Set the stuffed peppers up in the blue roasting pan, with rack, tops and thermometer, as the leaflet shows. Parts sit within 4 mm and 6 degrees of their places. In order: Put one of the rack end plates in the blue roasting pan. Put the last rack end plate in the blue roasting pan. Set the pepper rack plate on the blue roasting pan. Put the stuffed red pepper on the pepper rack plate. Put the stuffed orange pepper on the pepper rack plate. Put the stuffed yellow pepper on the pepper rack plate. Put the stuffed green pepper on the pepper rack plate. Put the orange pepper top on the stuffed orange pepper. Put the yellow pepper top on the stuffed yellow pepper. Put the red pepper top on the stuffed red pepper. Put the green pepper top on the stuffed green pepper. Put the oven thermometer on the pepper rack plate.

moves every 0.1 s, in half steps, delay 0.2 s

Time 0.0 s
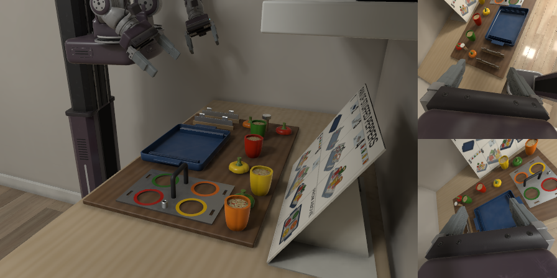C523 R471545485571566478447531421094e427440512 L496547584522570432406535506094e462441625

hold
B498497498
B494488493
B489477486
R494500492 B483466480
R492502488 L492496488 B478457475
B474449470
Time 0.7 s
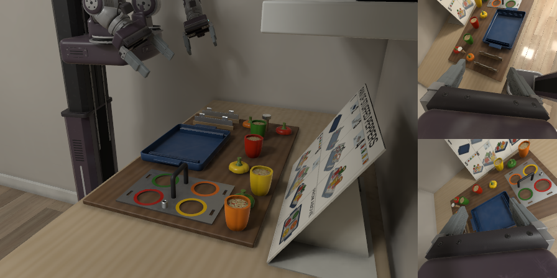C523 R464545479571567476445530422094e422440507 L493547577520569431407535508094e460441619

B472446468
B470444466
B471445467
B473449469
B477454473
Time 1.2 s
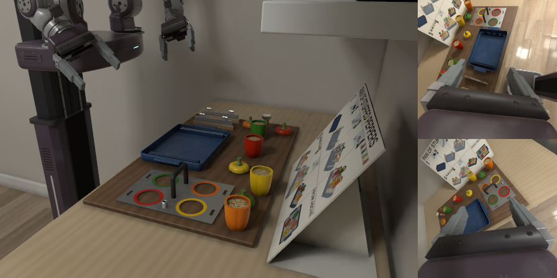C523 R432546447568567468436531430094e396440483 L471547541512570429408535519094e446441590

B481461477
B486472483
B491483489
hold
hold
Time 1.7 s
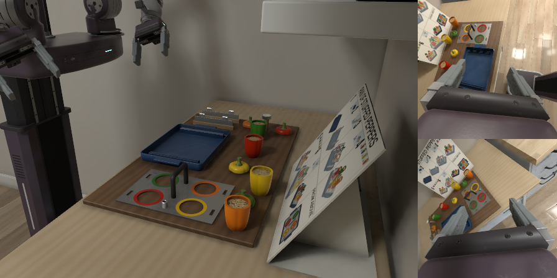C523 R406546426565566463431532435094e372440464 L453547517506570429410535527094e432441566

hold
hold
hold
hold
hold
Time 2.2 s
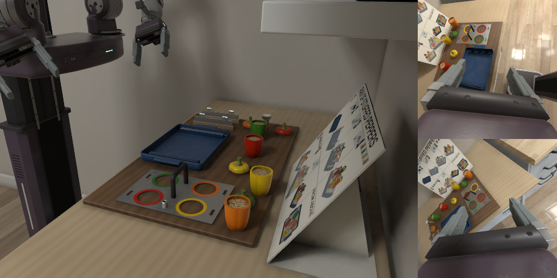C523 R407545427564567462430531435094e370440463 L454547517505570428410535527094e431441564

hold
hold
hold
R500502500 L500502500
R500510500e500512500 L500510500e500512500
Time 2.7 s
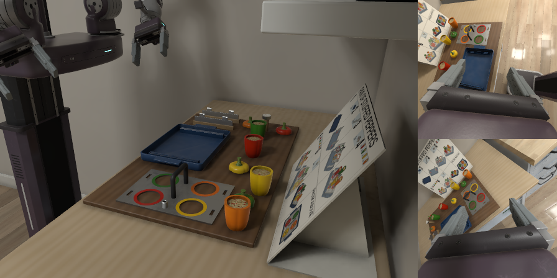C523 R406545427564567462430531435094e370440463 L454547517505570428410535527094e431441564

R500526500e499528502 L500526500e497528501
R499542502e499542497 L499542502e500542500
R499550502e499550493 L499550502e508548497
R499552502e500552491 L499554502e508552497
R500548500e499548497 L500548500e503548499
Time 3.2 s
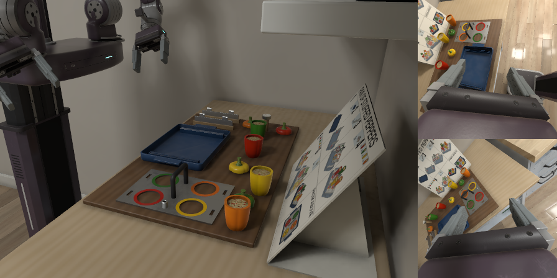C523 R406551427564566462430531435094e370446462 L454552517505570428410535527094e431447564

R500544500e502544501 L500544500e498544499
R499536502e501540507 L499538502e493540501
R499522502e502526514 L499524502e487528504
Re501514512
hold
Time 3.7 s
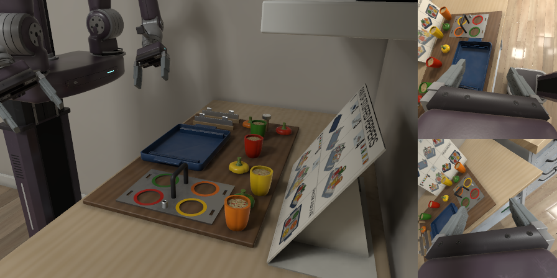C523 R406565427564566462430531435094e370458462 L454566517505570428410535527094e432459564

hold
hold
hold
R511500501497490501500 L507506504502492505460
R522498500496480503500 L516512508505484512460
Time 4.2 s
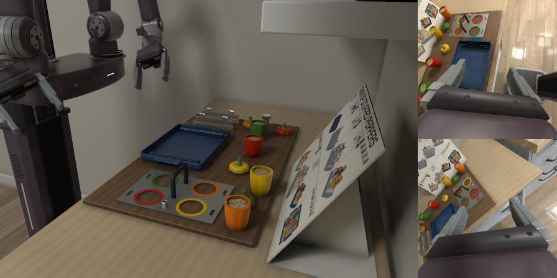C523 R406565427565566462430531435094e370460463 L454567517505570428410535527094e430461565

R530496499494472503500 L523516512508478515460
R534496500492466503500 L529520513509472518480
R536498500492464503500 L533522515508470520500
R536498500492464503500 L532524516509470518500
R538498501492464503500 L532522516509468518500
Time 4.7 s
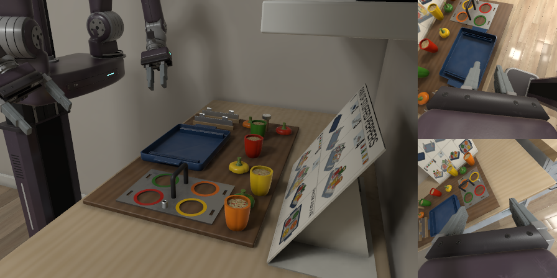C523 R412565426569567473444526422094e372460460 L458570519508574433404524514034e434462564

R535500502492464503500 L532520516510468516500
R535500502492464503500 L531522518510466516500
R535502502491462504500 L533522519508466515500
R534504504491464504500 L535520520509466514500
R532504503491464504500 L535520520509466514500
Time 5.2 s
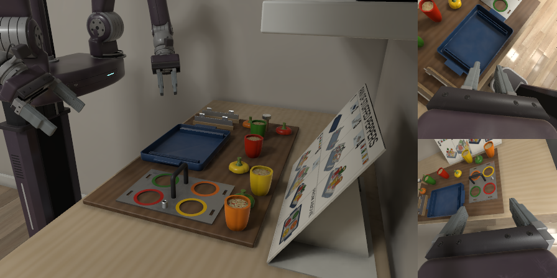C523 R423565426573568494476518405094e376461454 L468577524514581443402505482034e440464562

R532504503489464503500 L533518519508466511500
R532506503489464503500 L534518522506464510500
R532506503489464503500 L535518525506464510500
R532506503489466503500 L535518525507464508500
R532508503489466503500 L535518523508464506500
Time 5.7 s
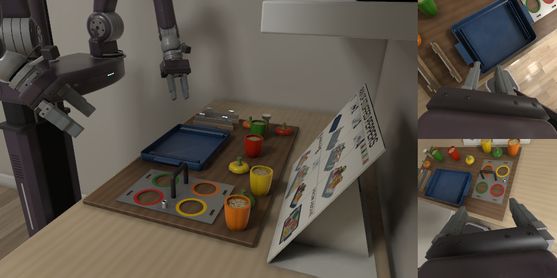C523 R432567426569572513510508401094e382464448 L478583529521586454412495452034e445467561

R531510500489466503500 L535516523506464505500
R533512501487464503500 L535516527504462505500
R533512501487466503500 L536516530505464503500
R534512500487466504500 L539514529506464501500
R537512499485466503500 L541512530507464499500
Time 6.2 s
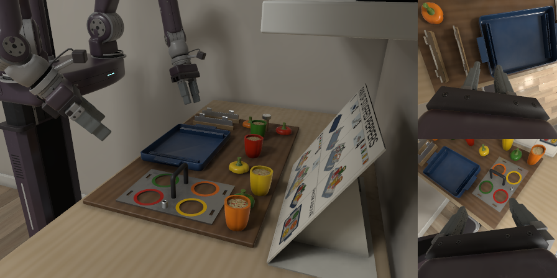C523 R441570426560576525539500408094e390467443 L487588535528590465432493427034e450470560

R539512498486466502500 L543514534508464497500
R539514498486468502500 L542516533509466496500
R543516495483468502500 L534524522506478497500
R546516494481466502500 L526528511504488497500
R548516493482468500500 L516520504
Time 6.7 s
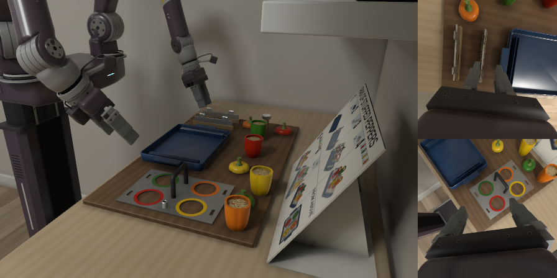C523 R453574425547582533569490428094e400472440 L499593543537591483462498408034e451476560

R554518492482468500500e524514497 L508508502e490518502
R558516487480470499500e545528496 L502500501501500498500e487512503
R559516486480472499500 L499498502
R550512485483478498500
R539510491488486496500
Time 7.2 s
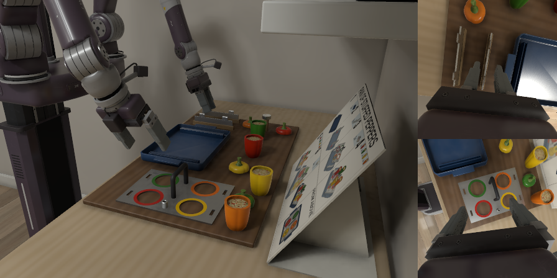C523 R468579422536588531587480455094e412479439 L502597544538591485465500406034e450483560

R520504497495494497500
hold
R497496501498500499500
hold
hold
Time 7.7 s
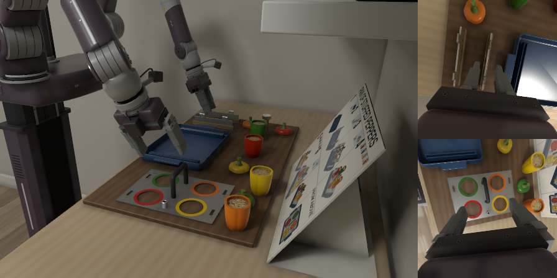C523 R475581420534590528591477465094e418484439 L502597544538591485465500406034e450483560

hold
R497498501
L496498503
hold
hold
hold
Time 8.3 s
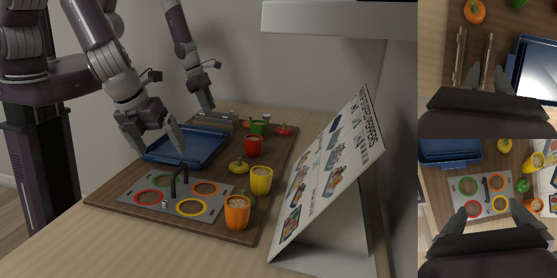C523 R474581420534590528591476465094e418483439 L502597544538591485465500406034e450483560

L502508501
L504516502499500497500
Re500500500 L509526500e498534499
Re500498500 L513530497500500500484e504538497
Re501498498 L511530497e506536497
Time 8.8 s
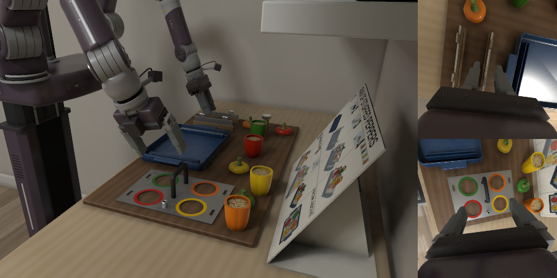C523 R474581420534590528591476465094e418483439 L503600544539591485465500406034e450485560

Re503498499 L508524497e506528496
L505512498e506516496
L500502500e504506497
Le501502498
L497498501499500497482
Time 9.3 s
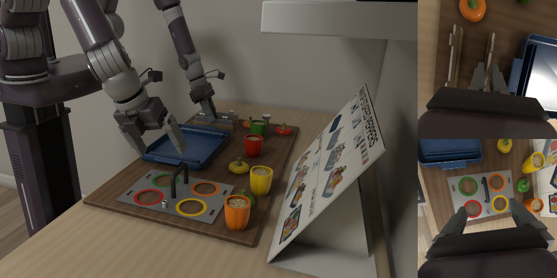C523 R474581420534590528591476465094e418483439 L505606543539591485465500406018e451492560

L499498502
L499498502500500500500
hold
hold
L497490501
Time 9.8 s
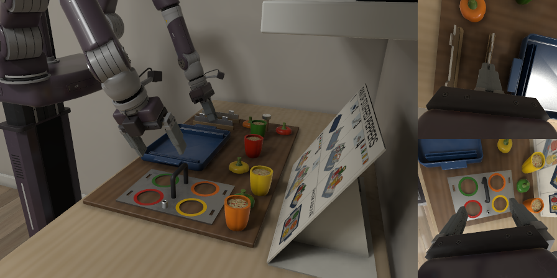C523 R474581420534590528591476465094e418483439 L505606543539591485465500406003e451493560

L497480501
L499468502
L499458502
L499446502
L496442498
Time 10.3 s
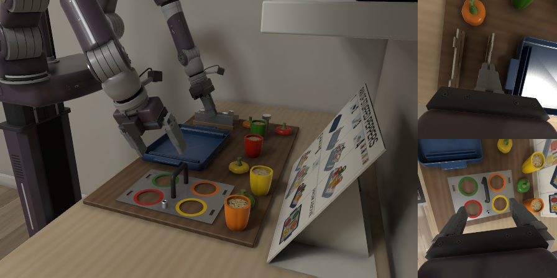C523 R474581420534590528591476465094e418483439 L505601543539591485465500406003e450489560

L489450481
L481458459
L470472431
L462484408
L457496399
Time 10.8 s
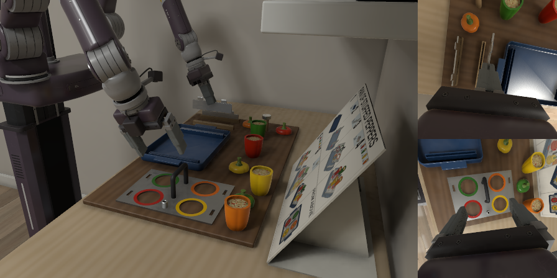C523 R474581420534590528591476465094e418483439 L503588537540591485465500406003e447477558

L454504397
L455510400
L456514398
L457516399
L457514399
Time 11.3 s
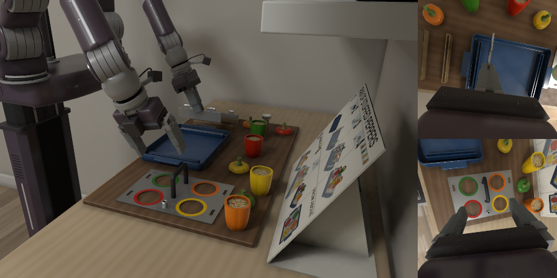C523 R474581420534590528591476465094e418483439 L492589510540591486465501406003e435483548

L455516400
L455516400
L457514404
L461514410
L471518433
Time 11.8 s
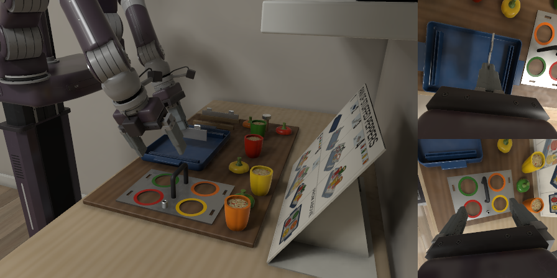C523 R474581420534590528591476465094e418483439 L481593482539591486465500406003e431492534

L481522459498500499500
L490516484
L495508497
R498496504 L499502502
L499500502
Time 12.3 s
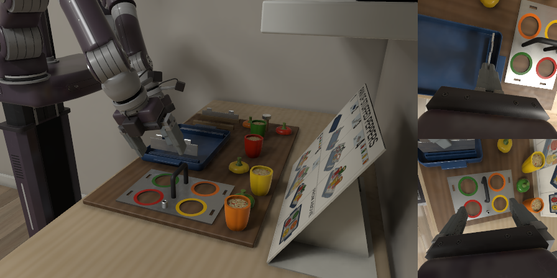C523 R474581420534590528591476465094e418483439 L476598469540591485465500406003e429499524

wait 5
L498498504
hold
hold
L498506504
L497512501499500502500
L497516501
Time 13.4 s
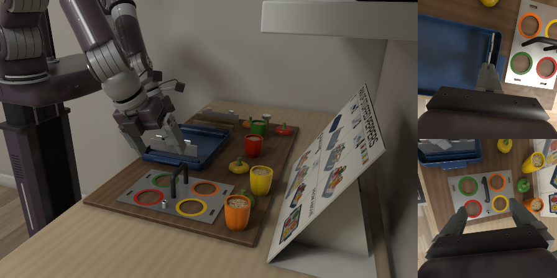C523 R474581420534590528591476465094e418483439 L476598469539591485465500406003e429499523

L499514502
L498514504
L498516504
L499512502
L499508502
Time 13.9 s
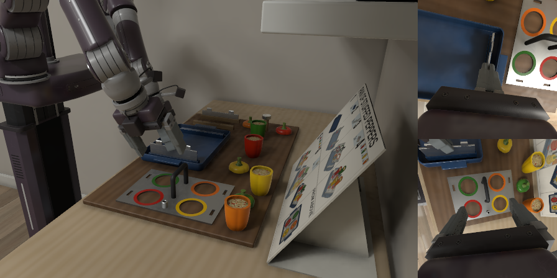C523 R474581420534590528591476465094e418483439 L476603469539591485465499406003e430502522

L498504504
hold
hold
hold
L499500502500500500513
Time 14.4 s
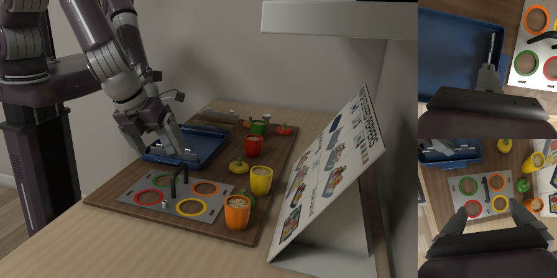C523 R474581420534590528591476465094e418483439 L476605469539591485465499406003e430504522

hold
hold
hold
L495488504
L487470507
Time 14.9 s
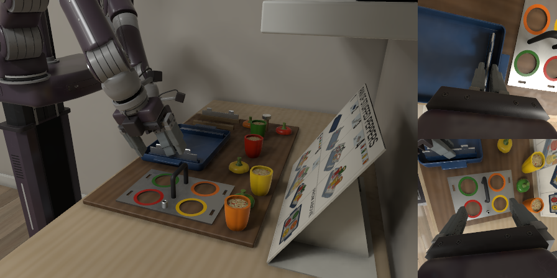C523 R474581420534590528591476465094e418483439 L476605469539591485465499406016e430504522

L489458521
L498456544
L511460566500500500518
L526466585
L534474596
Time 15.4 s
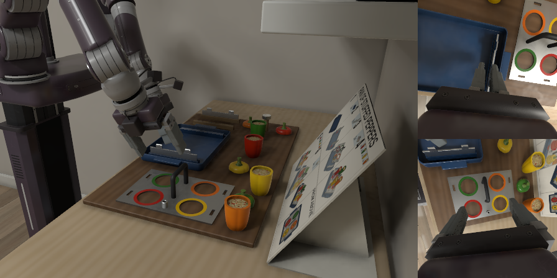C523 R474581420534590528591476465094e418483439 L475597475539591484465499406016e428497526

L536480600
L536484600
L536488600
L536492600
L537496602
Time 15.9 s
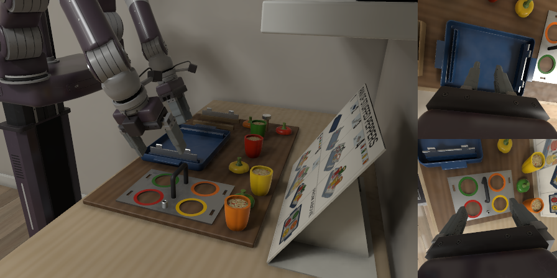C523 R474581420534590528591476465094e418483439 L484591500539591484465498406034e430487541

L537498602
L535500602
L536500600
L536504600
L536506600
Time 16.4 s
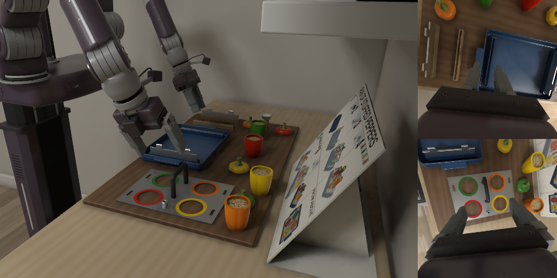C523 R474581420534590528591476465094e418483439 L494590526539591484465499406034e436481553

L537508602
L535510597501500498500
L535512594
L529514578
L523518552
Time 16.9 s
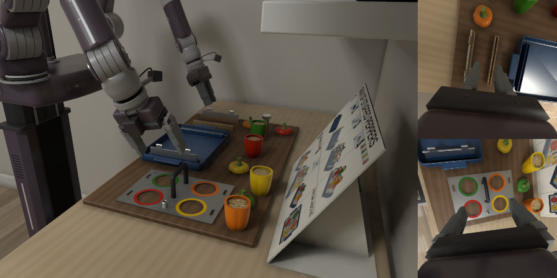C523 R474581420534590528591476465094e418483439 L503593552539591484464499407034e447479565

L516516526
L506510510
L501504503
hold
hold
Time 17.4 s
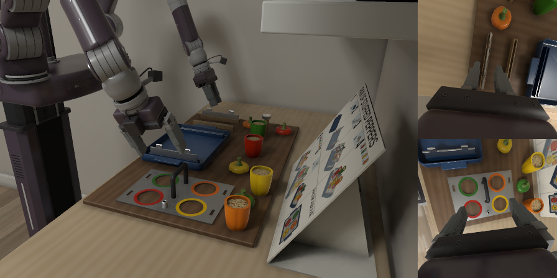C523 R474581420534590528591476465094e418483439 L508597562539591484464499407034e453483571

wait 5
L498500499
hold
hold
hold
L502508501
L504518500
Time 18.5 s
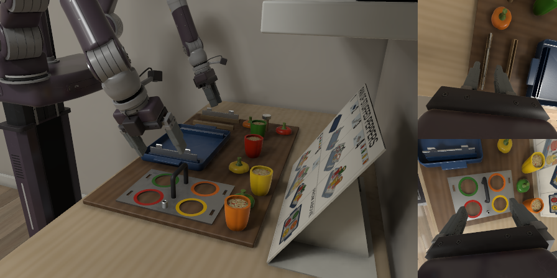C523 R474581420534590528591476465094e418483439 L508597561540590485465500406034e453483571

L510528498
L513532496500500500484
L511530497
L510524498
L505512498
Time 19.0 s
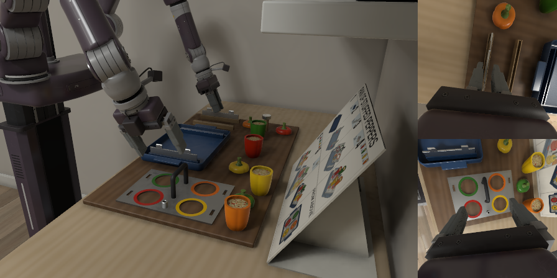C523 R474581420534590528591476465094e418483439 L511603561539591484465499406022e456489570

L500502500
hold
L497498501500498500482
hold
hold
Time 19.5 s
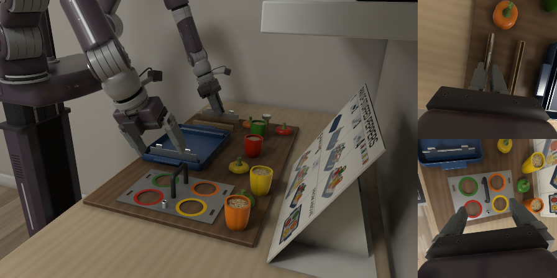C523 R474581420534590528591476465094e418483439 L512607560539591485464500407018e458492570

hold
L498498499
L498490499
L498480499
L497468501
L497456501
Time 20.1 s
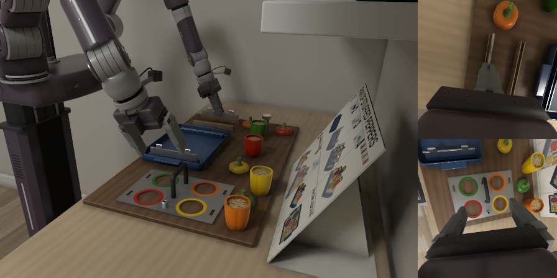C523 R474581420534590528591476465094e418483439 L512606560539591485465500406003e457492570

L498446499
L499442497
L493448487
L487456473
L476472447
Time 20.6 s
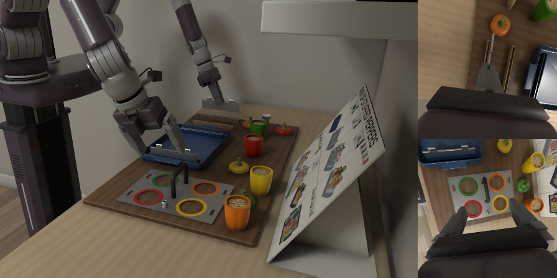C523 R474581420534590528591476465094e418483439 L512596560540591485465500406003e456481570

L466488426
L463502418
L462516417
L462522417
L463522420
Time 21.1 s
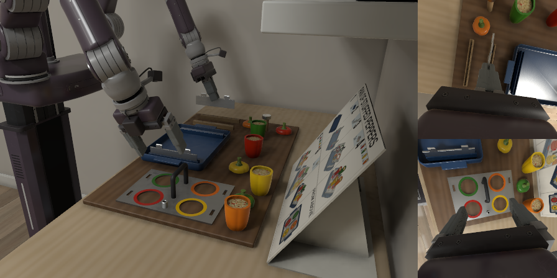C523 R474581420534590528591476465094e418483439 L506588545540591485466500406003e448476561

L463520423
L468520432
L476522450
L487522473
L494516490
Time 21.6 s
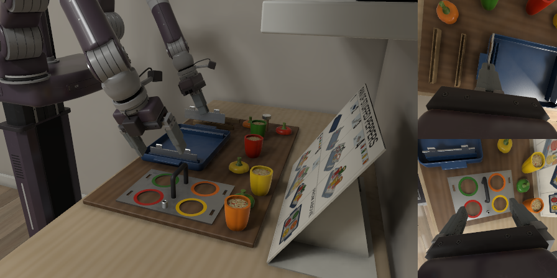C523 R474581420534590528591476465094e418483439 L497594523539591485465500406003e440485551

L496508500
L498502504
L499500502
L499500502501500498500
hold
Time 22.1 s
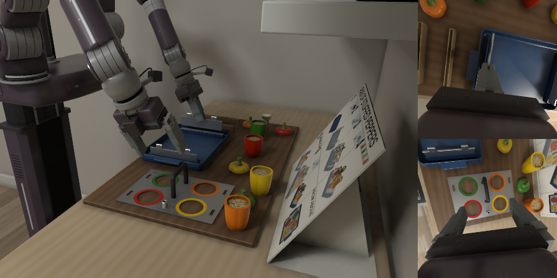C523 R474581420534590528591476465094e418483439 L495598519539591485465499406003e439489550

hold
hold
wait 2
L497504501
L496512503
L498516504
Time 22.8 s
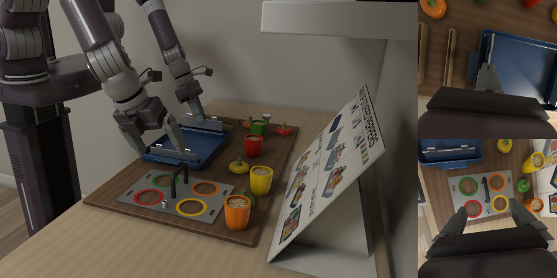C523 R474581420534590528591476465094e418483439 L495599519540590485465500406003e438490550

L499514502
L499514502
L497516501
L497514501
L499508502
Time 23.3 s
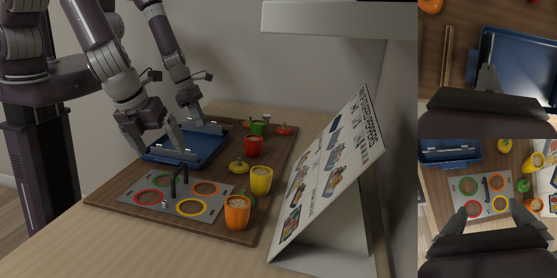C523 R474581420534590528591476465094e418483439 L495603519540591485465500406003e439494549

hold
L499500502
hold
hold
L497498501499500502513
hold
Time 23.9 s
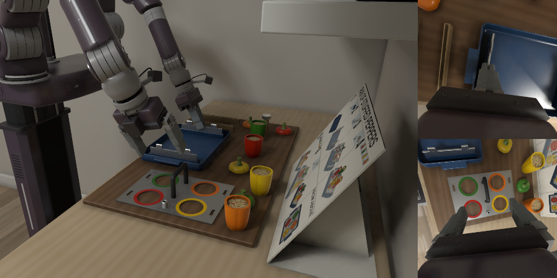C523 R474581420534590528591476465094e418483439 L495605519540591485465500406003e439496550

hold
hold
R498500504500500500460 L498496504
R503510511500500500460 L491482504
R512524520500500500460 L488464510
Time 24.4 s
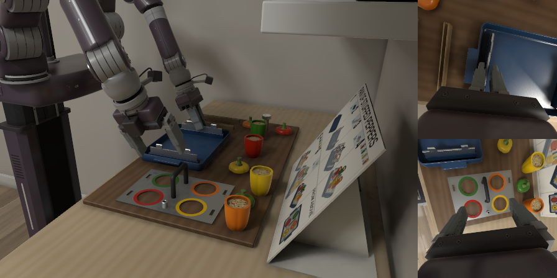C523 R474581420534590528591476465094e418483439 L495605519539591485465499406016e439496549

R516532526500500500487 L505454521499504497500
R518534527 L526454532500506500524
R515530523 L552458543500506500500
R512526515 L573464551500508500500
R504516509 L581466553500510500500
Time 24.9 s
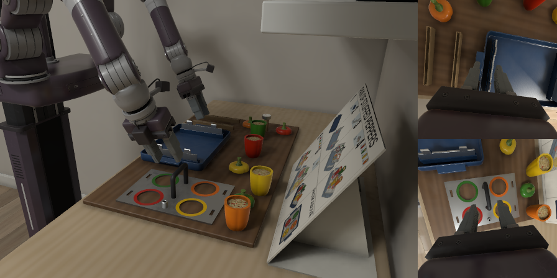C523 R477588425534590528591477465045e422487440 L496596523539590484463499407034e440487552

R502508505 L581466553500510500500
L575468550499508497500
L575468547499508497500
L574466545499508497500
L575466547499508497500
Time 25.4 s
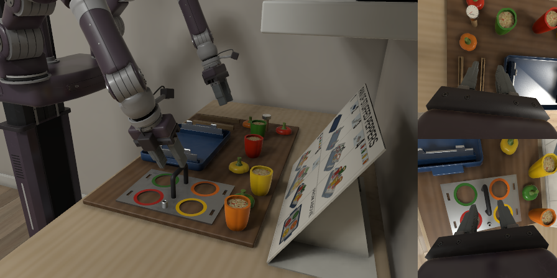C523 R480592427534590528591477465045e424490440 L518587538537590479454499411040e460476557

L564470542501506498500
L545478530501504498500
L527486518
L510492507
L502494501501500498500
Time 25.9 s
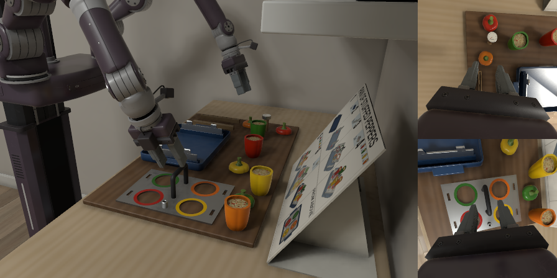C523 R480592427534590528591477465045e424489440 L533581548536590477449498414040e467477565

hold
hold
R504512500
R509526500499500497500
R509530505 L497500501
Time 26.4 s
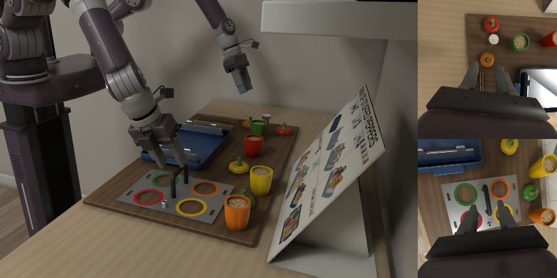C523 R479592427534590528591477465045e424489440 L535580549537590477449499414040e467477566

R507528508498500499483
R509526509
R506522510
R503512506
hold
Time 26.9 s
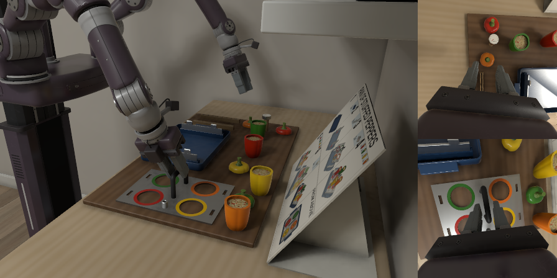C523 R483600428534590528591476466028e427496440 L535580549537590477449499414040e467477566

hold
R497498501500500500480
hold
hold
hold
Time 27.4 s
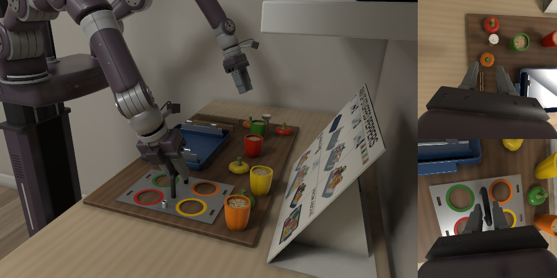C523 R483601429534590528591476466012e428497440 L535580549537590477449499414040e467477566

R497496501
R497490501
R498478499
R500454500
R499432502
R498412508500506500500
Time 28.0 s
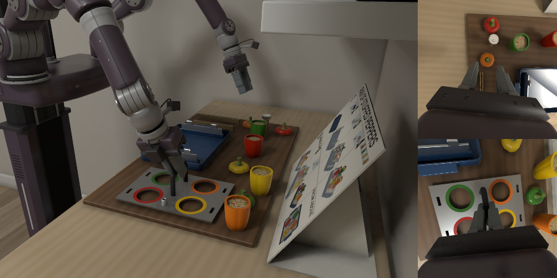C523 R483599428534590528591476466011e428496440 L535581548537590477449499414040e467477566

R501406516500512500500
R503428533501520498500
R505460547501530498500
R505482552500534500500
R505492552502534501500
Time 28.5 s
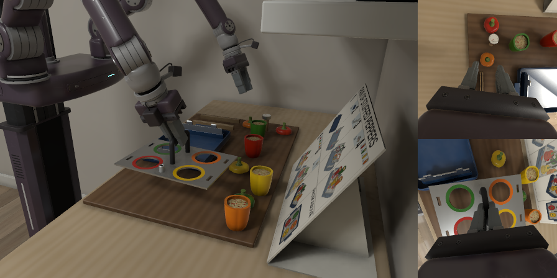C523 R484580433538590523585475454011e422481447 L535580549537590477449499414040e467477566

R502496553502534501500
R501494550500534500500
R500496552500534500500
R502496553500534500500
R502496553502534501500
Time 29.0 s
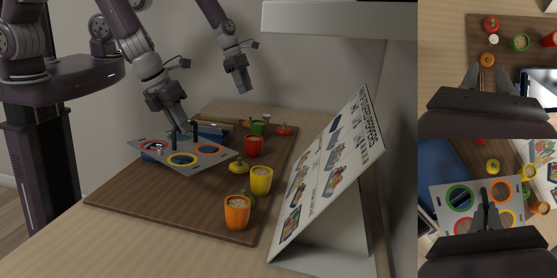C523 R485579446543590510568476431011e421474459 L535581549537590477449499414040e467477566

R502496553503534499500
R500498552501534498500
R498498551500532500500
R501496550500532500500
R501498550500534500500
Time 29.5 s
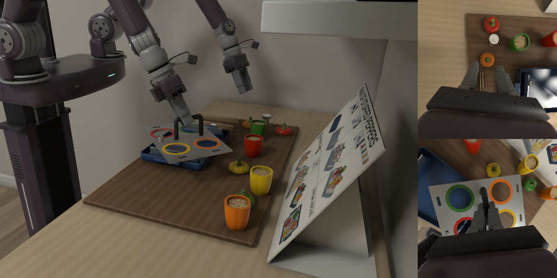C523 R486579461544589494538475411011e422471471 L535581549537590477449499414040e467477566

R500500552503536499500
R500502552503534499500
R498502551500534500500
R498504553500534500500
R498506551501534498500
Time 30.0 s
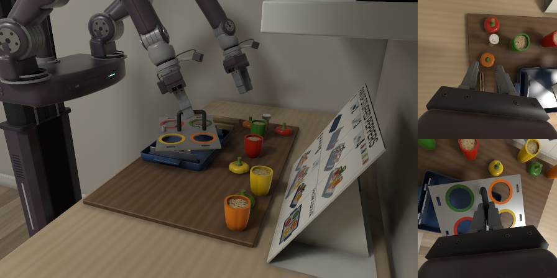C523 R487579474540590480506476403011e426469484 L535581549537590477449499414040e467477566

R498506551501534498500
R499506549500532500500
R498508544500530500500
R496512534501522498500
R495516522501514498500
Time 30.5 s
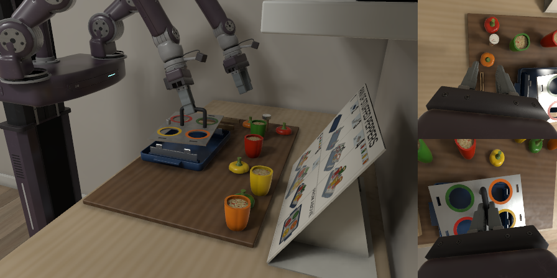C523 R487582488531590468475475406011e429474497 L535581549537590477449499414040e467477566

R497512510
R497508501
R496502498500500500500
hold
hold
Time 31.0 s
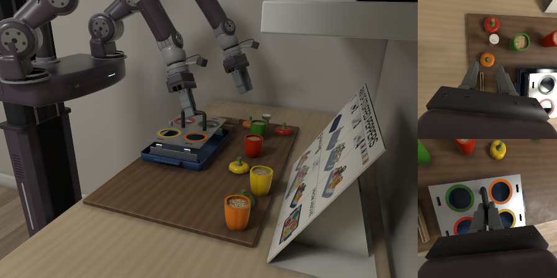C523 R487586492528589465466476409011e432478501 L535581549537590477449499414040e467477566

hold
R498496499
R498496499500502500500
hold
hold
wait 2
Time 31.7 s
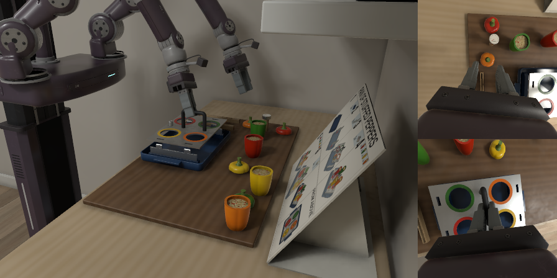C523 R487586492528589465465475410011e432478502 L535581549537590477449499414040e467477566

R495496497
hold
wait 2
R495504497
R494512495499500502500
R494514495
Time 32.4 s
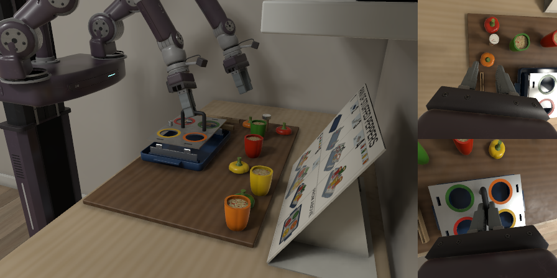C523 R487586492528589465465475410011e432478501 L535581549537590477449499414040e467477566

R496512498
R496512500
R496510500
R496508498
R496506498
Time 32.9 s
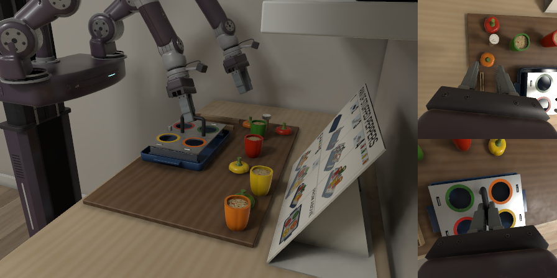C523 R486589491527590465465475410011e434481502 L535581549537590477449499414040e467477566

hold
hold
R496500500499500502525
hold
hold
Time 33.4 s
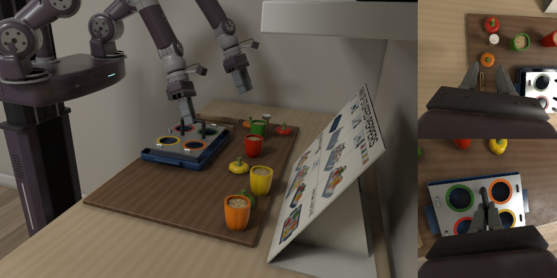C523 R486592491527589464465475410011e435482502 L535581549537590477449499414040e467477566

hold
R496496498
R493480505
R490464511501500498500
R497452510502500496500
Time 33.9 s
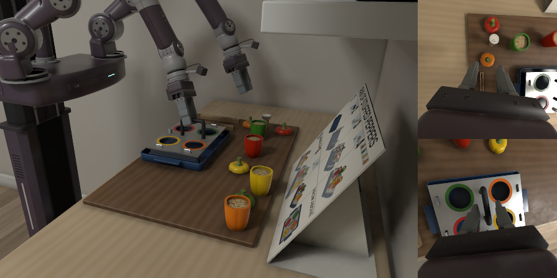C523 R486592491526590464465474410036e435482502 L535581549537590477449499414040e467477566

R514450503504500497539
R548466489506500492500
R580488476509498487500
R594498470510498485500
R596498471511498483500
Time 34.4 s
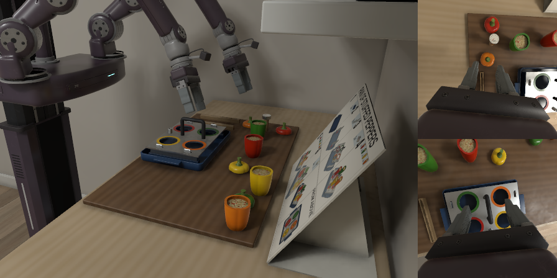C523 R493581492531589468465479409075e431477500 L535580549537590477449499414040e467477566

R595506473511498483500
R591518473511498483500
R584530473511500483500
R570538478509500487500
R551536484505498489500
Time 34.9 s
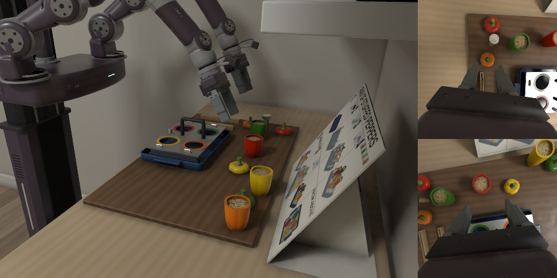C523 R518584485543588477464493407075e440488493 L535580549537590477449499414040e467477566

R533528488
R515518492502500496500
R505510496
hold
hold
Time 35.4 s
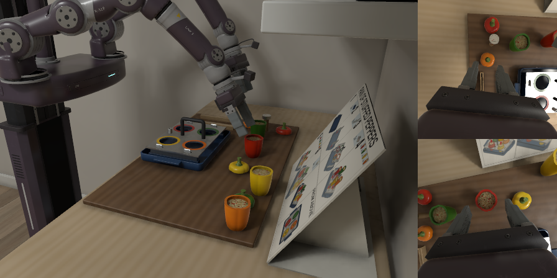C523 R529592482547586481464499407075e447500489 L535581549537590477449499414040e467477566

hold
hold
hold
R503508499
R508518497501500498500
R513526496
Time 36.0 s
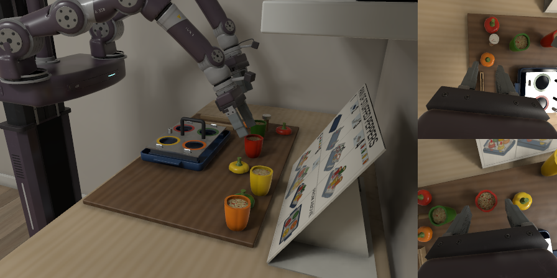C523 R529593481548586481464499407075e447501489 L535581549537590477449499414040e467477566

R515530492499500497492
R515528492
R510522494
R504510497
hold
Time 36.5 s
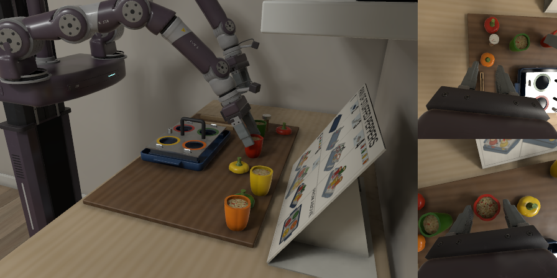C523 R534600480548585480464499407067e450510489 L535581549537590477449499414040e467477566

hold
R496498498500500500482
R496498498
hold
hold
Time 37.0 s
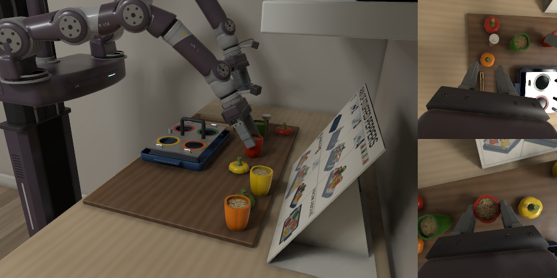C523 R534602480548585480464499407054e450512488 L535580549537590477449499414040e467477566

hold
R498490499
R496478500
R491458504
R482440509
R468422515
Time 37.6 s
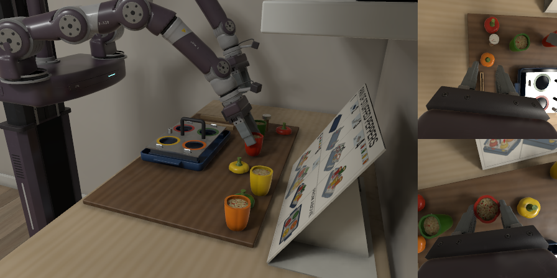C523 R534599480548585480464499407052e450511488 L535581549537590477449499414040e467477566

R455412522
R449410525
R446412526
R439422531
R429436538
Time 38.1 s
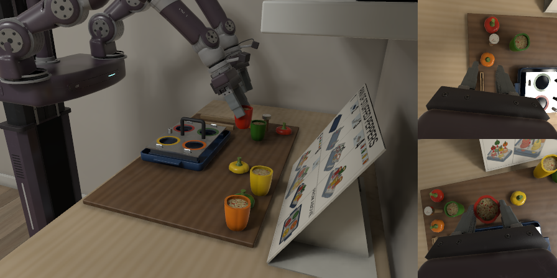C523 R524578485549585480464499407052e442490491 L535581549537590477449499414040e467477566

R417458543501500503500
R408480547
R407504549
R408524547
R415544542
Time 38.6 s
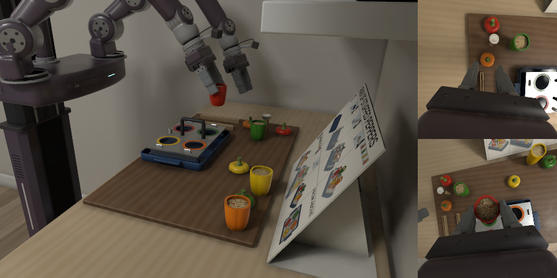C523 R507566495549585481464499407052e427472496 L535581549537590477449499414040e467477566

R421560540e500508534
R428568535e512516538
R437568531501500503500e514524539
R453556521e515526528 Le502504501
R472540510
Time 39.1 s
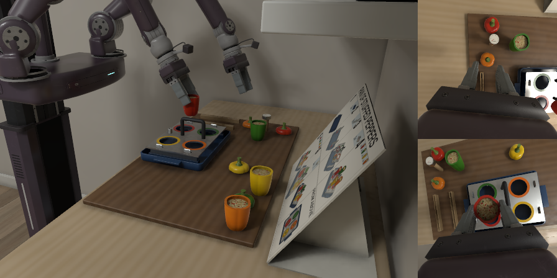C523 R484580507549585480464499407052e424471505 L535580549537590477449499414040e467476566

R487524503
R494510499
R496502498
hold
hold
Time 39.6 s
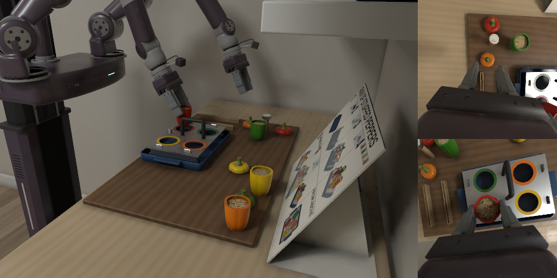C523 R480588510548585481464499407052e426476510 L535581549537590477449499414040e467476566

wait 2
R496510498
R496520498501500498500
R498528499
R498534499
R496534498
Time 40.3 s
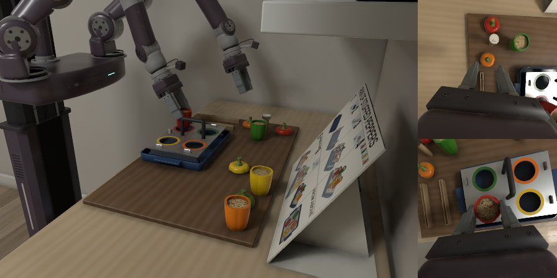C523 R480591510549585481464500407052e428478510 L535581549537590477449499414040e467476566

R496530500
R496522500
R496514498500500500513
R496506498
hold
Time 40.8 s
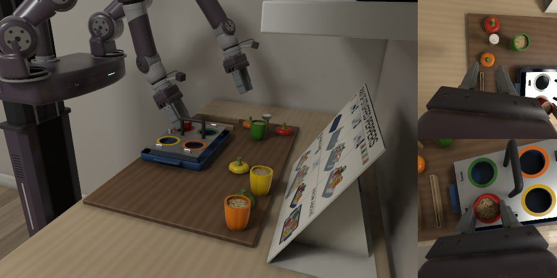C523 R480600510549585481464500407053e431485512 L535581549537590477449499414040e467476566

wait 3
R493492501
R487482503
R484472505
R483466502
R487448491500502500500
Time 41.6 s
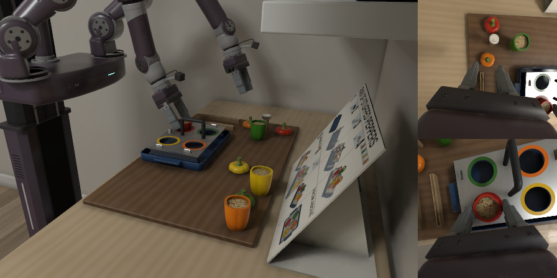C523 R479598510549585481464499407065e431484512 L535581549537590477449499414040e467476566

R495430475501504498511
R507422452500508500500
R518424430500510500500
R526446414498512499500
R531466401498514499500
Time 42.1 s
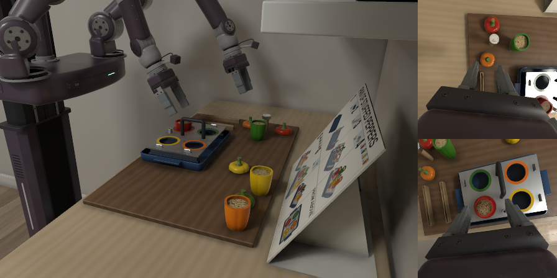C523 R477583506549585480462500408076e423472506 L535581549537590477449499414040e467476566

R532484395498514499500
R534494391498514499500
R533498393499514497500
R531498392499516497500
R531498392498516499500
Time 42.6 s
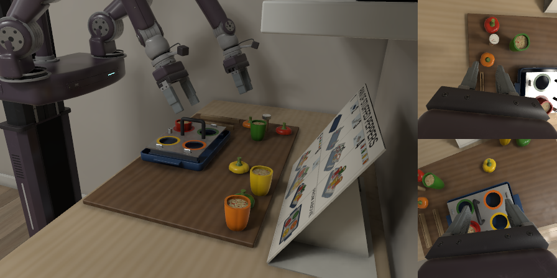C523 R484576483546585475452500412076e424467491 L535581549537590477449499414040e467476566

R533496393498514499500
R533496393497514496500
R534498391497514496500
R533504393499514497500
R532508395499514497500
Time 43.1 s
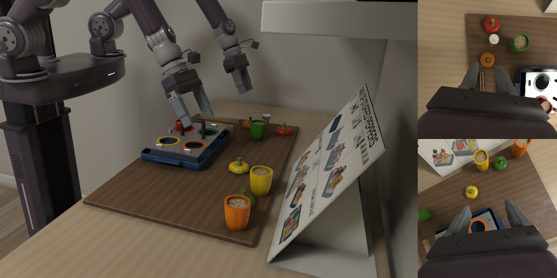C523 R494576452543584468440500420076e429472476 L535581549537590477449499414040e467476566

R531516397496514498500
R533524398496514498500
R532532399499514497500
R531536401499514497500
R529538405497514496500
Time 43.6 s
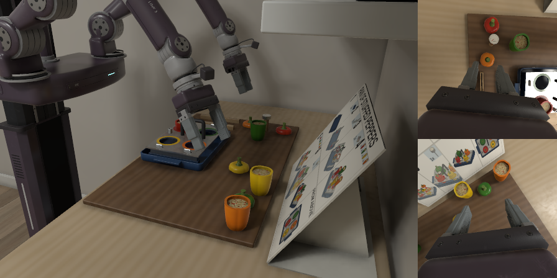C523 R502579427539584463431500427076e435482462 L535580549537590477449499414040e467476566

R525536412497512496500
R520530434496508498500
R515526458
R509516478
R503508490
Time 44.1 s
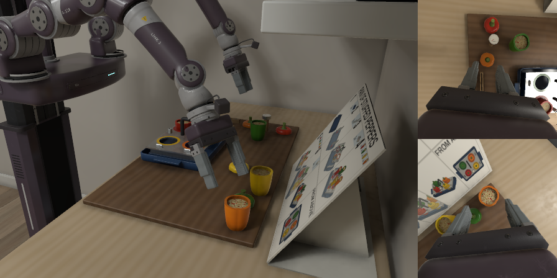C523 R511590401535584458423500436076e440501450 L535580548537590477449499414040e467476566

hold
hold
hold
hold
hold
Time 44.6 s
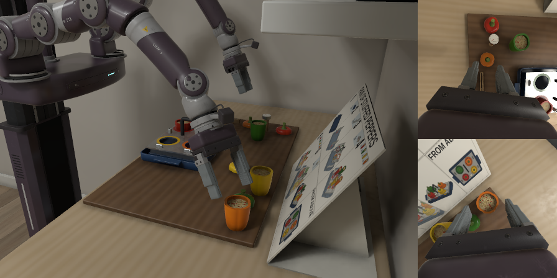C523 R512593398535583457423500437076e441506449 L535580549537590477449499414040e467476566

hold
hold
R498498504
hold
R499498502500502500500
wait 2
R496508498
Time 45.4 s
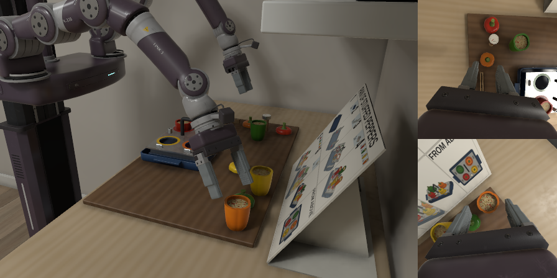C523 R513593398535583457422500437076e441506449 L535580549537590477449499414040e467476566

R497518494502500501500
R502526488
R507530486501500498492
R509528487
R508520488
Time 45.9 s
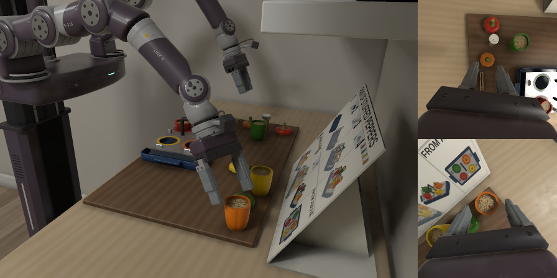C523 R513597397534584458422500437076e442510448 L535580549537590477449499414040e467476566

R503510495
hold
R497498501
R497496501500500500482
R497498501
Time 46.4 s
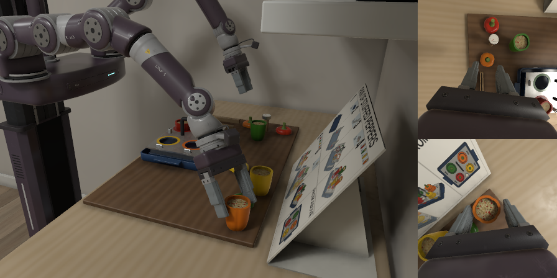C523 R515602394535584458422501437068e443518447 L535580549537590477449499414040e467476566

hold
hold
R497498501500500500496
R497490501
R496480503
R494462515500496500500
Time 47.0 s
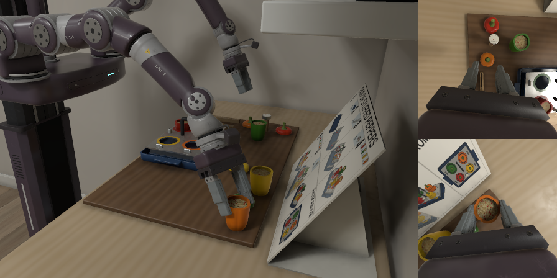C523 R515601394535584458422500437052e443518447 L535580549537590477449499414040e467476566

R487446534500492500500
R481436558500488500500
R475438579500484500500
R470446593500480500500
R467458598501478503500
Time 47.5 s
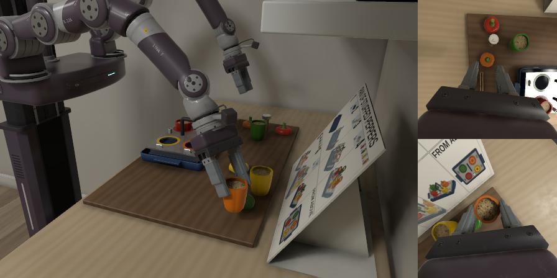C523 R514591401537583459426501433052e441504450 L535580548537590477449499414040e467476566

R465476603501476503500
R463492607502476501500
R462502609502476501500
R458506611502476501500e482472547
R458508609502476501500
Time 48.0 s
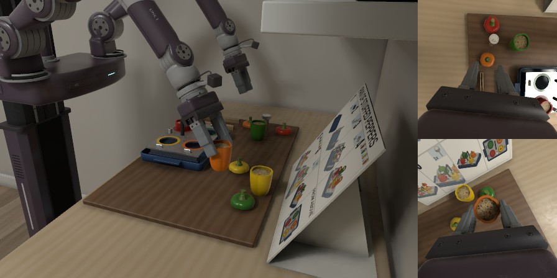C523 R506582426545583467441500420052e435484461 L535581549537590477449499414040e467476566

R460510608501476503500
R461508606501476503500
R462506604502476501500
R463506602502476501500
R466506593502478501500
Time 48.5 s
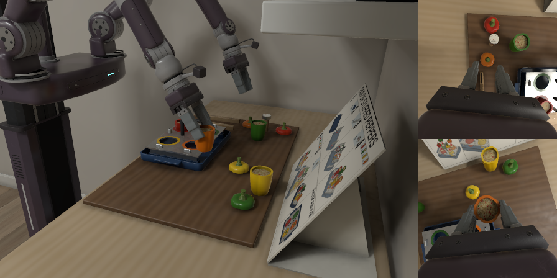C523 R497584455551583477460500409052e428479474 L535581549537590477449499414040e467476566

R474512568502484501500
R483518541502490501500
R492514520500494500500
R496508507
hold
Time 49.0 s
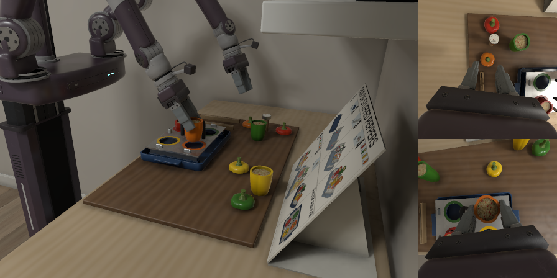C523 R490587475553584486475500403052e422481483 L535580549537590477449499414040e467476566

hold
hold
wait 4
R496500498
hold
hold
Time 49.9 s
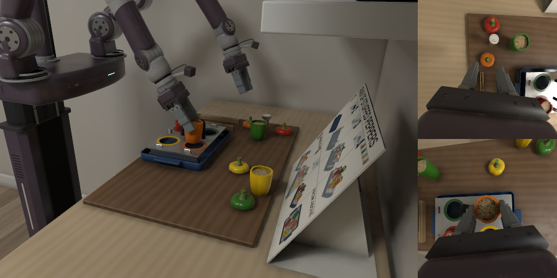C523 R490588476553584487476500403052e422482484 L535581549537590477449499414040e467476566

R498496499
hold
R498500499
R500508500
R500516500
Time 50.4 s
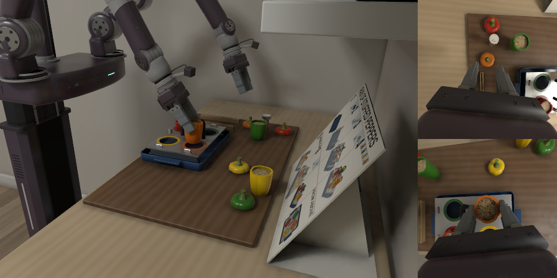C523 R490588476553584487476500403052e422482484 L535581549537590477449499414040e467476566

R500526500
R498532499e513530500
R498532499e515528501
R496530498
R496522500
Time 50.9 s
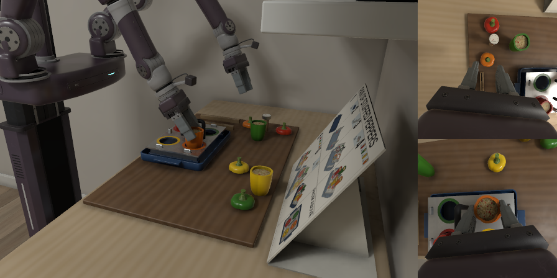C523 R490595476553584487476500403052e424487484 L535581549537590477449499414040e467476566

R496514500501500498513
R497506501
hold
hold
hold
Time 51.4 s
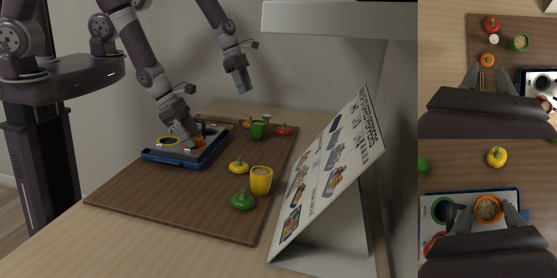C523 R490600476554583487476500403065e425492484 L535580549537590477449499414040e467477566

hold
R491490500
R486482502
R483474502
R484470501
R499470484500504500500
R519472463500510500511
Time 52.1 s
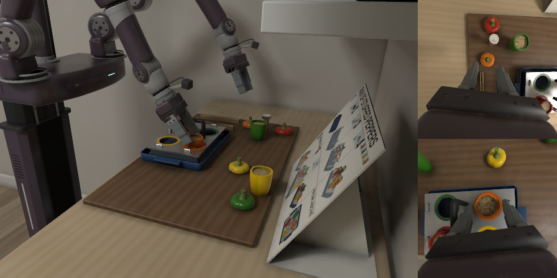C523 R488596477554583487476500403065e423489484 L535581549537590477449499414040e467477566

R543482443500514500500
R558492431498518499500
R564496427498518499500
R564496427498518499500
R567494427498518499500
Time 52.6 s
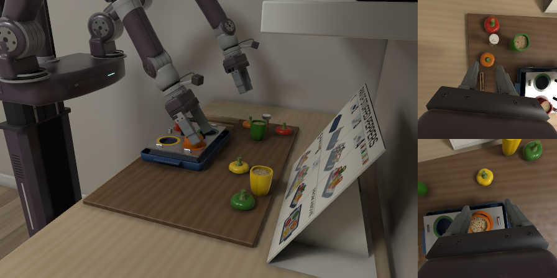C523 R498591464552583481465500406076e428485479 L535581549537590477449499414040e467477566

R567494427498518499500
R568494425499518497500
R567496427499518497500
R564494427499518497500
R558494435499516497500
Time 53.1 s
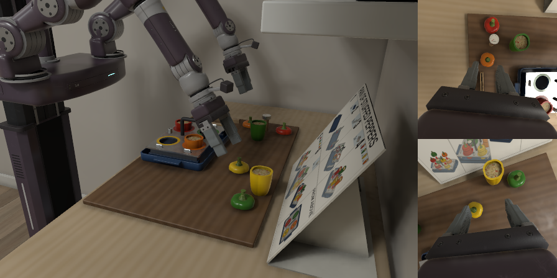C523 R516591444548583472450500413076e442491471 L535581549537590477449499414040e467476566

R544500453499510497500
R528508472498506499500
R515510483
R506506492
hold
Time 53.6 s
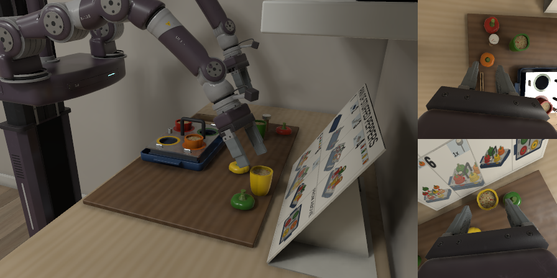C523 R528592432544584467441499419076e446504465 L535580549537590477449499414040e467476566

hold
R497500501
hold
hold
hold
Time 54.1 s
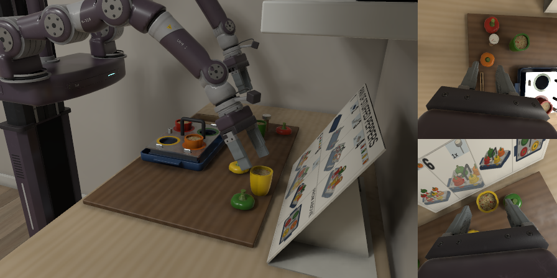C523 R529593431545583467441499419076e447507465 L535580549537590477449499414040e467476566

R499506497
R503516495
R507526490
R513530489500500500492
R513528489
R509520491
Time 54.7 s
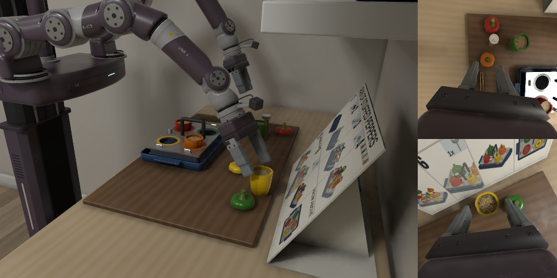C523 R531597430544583467441499419076e448511464 L535580549537590477449499414040e467476566

R503510495
hold
hold
R497498501500500500482
hold
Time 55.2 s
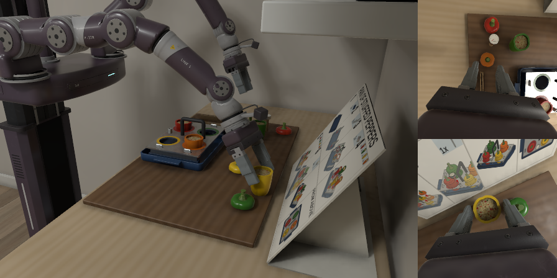C523 R533602428544583467441499419068e449519463 L535580549537590477449499414040e467476566

hold
R497490501
R495480502
R489460508500498500497
R478442516
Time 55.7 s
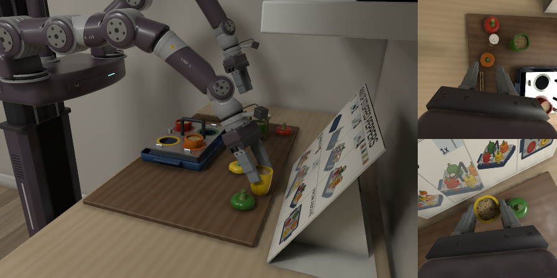C523 R533601428544584467441499419052e449519463 L535581549537590477449499414040e467476566

R463430533
R449426546500498500500
R442424551500496500500
R439428549
R433438556502496501500
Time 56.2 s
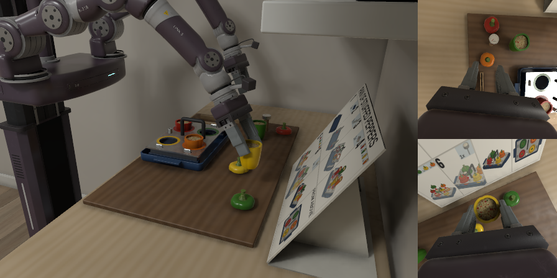C523 R526587435545583468443499418052e445499467 L535581549537590477449499414040e467476566

R429448560502496501500
R423466566501496503500
R420480569501496503500
R419494571501496503500
R416504571501496503500
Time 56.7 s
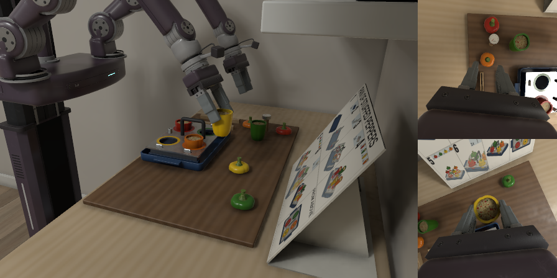C523 R508571450547583469446499416052e432476475 L535581549537590477449499414040e467477566

R415516569501496503500e475474535
R415526569502496501500e484484535
R421536565502496501500e492496537
R423544562501496503500e500508538
R430546558499496502500
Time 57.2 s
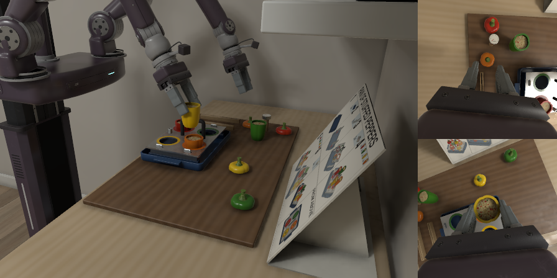C523 R488573468548583471449499414052e424467485 L535580549537590477449499414040e468476566

R434546554
R451540538502498501500
R471534521502498501500
R486522509
R495510502
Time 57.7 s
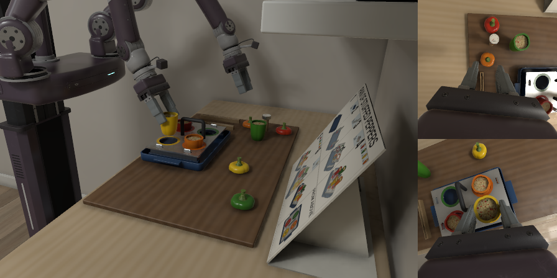C523 R471585483548583473452499412052e425471495 L535581549537590477449499414040e467476566

R496502498
R496500498
hold
hold
hold
R498508499
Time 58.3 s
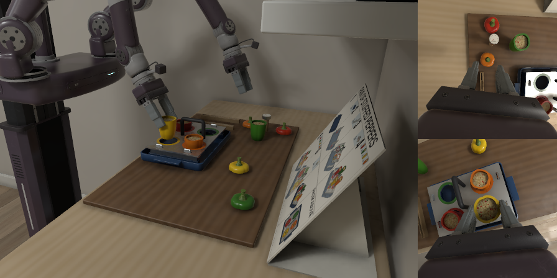C523 R470588484548583473453499412052e426473497 L535581549537590477449499414040e467476566

R496518498501500498500
R497528496
R497532496
R496534498
R496530500
R497522501
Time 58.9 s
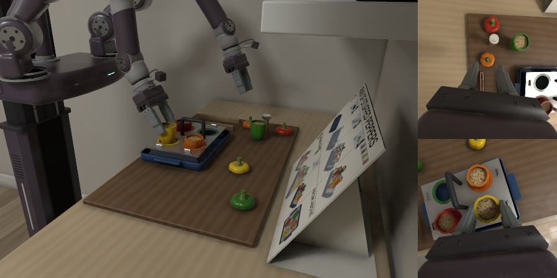C523 R470594484549583473452500412052e430479497 L535581549537590477449499414040e467476566

R496514500500500500513
R496506498
R498500499
hold
hold
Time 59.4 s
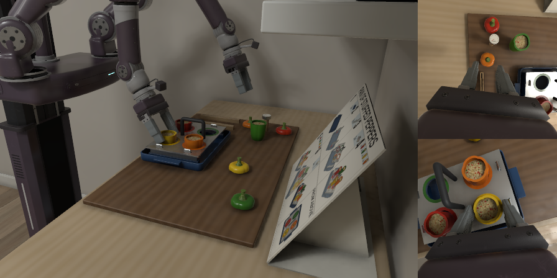C523 R470600484549583473452500412065e433484498 L535581549537590477449499414040e467476566

hold
R493490501 L500506473499508497536
R487482504 L503514445497518496500
R483474507 L507522420496526495500
R482468504 L510526406495530493500
R488452489500498500500 L510528402495532493500
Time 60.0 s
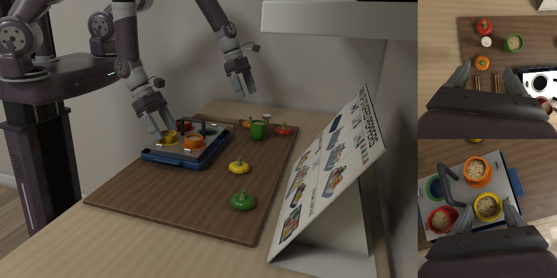C523 R468598484549583473452500412065e432482498 L536583541536589473442499419076e469478563

R494436468501494503500 L511526409495530493500
R506428445501492503500 L510524429496524495500
R516430425501492503500 L509520453497514496500
R521442412502490505500 L506514476
R522456405502490505500 L501508489
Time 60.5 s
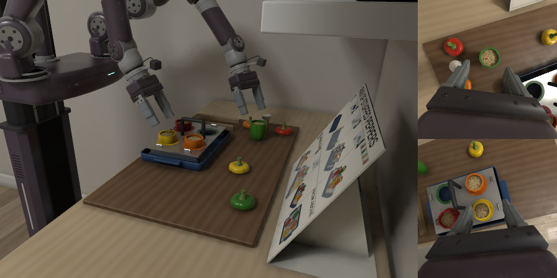C523 R467584479549584476456500410065e423469491 L539590521532587462424500435076e474490554

R519476420500492504500
R514492438499494502500 L498498499498500499500
R510500446499494502500
R510500451501496503500e495516470 Le500502500
R510502451501496503500e473530477 Le500502500
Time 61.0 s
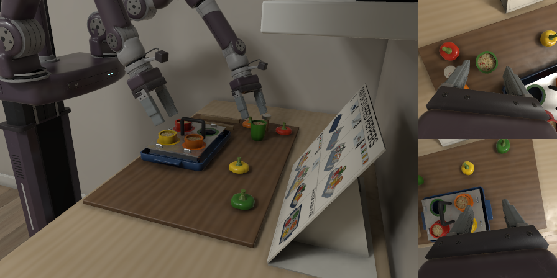C523 R473575458547586481464500407065e416463475 L540593517532586461423500437076e475492552

R508504450499494502500e458546485 Le500502500
R505504451499494502500e462550487 L497498501e500502500
R505504451501494503500
R511506440501494503500
R518508417501492503500e519532454
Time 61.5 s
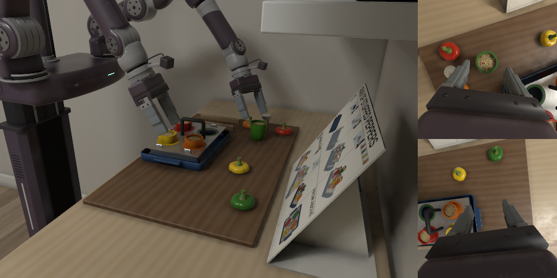C523 R476577443546588484469499405065e409472469 L540593517532586460423500437076e475493553

R522510401502488505500e532532438
R523510399502488505500e534534434
R519510415501490503500
R512506437499494502500
R507502461499496502500
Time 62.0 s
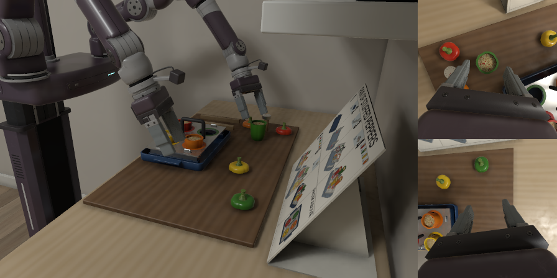C523 R482579420543590491479500402065e413482456 L540593517532586461423500437076e475493552

hold
R498498499
hold
hold
hold
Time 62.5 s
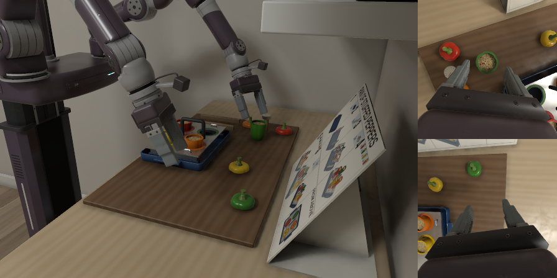C523 R484580413542590492482500402065e416486450 L540593517532586460423500437076e475492552

hold
R501498503
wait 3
L501506498
L503516495501500498500
L507526490
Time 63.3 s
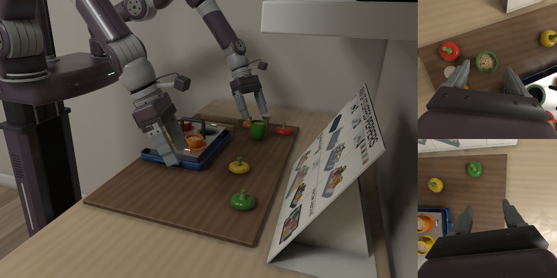C523 R484580413542590492481500402065e416486450 L540593517532586460423500437076e475492552

L509532487500500500492
L509530487
L506522492
R496498503 L502510496
L498502499
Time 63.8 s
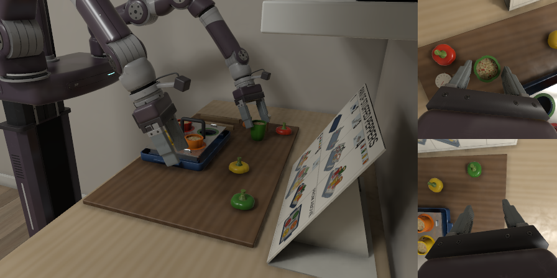C523 R484580413542590492481500402065e416486450 L543601514532586461423500437068e478500550

hold
L497498501500500500482
hold
hold
hold
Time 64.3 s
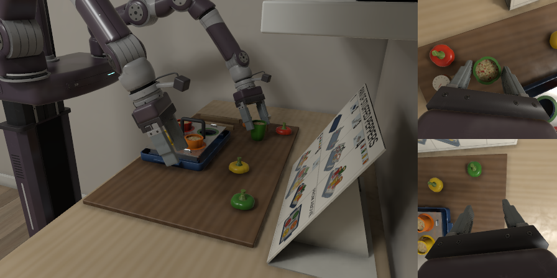C523 R484580413542590492481500402065e416486450 L543602513532586461423500437066e478501550

hold
L497490501
L497480501500500500497
L488464498
L471452496501502498500
L446446490501504498500
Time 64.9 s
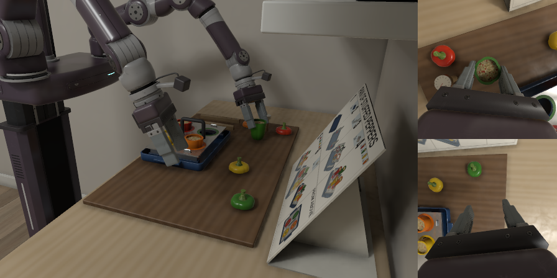C523 R484580413542590492481500402065e416486450 L543600513532586461423500437052e478500550

L427444485500506500500
L417448482499508502500
L412458479499508502500
L409474480500508500500
L405490480502510501500
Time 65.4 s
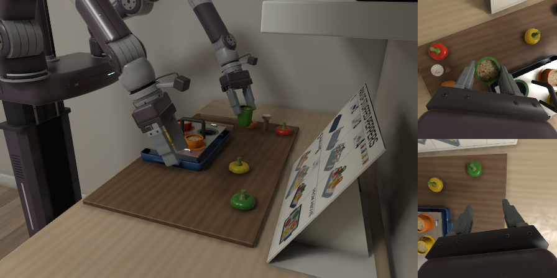C523 R484580413542590492481500402065e416486450 L529586510531586460420501440052e469483548

L406502481501510503500
L414512483499508502500
L436520489500506500500
L462522496
L482516500
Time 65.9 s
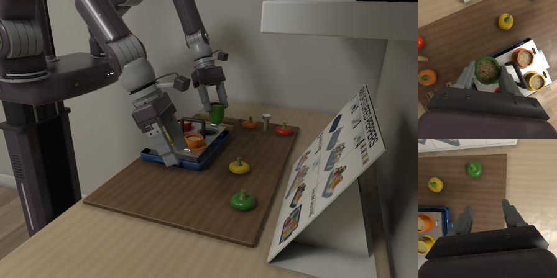C523 R484580413542590492481500402065e416486450 L508584504528586458416501445052e458474544

L493510501
hold
hold
hold
hold
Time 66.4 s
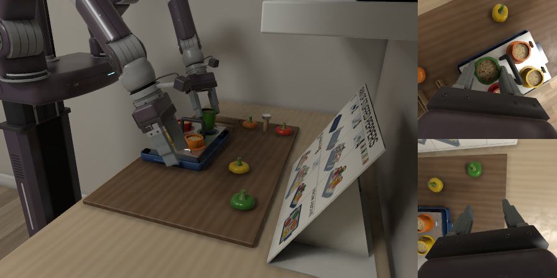C523 R484580413542590492481500402065e416486450 L501588503527586458415501447052e458476542

hold
L499510502499500502500
L499522502
L499532502
L496534503
L496532503
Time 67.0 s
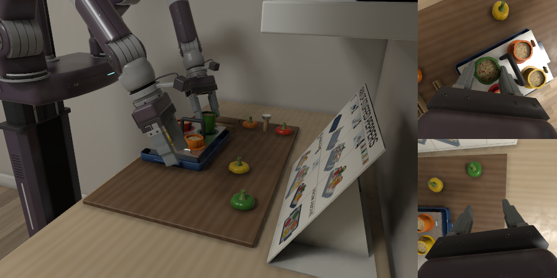C523 R484580413542590492481500402065e416486450 L501592503527586457415500447052e460478542

L496530503
L499522502
L499514502498500499513
hold
L496502503500500500500
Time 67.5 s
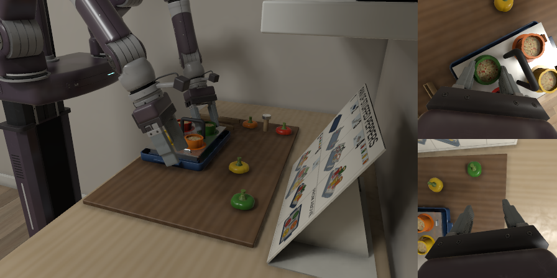C523 R484580413542590492481500402065e416486450 L501600503527586457415500447058e463485540

hold
hold
L497490505
L493480510
L491472513
L493470519
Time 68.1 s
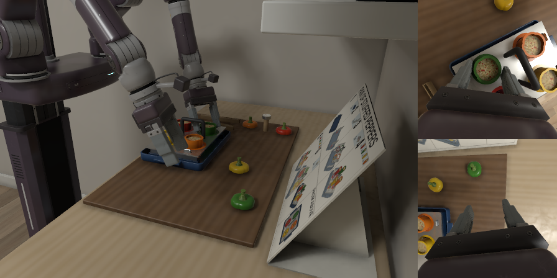C523 R484580413542590492481500402065e416486450 L500600503526586457415500447065e463485540

L508472536500498500500
L528478555502496501500
L550488569502494501500
L564500576502494501473
L571506580502494501500
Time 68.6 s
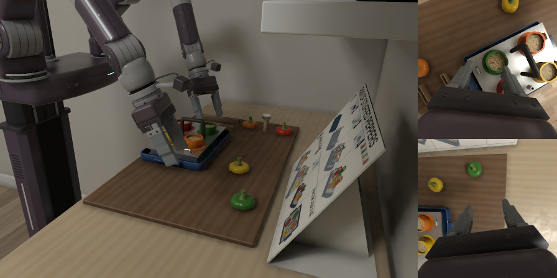C523 R484580413542590492481500402065e416486450 L504593513527587458416500445065e462479546

L572506578502492501500
L574506579500492500500
L572506578501492498500
L569506576503492499500
L565506570503494499500
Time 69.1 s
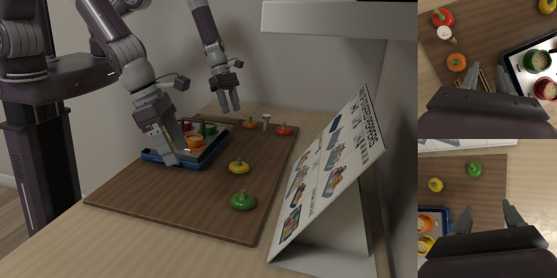C523 R484580413542590492481500402065e416486450 L523595534529587460420499440038e471483561

L550510548503496499500
L533514524501496498500
L515512506
L504504500
L499500497
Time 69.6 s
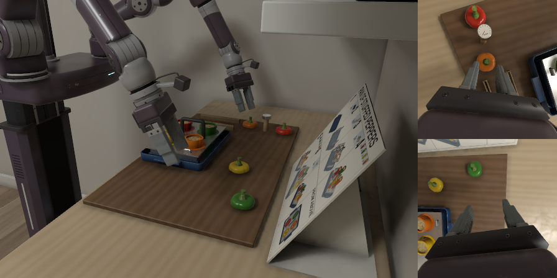C523 R484580413542590492481500402065e416486450 L537598547530588463423500437038e477491570

hold
hold
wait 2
L499506497
L502514496
L505522491499498502500
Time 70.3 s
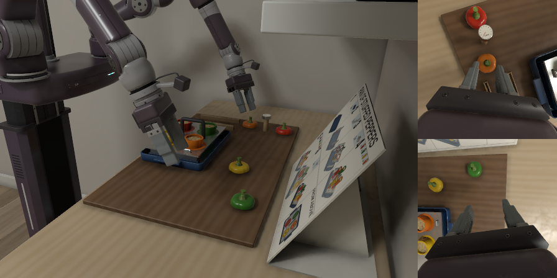C523 R484580413542590492481500402065e416486450 L537598547531588463423500437038e478492570

L508526488499498502488
L507524490
L505522491
L501512494
hold
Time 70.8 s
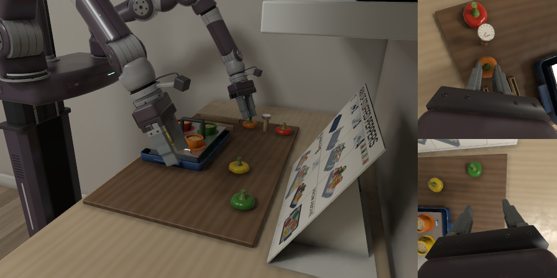C523 R484580413542590492481500402065e416486450 L539605545530588463423499436026e480498568

hold
L497498501498500499483
hold
hold
L497498501500500500497
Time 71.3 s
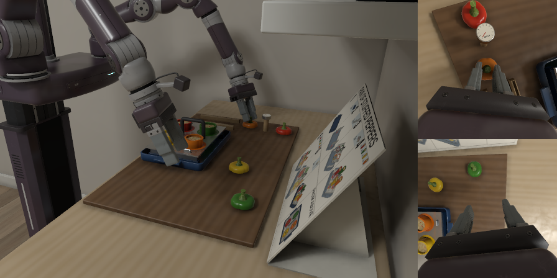C523 R484580413542590492481500402065e416486450 L540606544530588462423499436014e481500568

hold
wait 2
L498490499
L498480499
L492460494501502498500
L484440483
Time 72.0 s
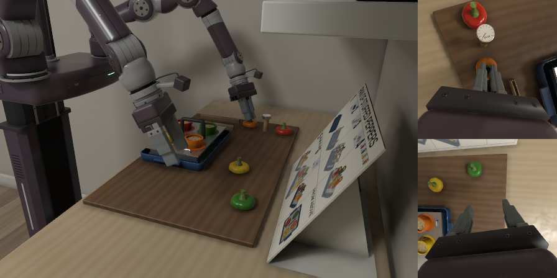C523 R484580413542590492481500402065e416486450 L540605544530587462423499436010e480499568

L475422469500504500500
L466414458499506502500
L461410453499506502500
L461410453500506500500
L459412449500506500500
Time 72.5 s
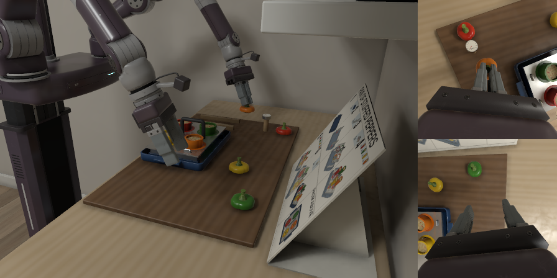C523 R484580413542590492481500402065e416486450 L534587536530587461421500438010e474485564

L455422443501508503500
L448436435501508503500
L442448425500508500500
L436470420500510500500
L433484416500512500500
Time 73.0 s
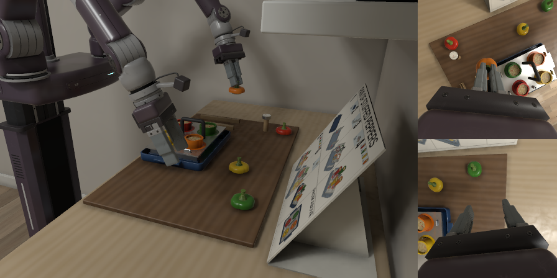C523 R484580413542590492481500402065e416486450 L522567521527588460418500443010e459469558

L434494414499510502500
L436498415497510501500
L433500416497510501500
L434506419500510500500
L438526423500510500500
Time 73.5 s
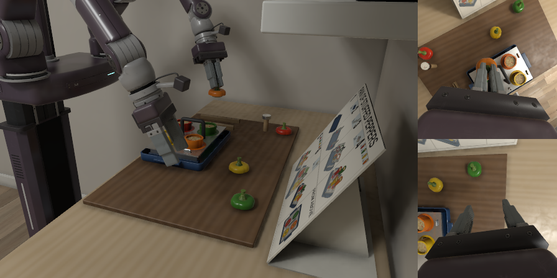C523 R484580413542590492481500402065e416486450 L506564497524588458413500451010e450465547

L448550435500510500500
L460570450
L471578465497504501500
L482568482e520546465
L490548493498502499500e516534477
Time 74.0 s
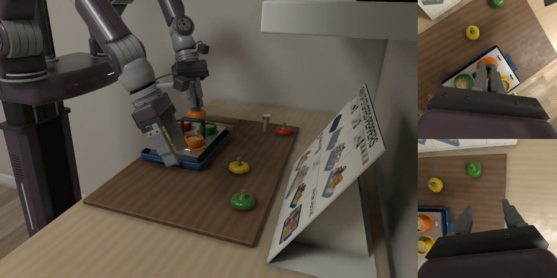C523 R484580413542590492481500402065e416486450 L492577479521588457410500457010e447470534

L496528500e511522488
L499512502e506512497
L499502502e504506500
Le503504499
hold
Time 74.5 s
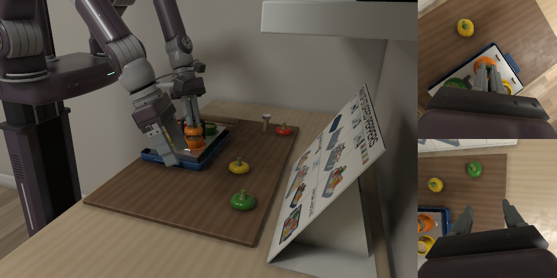C523 R484580413542590492481500402065e416486450 L490587477520588456409500458010e451478529

hold
L498500504
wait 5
L498498504
hold
hold
L500506504
L501514503
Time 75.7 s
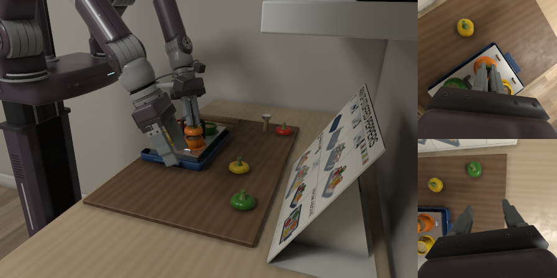C523 R484580413542590492481500402065e416486450 L490587477520588456409500458010e451478529

L501516503
L499512502
L498510504
L499506502500500500518
hold
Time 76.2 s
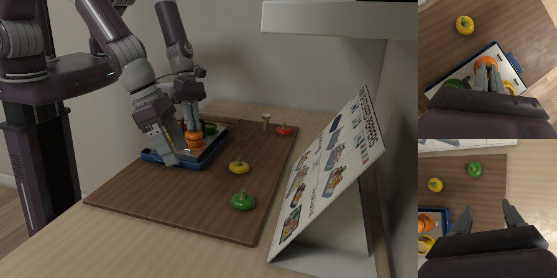C523 R484580413542590492481500402065e416486450 L491590477520588456409500458010e452481528

hold
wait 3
L494482512
L494464517
L509448509498500499500
L530446495498500499510
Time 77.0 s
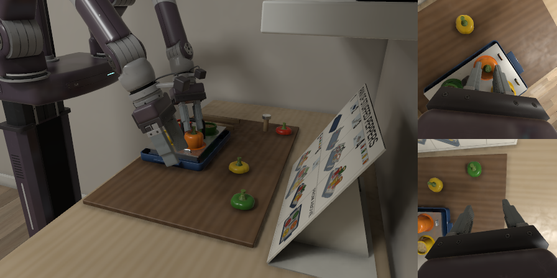C523 R484580413542590492481500402065e416486450 L490590478520588456409500458028e452480528

L555472477498500499500
L573508463496500498500
L578536457495500497500
L576548458495500497500
L570552460495500497500
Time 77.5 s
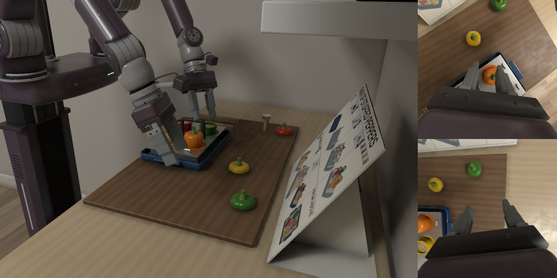C523 R484580413542590492481500402065e416486450 L501582474520587455409500458038e455479530

L566548464
L549540471495500497500
L529530479
L514518487
L504508493
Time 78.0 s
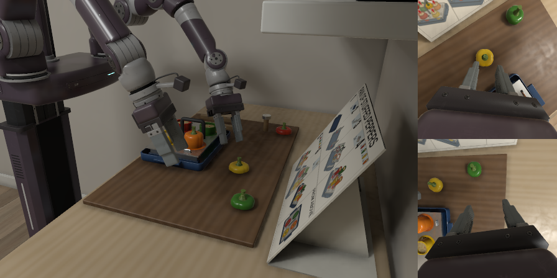C523 R484580413542590492481500402065e416486450 L519596464521585452409499459038e465501524

hold
hold
L499498502
hold
hold
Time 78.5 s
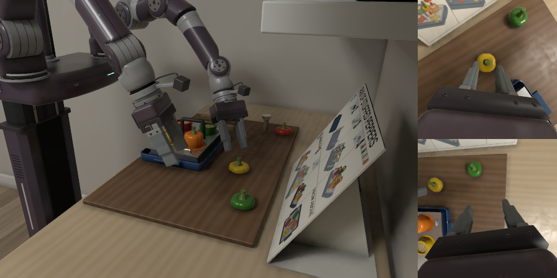C523 R484580413542590492481500402065e416486450 L521599462522585451409499459038e466505523

hold
L502504496501500498500
L505514491
L505522489
L505524489498500499488
L505524489
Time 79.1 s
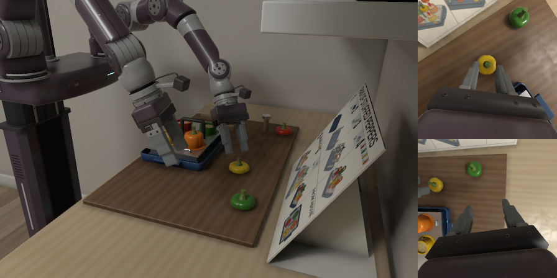C523 R484580413542590492481500402065e416486450 L521601460522585452409500459038e466508523

L503520490
L501512494
L500502500
hold
L498498504500500500483
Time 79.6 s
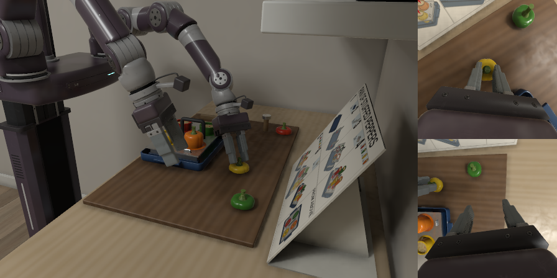C523 R484580413542590492481500402065e416486450 L523606457522584451409500459026e467515521

hold
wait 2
L498498504500500500497
L499492502
L498480504
L490460506500502500500
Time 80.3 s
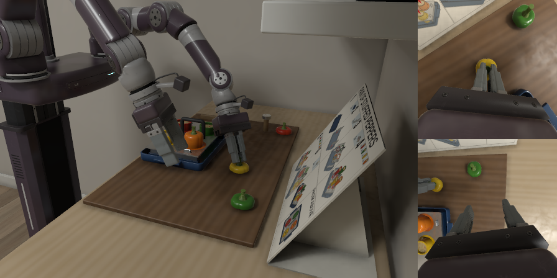C523 R484580413542590492481500402065e416486450 L523606457522584451409500459010e467515521

L480442512500504500500
L465428520500508500500
L450420526500510500500
L441420532500512500500
L433426538500514500500
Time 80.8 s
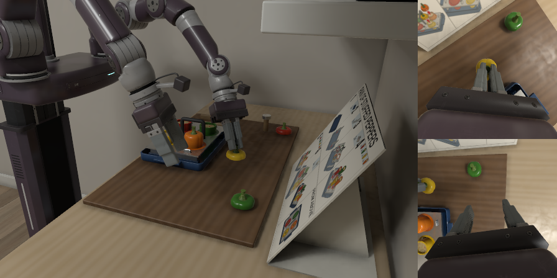C523 R484580413542590492481500402065e416486450 L520597459522584451408500460010e464503523

L423442541502518501500
L414458544501520503500
L410474548501520503500
L406488551502520501500
L405498550502520501500
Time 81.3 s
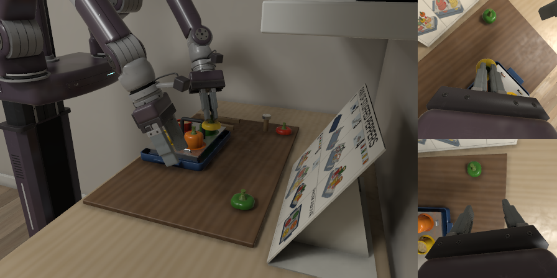C523 R484580413542590492481500402065e416486450 L501578469515584448403501474010e455479530

L407504549501520503500
L414520545501520503500
L426536538500518500500
L450544526500512500500
L474540516
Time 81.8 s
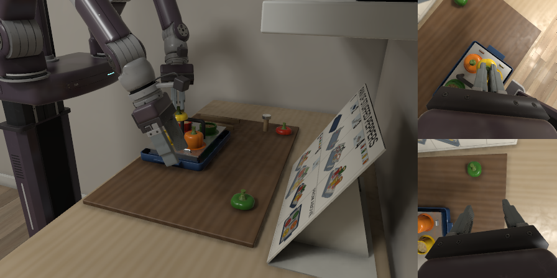C523 R484580413542590492481500402065e416486450 L477578481506585447400501491010e447470535

L488526510
L495510504
L496502503
hold
Le514498491
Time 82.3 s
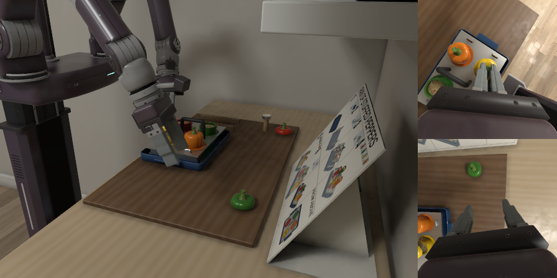C523 R484580413542590492481500402065e416486450 L470586484503585447400501496010e448474534

Le515496492
L499500502
Le515498492
hold
hold
L498506504499500502500
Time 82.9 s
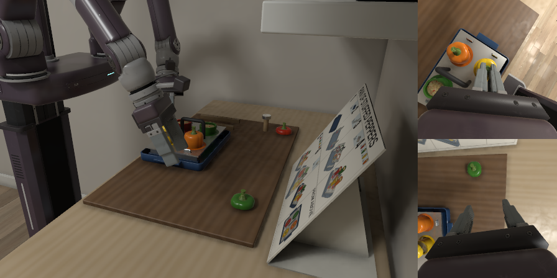C523 R484580413542590492481500402065e416486450 L470587484503585447400501496010e448474533

L498514504
L498516504
L498514504
L498510504
L499506502500500500518
hold
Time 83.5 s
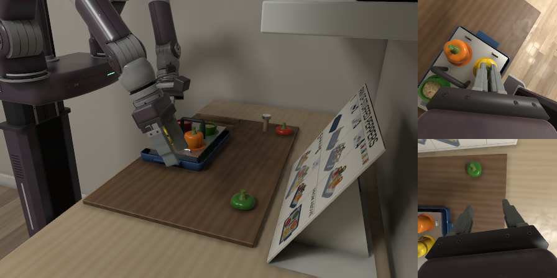C523 R484580413542590492481500402065e416486450 L470590484502585447400500497010e450477532

hold
hold
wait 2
L498484512
L499464524
L511444531500496500500
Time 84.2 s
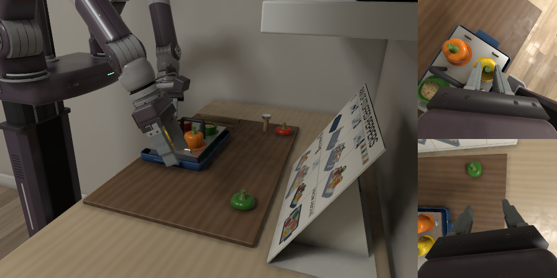C523 R484580413542590492481500402065e416486450 L470591484502585447400500497028e450478532

L526430532500492500510
L549426532500486500500
L568434535500482500500
L585456540499476502500
L594480544499472502500
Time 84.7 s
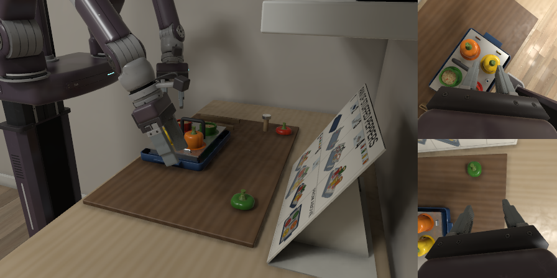C523 R484580413542590492481500402065e416486450 L474578491505584447400500492038e446466542

L601492545500472500500
L603496549501472498500
L603498549501470498500
L601498548499470497500
L601500548499470497500
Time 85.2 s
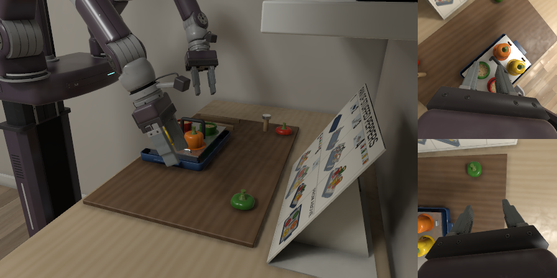C523 R484580413542590492481500402065e416486450 L501570503517584449405499467038e453466550

L600502547500470500500
L601512548500470500500
L600522547499470497500
L594538544499472497500
L586550542501474498500
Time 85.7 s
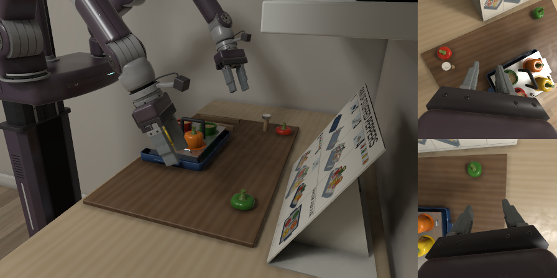C523 R484580413542590492481500402065e416486450 L528571516529584455417498444038e463474555

L581560539501476498500
L577566538499476497500
L572568535499478497500
L567564532499480497500
L551550519500484496500
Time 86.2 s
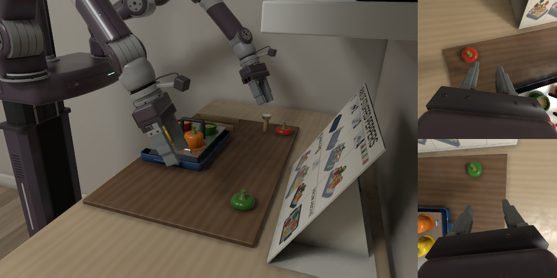C523 R484580413542590492481500402065e416486450 L549584526538584462431498428038e476492558

L534538508500490496500
L517522502
L507510499
hold
hold
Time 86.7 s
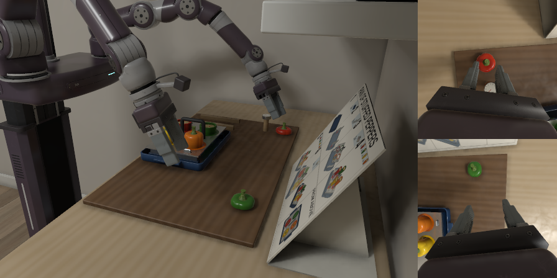C523 R484580413542590492481500402065e416486450 L564598531544584467441499419038e483509559

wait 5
L496498500
hold
hold
hold
L501502498500498500500
L505510498
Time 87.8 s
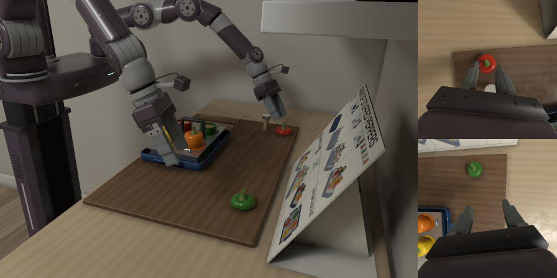C523 R484580413542590492481500402065e416486450 L564599531544583467441499419038e483510559

L507518495
L511524492500500500488
L512524490
L509520491
L505510496
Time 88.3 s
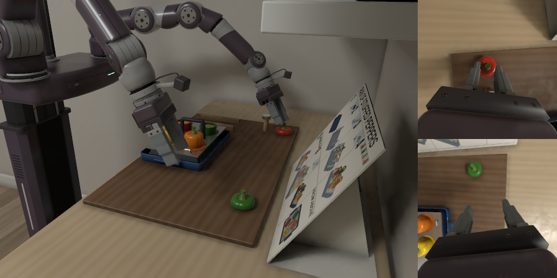C523 R484580413542590492481500402065e416486450 L567604529544584468442499419026e484516558

hold
hold
L496498503498500499483
hold
L497498501
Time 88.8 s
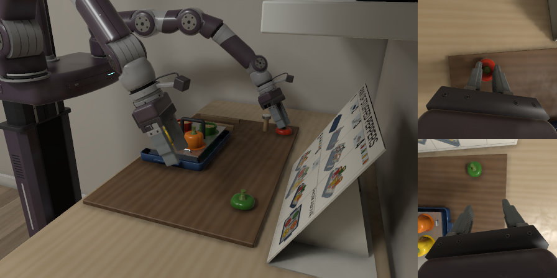C523 R484580413542590492481500402065e416486450 L568606528544584468442499418026e484521557

hold
L497496501
L497490501500500500497
L497478501
L497454501
L496430500
L491408500
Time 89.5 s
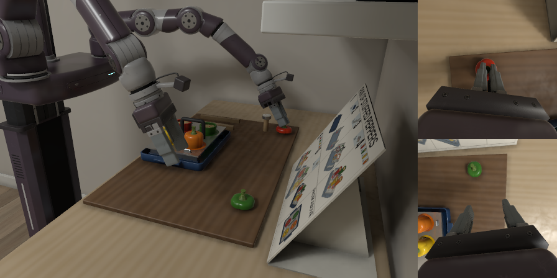C523 R484580413542590492481500402065e416486450 L568604528545583467442499418010e484519558

L480400499500504500500
L448418491502516501500
L416446484502526501500
L394472479500532500500
L386490477499534502500
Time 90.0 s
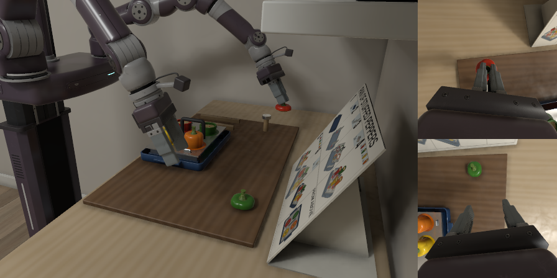C523 R484580413542590492481500402065e416486450 L565584528544583466440499420010e479499558

L383498478499534502500
L383500478499536502500
L383500478500536500500
L383500478500534500500
L379502478501536503500
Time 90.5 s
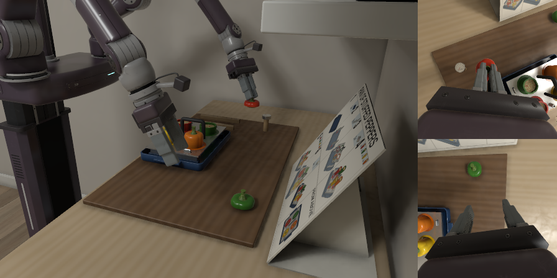C523 R484580413542590492481500402065e416486450 L534579521532583454418500443010e469481558

L380504479501536503500
L382508480499536502500
L384510481499536502500
L386512482499534502500
L393514481499532502500
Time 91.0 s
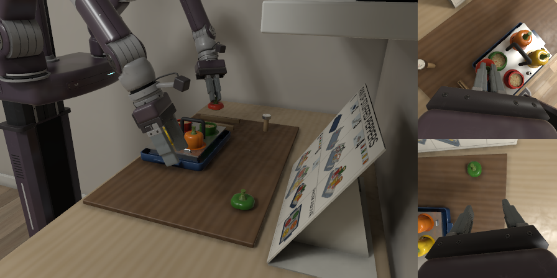C523 R484580413542590492481500402065e416486450 L504580515517583447404501472010e460472556

L421518488499524502500
L449522494499516502500
L474518498
L491512500
hold
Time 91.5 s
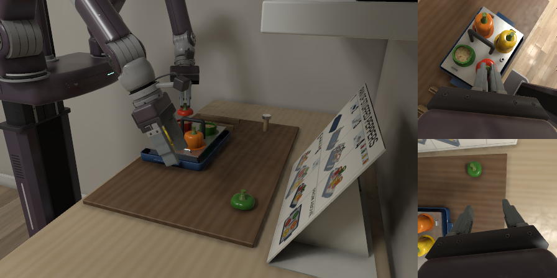C523 R484580413542590492481500402065e416486450 L481584511503583444400501495010e455472552

hold
hold
hold
hold
L498510504503500499500
L498518504
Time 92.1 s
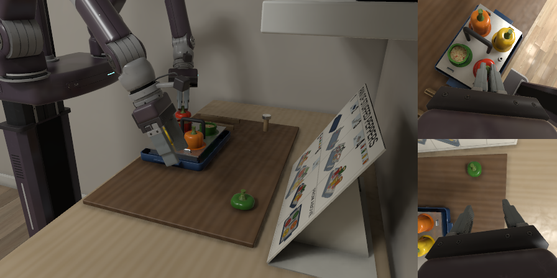C523 R484580413542590492481500402065e416486450 L480586511502583444400500496010e456473552

L496518503
L496514503
L499508502
L499506502500500500518
hold
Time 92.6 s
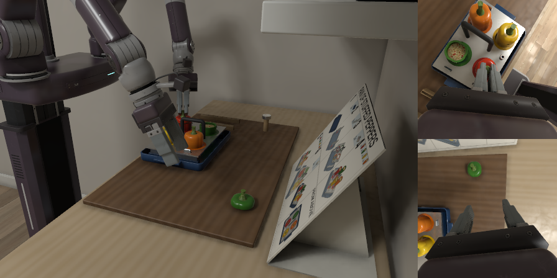C523 R484580413542590492481500402065e416486450 L480590511502584445400500496010e458476551

hold
hold
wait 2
R525510504499498497473 L498484512
R553526507499496493500 L502466523
R576538510498494490500 L518460534503496499500
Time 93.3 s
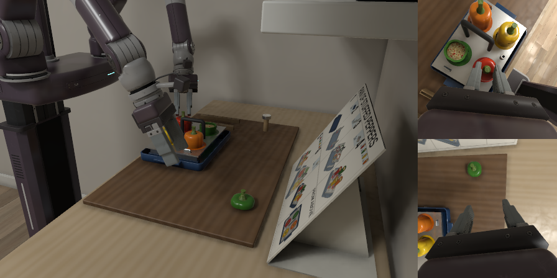C523 R484580413542590492481500402065e416486450 L480591511502584445400500496028e458477551

R591544511497492489500 L537464542504490500512
R596546511497492487500 L560470545504484502500
R591544511497492487500 L578476549505480503500
R568538508498494490500 L584480550506480501500
R545530505 L584480550506478501500
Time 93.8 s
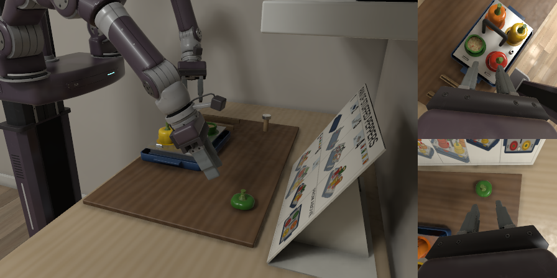C523 R505591415549587494487500401038e428501448 L488582520506585447401500489040e456470558

R523516503 L583480552506478501500
R508506502 L583482552506478501500
R502500501 L585488553506478501500
R500500500499500497500 L586498551507478499500
L583510549507478499500
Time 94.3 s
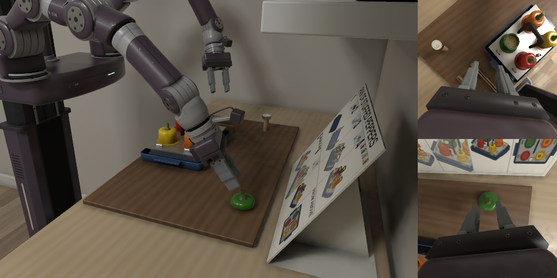C523 R516598416552585494490500401038e434512448 L513577535515588454405499468040e461471565

L573516542506480501500
L557516534504484500500
L537514524505490498500
L519506512504494497500
hold
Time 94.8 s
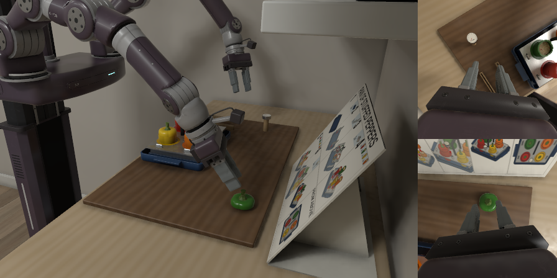C523 R516598415553585494490499401038e434513448 L532580547520590462412500453040e469479570

hold
hold
hold
hold
R502506501
R507512499 L497498501
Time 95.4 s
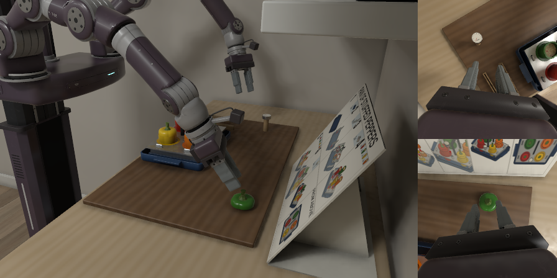C523 R516598415553585494490500401038e434513448 L534581548522590463413501451040e470481570

R510520498
R514524498500500500488
R514524498
R512520499
R504510500
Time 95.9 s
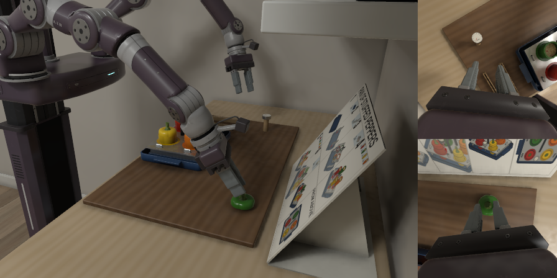C523 R520603415553585494490500401026e436518447 L534581548522590463413501451040e470481570

hold
hold
R497498501500500500483
hold
hold
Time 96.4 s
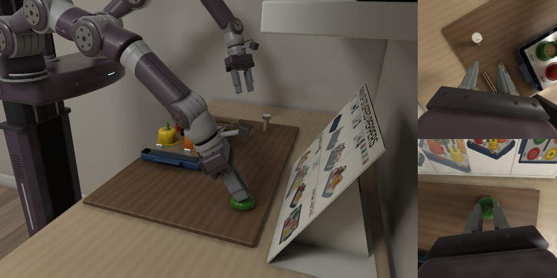C523 R521606415553585494490500401026e438522447 L533581548522590463413501451040e470481570

hold
R497496501
R497490501500500500497
R499480502
R496458512500498500500
R492436525500496500500
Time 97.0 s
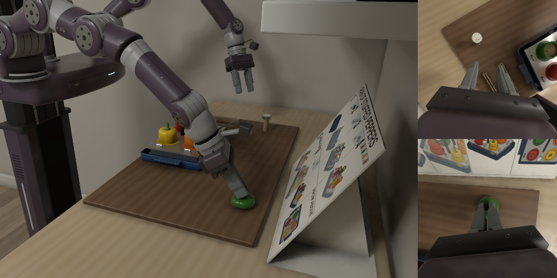C523 R521605415553585494490500401010e438522447 L534581548522590463413501451040e470481570

R487420543500492500500
R486412558500490500500
R485406564500488500500
R483408568500488500500
R481412571502488501500
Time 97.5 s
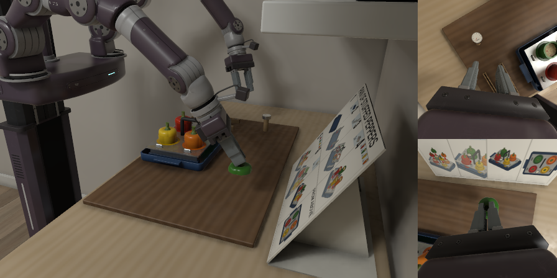C523 R519588423553585496495499400010e435505452 L533581548521591463413501451040e470481570

R481420576501486503500e473440540
R477434587501484503500e472448542
R474452599502482501500e473454544
R474472608502482501500e476464546
R473488610502480501500e481476546
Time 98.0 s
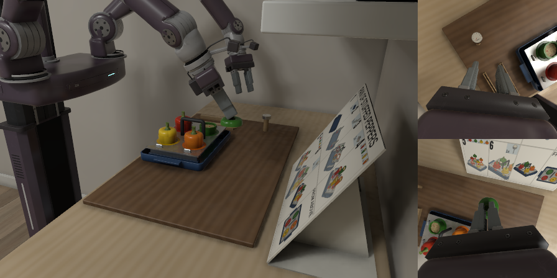C523 R514566446553585503508499400010e426486463 L534581548521590463413501451040e470481570

R471496613502480501500e482482544
R472498611502480501500e484484544
R471500613500480500500e484488544
R470504611500480500500e488492541
R472524603502482501500e497508537 Le500500500
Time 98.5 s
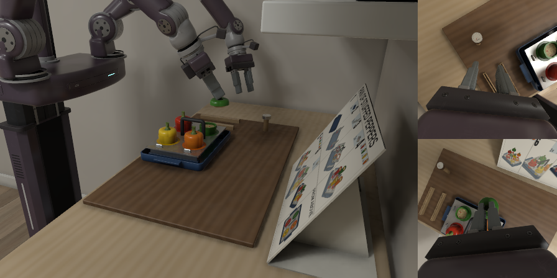C523 R508563473552585512524499403010e420478475 L534581548521590463413501451040e470481570

R475548593502484501500e506524532 Le503498499
R480570573502486501500e513542527 Le503498499
R484582553502490501500
R488572532502494501500
R491552518501496498500
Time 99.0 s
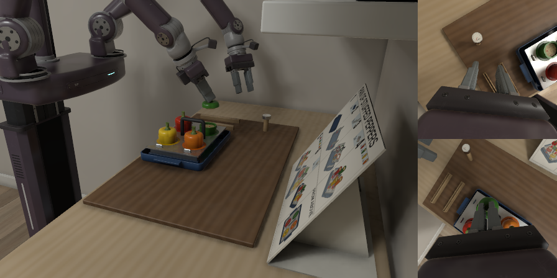C523 R501576500549585520539499408010e419481485 L534581548522590463413501451040e471481570

R494530508
R496514500
hold
hold
hold
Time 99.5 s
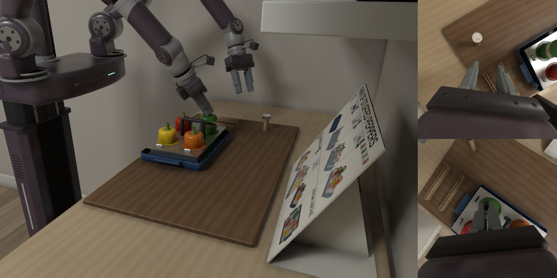C523 R500586503549585521541499409010e421490487 L534581548522590463413501451040e471481570

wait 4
R496498498
hold
R496498498
hold
hold
R496508498
R494516499501500503500
R496518500
R496514498
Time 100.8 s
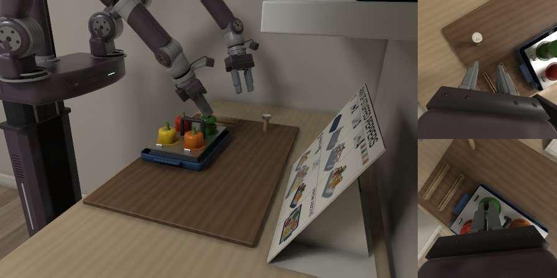C523 R500587503549585521541499409010e421491487 L534581548522590463413501451040e471481570

R498508499
R498504499500500500518
hold
R496500498
hold
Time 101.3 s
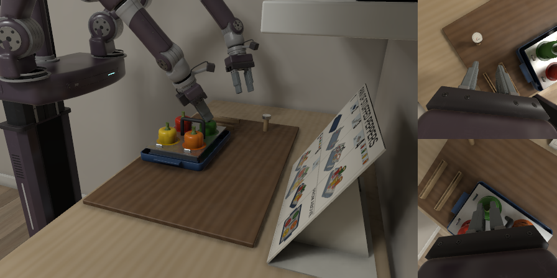C523 R500591503547585521541500409027e422494487 L534581548522590463413501451040e471481570

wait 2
R487482495 L505504494498490499512
R480462492 L514510487496480498500
R479438489 L519514481497472496500
R479424485500500500512 L524516476496466495500
R470438458499504502500 L526520475496462495500
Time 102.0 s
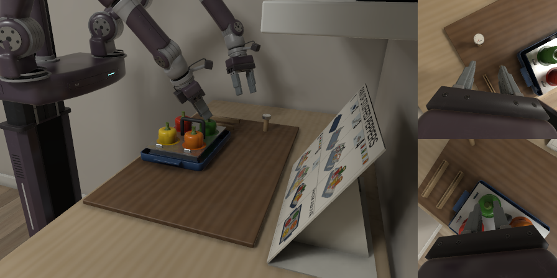C523 R498587502548585521541500409028e420490486 L535582547524590464417500445052e471482569

R457462426498506504500 L528520476497462494500
R448482408498508504500 L526520475496464494500
R445494402500510504500 L524518479496464494500
R445498402500510504500 L521518481496472495500
R443500401497510505500e481476463 L519520485497482496500e505516489
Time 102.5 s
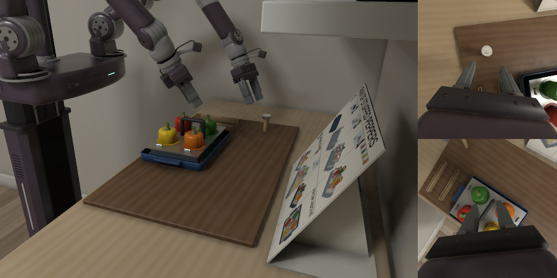C523 R489574488548586519537500407040e410479481 L543588540539587471439500421052e474487563

R443500401497510505500e488472462 L511516492e507516490
R444502404497510505500e490478463 L506508497e505510496
R443504401497510505500e484490465
R441506400497512505500e484498465
R441510400497512505500e485502463
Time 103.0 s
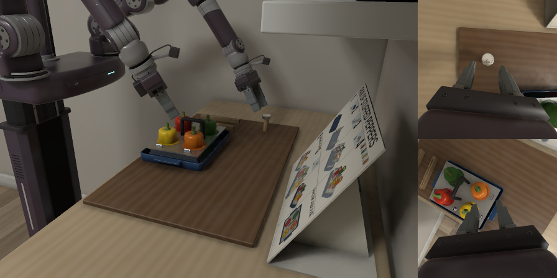C523 R476574465546587515530501404040e403474471 L547593537544586475451500413052e476491559

R442514403497510505500e489508461
R445520406497510505500e492512458
R450520414495510504500e494514459
R460518430496508503500e495512466
R469512450
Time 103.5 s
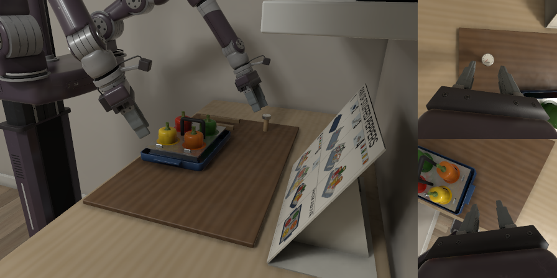C523 R460578436544589509520501402040e399475461 L548593537545586475451500413052e476492559

R482504473499502502500 L497498501
hold
hold
hold
hold
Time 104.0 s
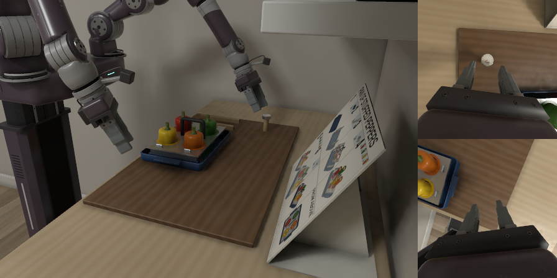C523 R453580425543590507516500401040e398477455 L548593537545586475451500413052e476492559

hold
R498500504
hold
R499498502
hold
hold
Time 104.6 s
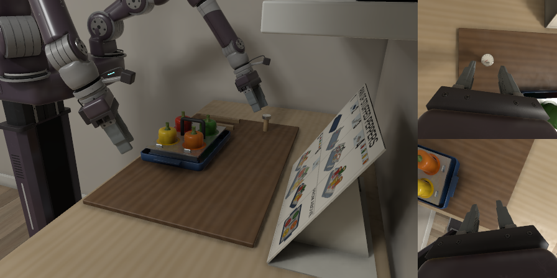C523 R454581425542590507516500401040e398477455 L548593537545586475451500413052e476492559

L502506501500502500500
L505514498498504499500
L512524495
L515530492500502500492
L514528491
L510522494
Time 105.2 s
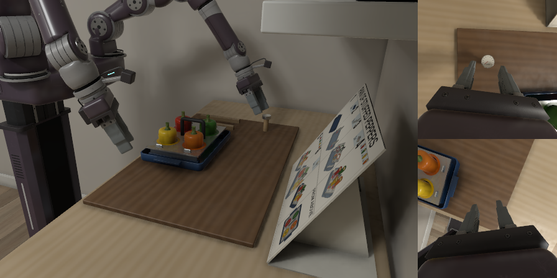C523 R454580425543590507516500401040e398477455 L549595537544586474450500414052e477495559

L504512497
hold
hold
L497496501498500499482
hold
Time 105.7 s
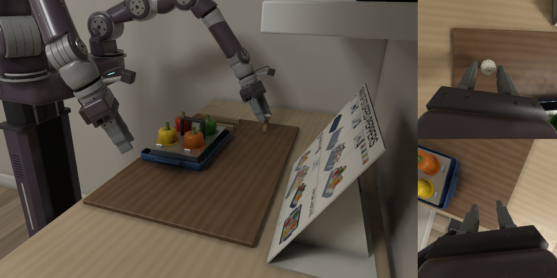C523 R454581425542590507516500401040e398477455 L552602535544586474449500414044e480501558

hold
hold
hold
L497490501501500498493
L497478501501500498504
L497464501
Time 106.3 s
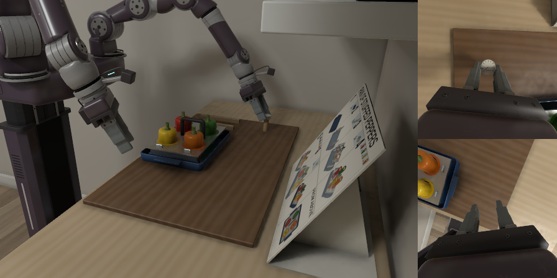C523 R454581425542590507516500401040e398477455 L552601535544586473449499414030e480501559

L497450501
L497444501
L496442500
L479448493
L456454484
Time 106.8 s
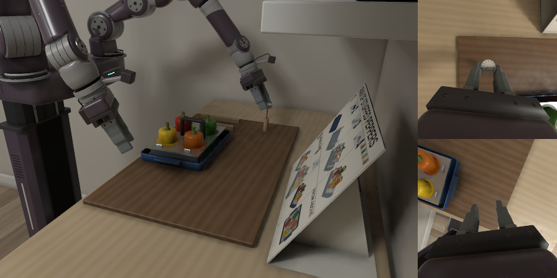C523 R454580425542590507516500401040e398477455 L552590535545585474449500414030e477493559

L429466472
L406474465
L396478462
L391480462
L393482463
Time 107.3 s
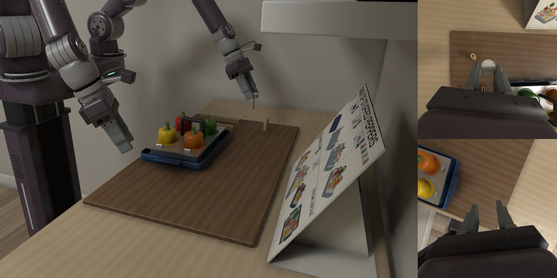C523 R454581425542590507516500401040e398477455 L536579528545585474449500414030e467479556

L390484464
L390484464
L393484463
L396488462
L396492462
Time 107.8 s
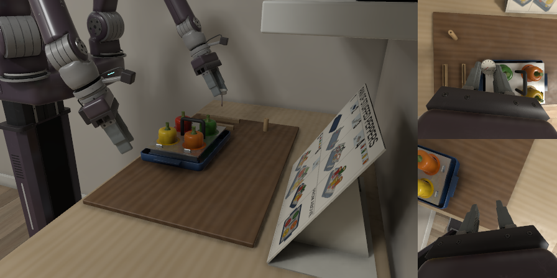C523 R454581425542590507516500401040e398477455 L508574517546585474449500414030e445471552

L396506462
L398522463
L402534463
L413540469e469526486
L435542478
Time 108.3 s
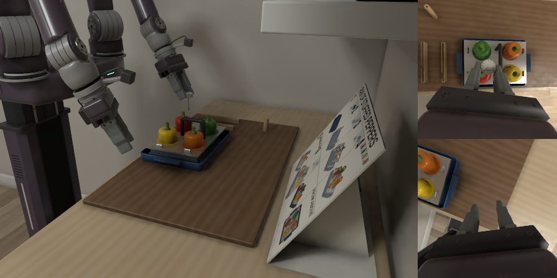C523 R454581425542590507516500401040e398477455 L484574507545585474450500414030e425471552

L460536486
L482522495
L493512501e503506495
Le505500494
hold
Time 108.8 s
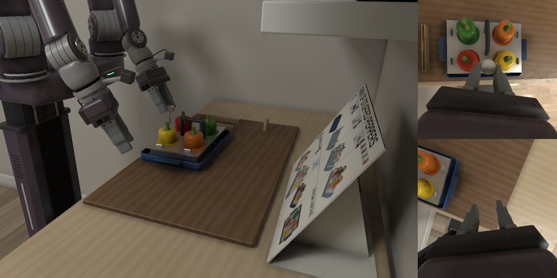C523 R454581425543590507516500401040e398477455 L469584501545586474449500414030e420478550

hold
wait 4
L501500503
hold
hold
hold
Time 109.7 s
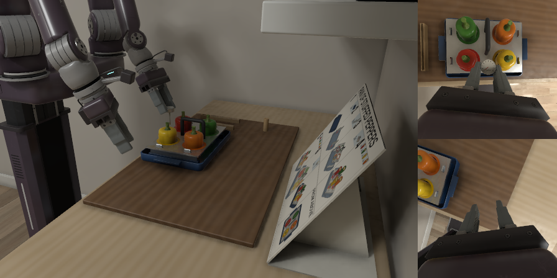C523 R454581425543590507516500401040e398477455 L469584501544586474449500414030e421478549

L498506499e503506495
L497516496498500499500e504512493
L499518497e504514493
Re499500502 L498518499e504516497
L499524502
L498530504
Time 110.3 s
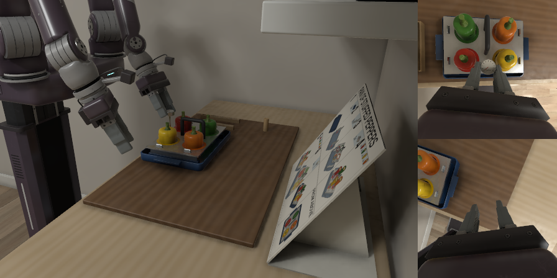C523 R454581425543590507516500401040e398478455 L469587500545585473449499414030e421480547

L498532504e508524488
L498532504
L499526502
L499516502e505512494
L499508502e505504494
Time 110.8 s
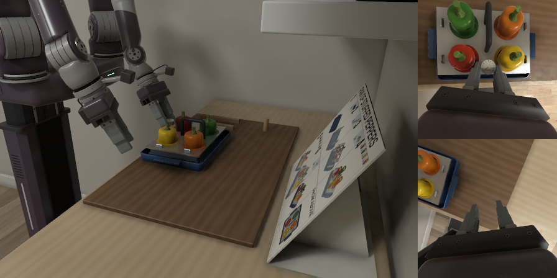C523 R454580425543590507516500401040e398477455 L469596501545585473449499414030e423487545

L499506502e505502496
hold
hold
hold
L498500504499500502510
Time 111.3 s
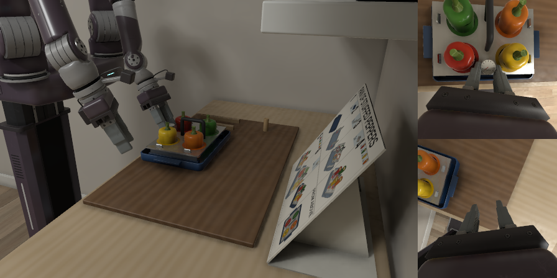C523 R454580425543590507516500401040e398477455 L469599500545585473449499414030e424489544

L498500504500500500509
L499500502
hold
L494488503
Re500502500 L486472509e492472507
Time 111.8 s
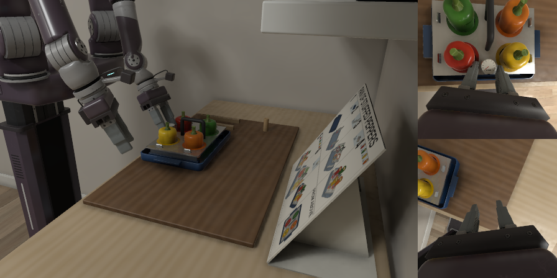C523 R454581425543590507516500401040e398477455 L469599501545585473449499414039e424489544

L485458521
L491450536
L503446551499500502531
L516442565
L522444570
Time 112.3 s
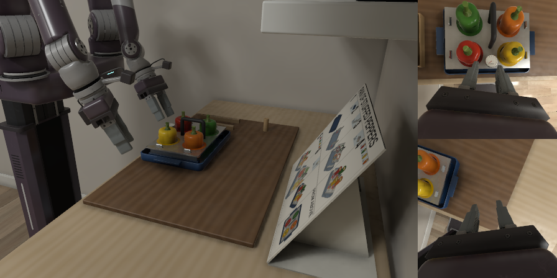C523 R454581425542590507516500401040e398477455 L467589506545585472449499414039e421482548

L525446569
L523454559501500498500
L517464545
L511478526
L504492513
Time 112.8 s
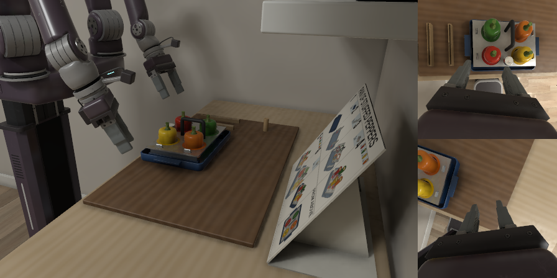C523 R454581425543590507516500401040e398477455 L472576523544585472448498414070e421466558

hold
hold
hold
hold
hold
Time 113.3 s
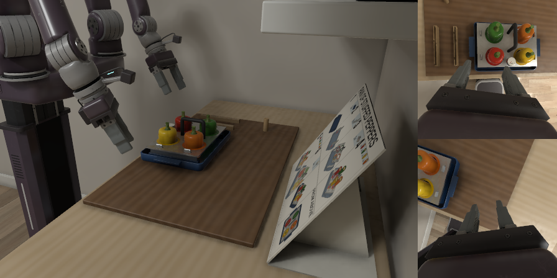C523 R454581425543590507516500401040e398477455 L473574525544585472449499414070e421464560

hold
hold
hold
hold
hold
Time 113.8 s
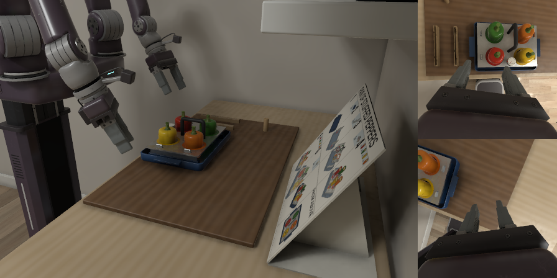C523 R454581425543590507516500401040e398477455 L473574525544585473449499414070e421464560

hold
hold
hold
hold
hold
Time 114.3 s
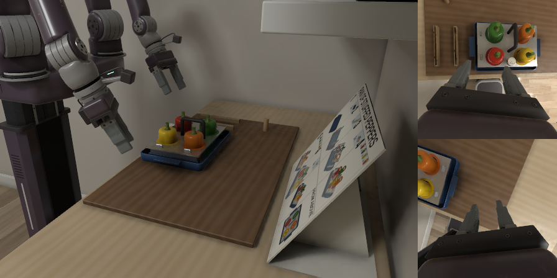C523 R454581425543590507516500401040e398477455 L473574525544585473449499414070e421464560

done
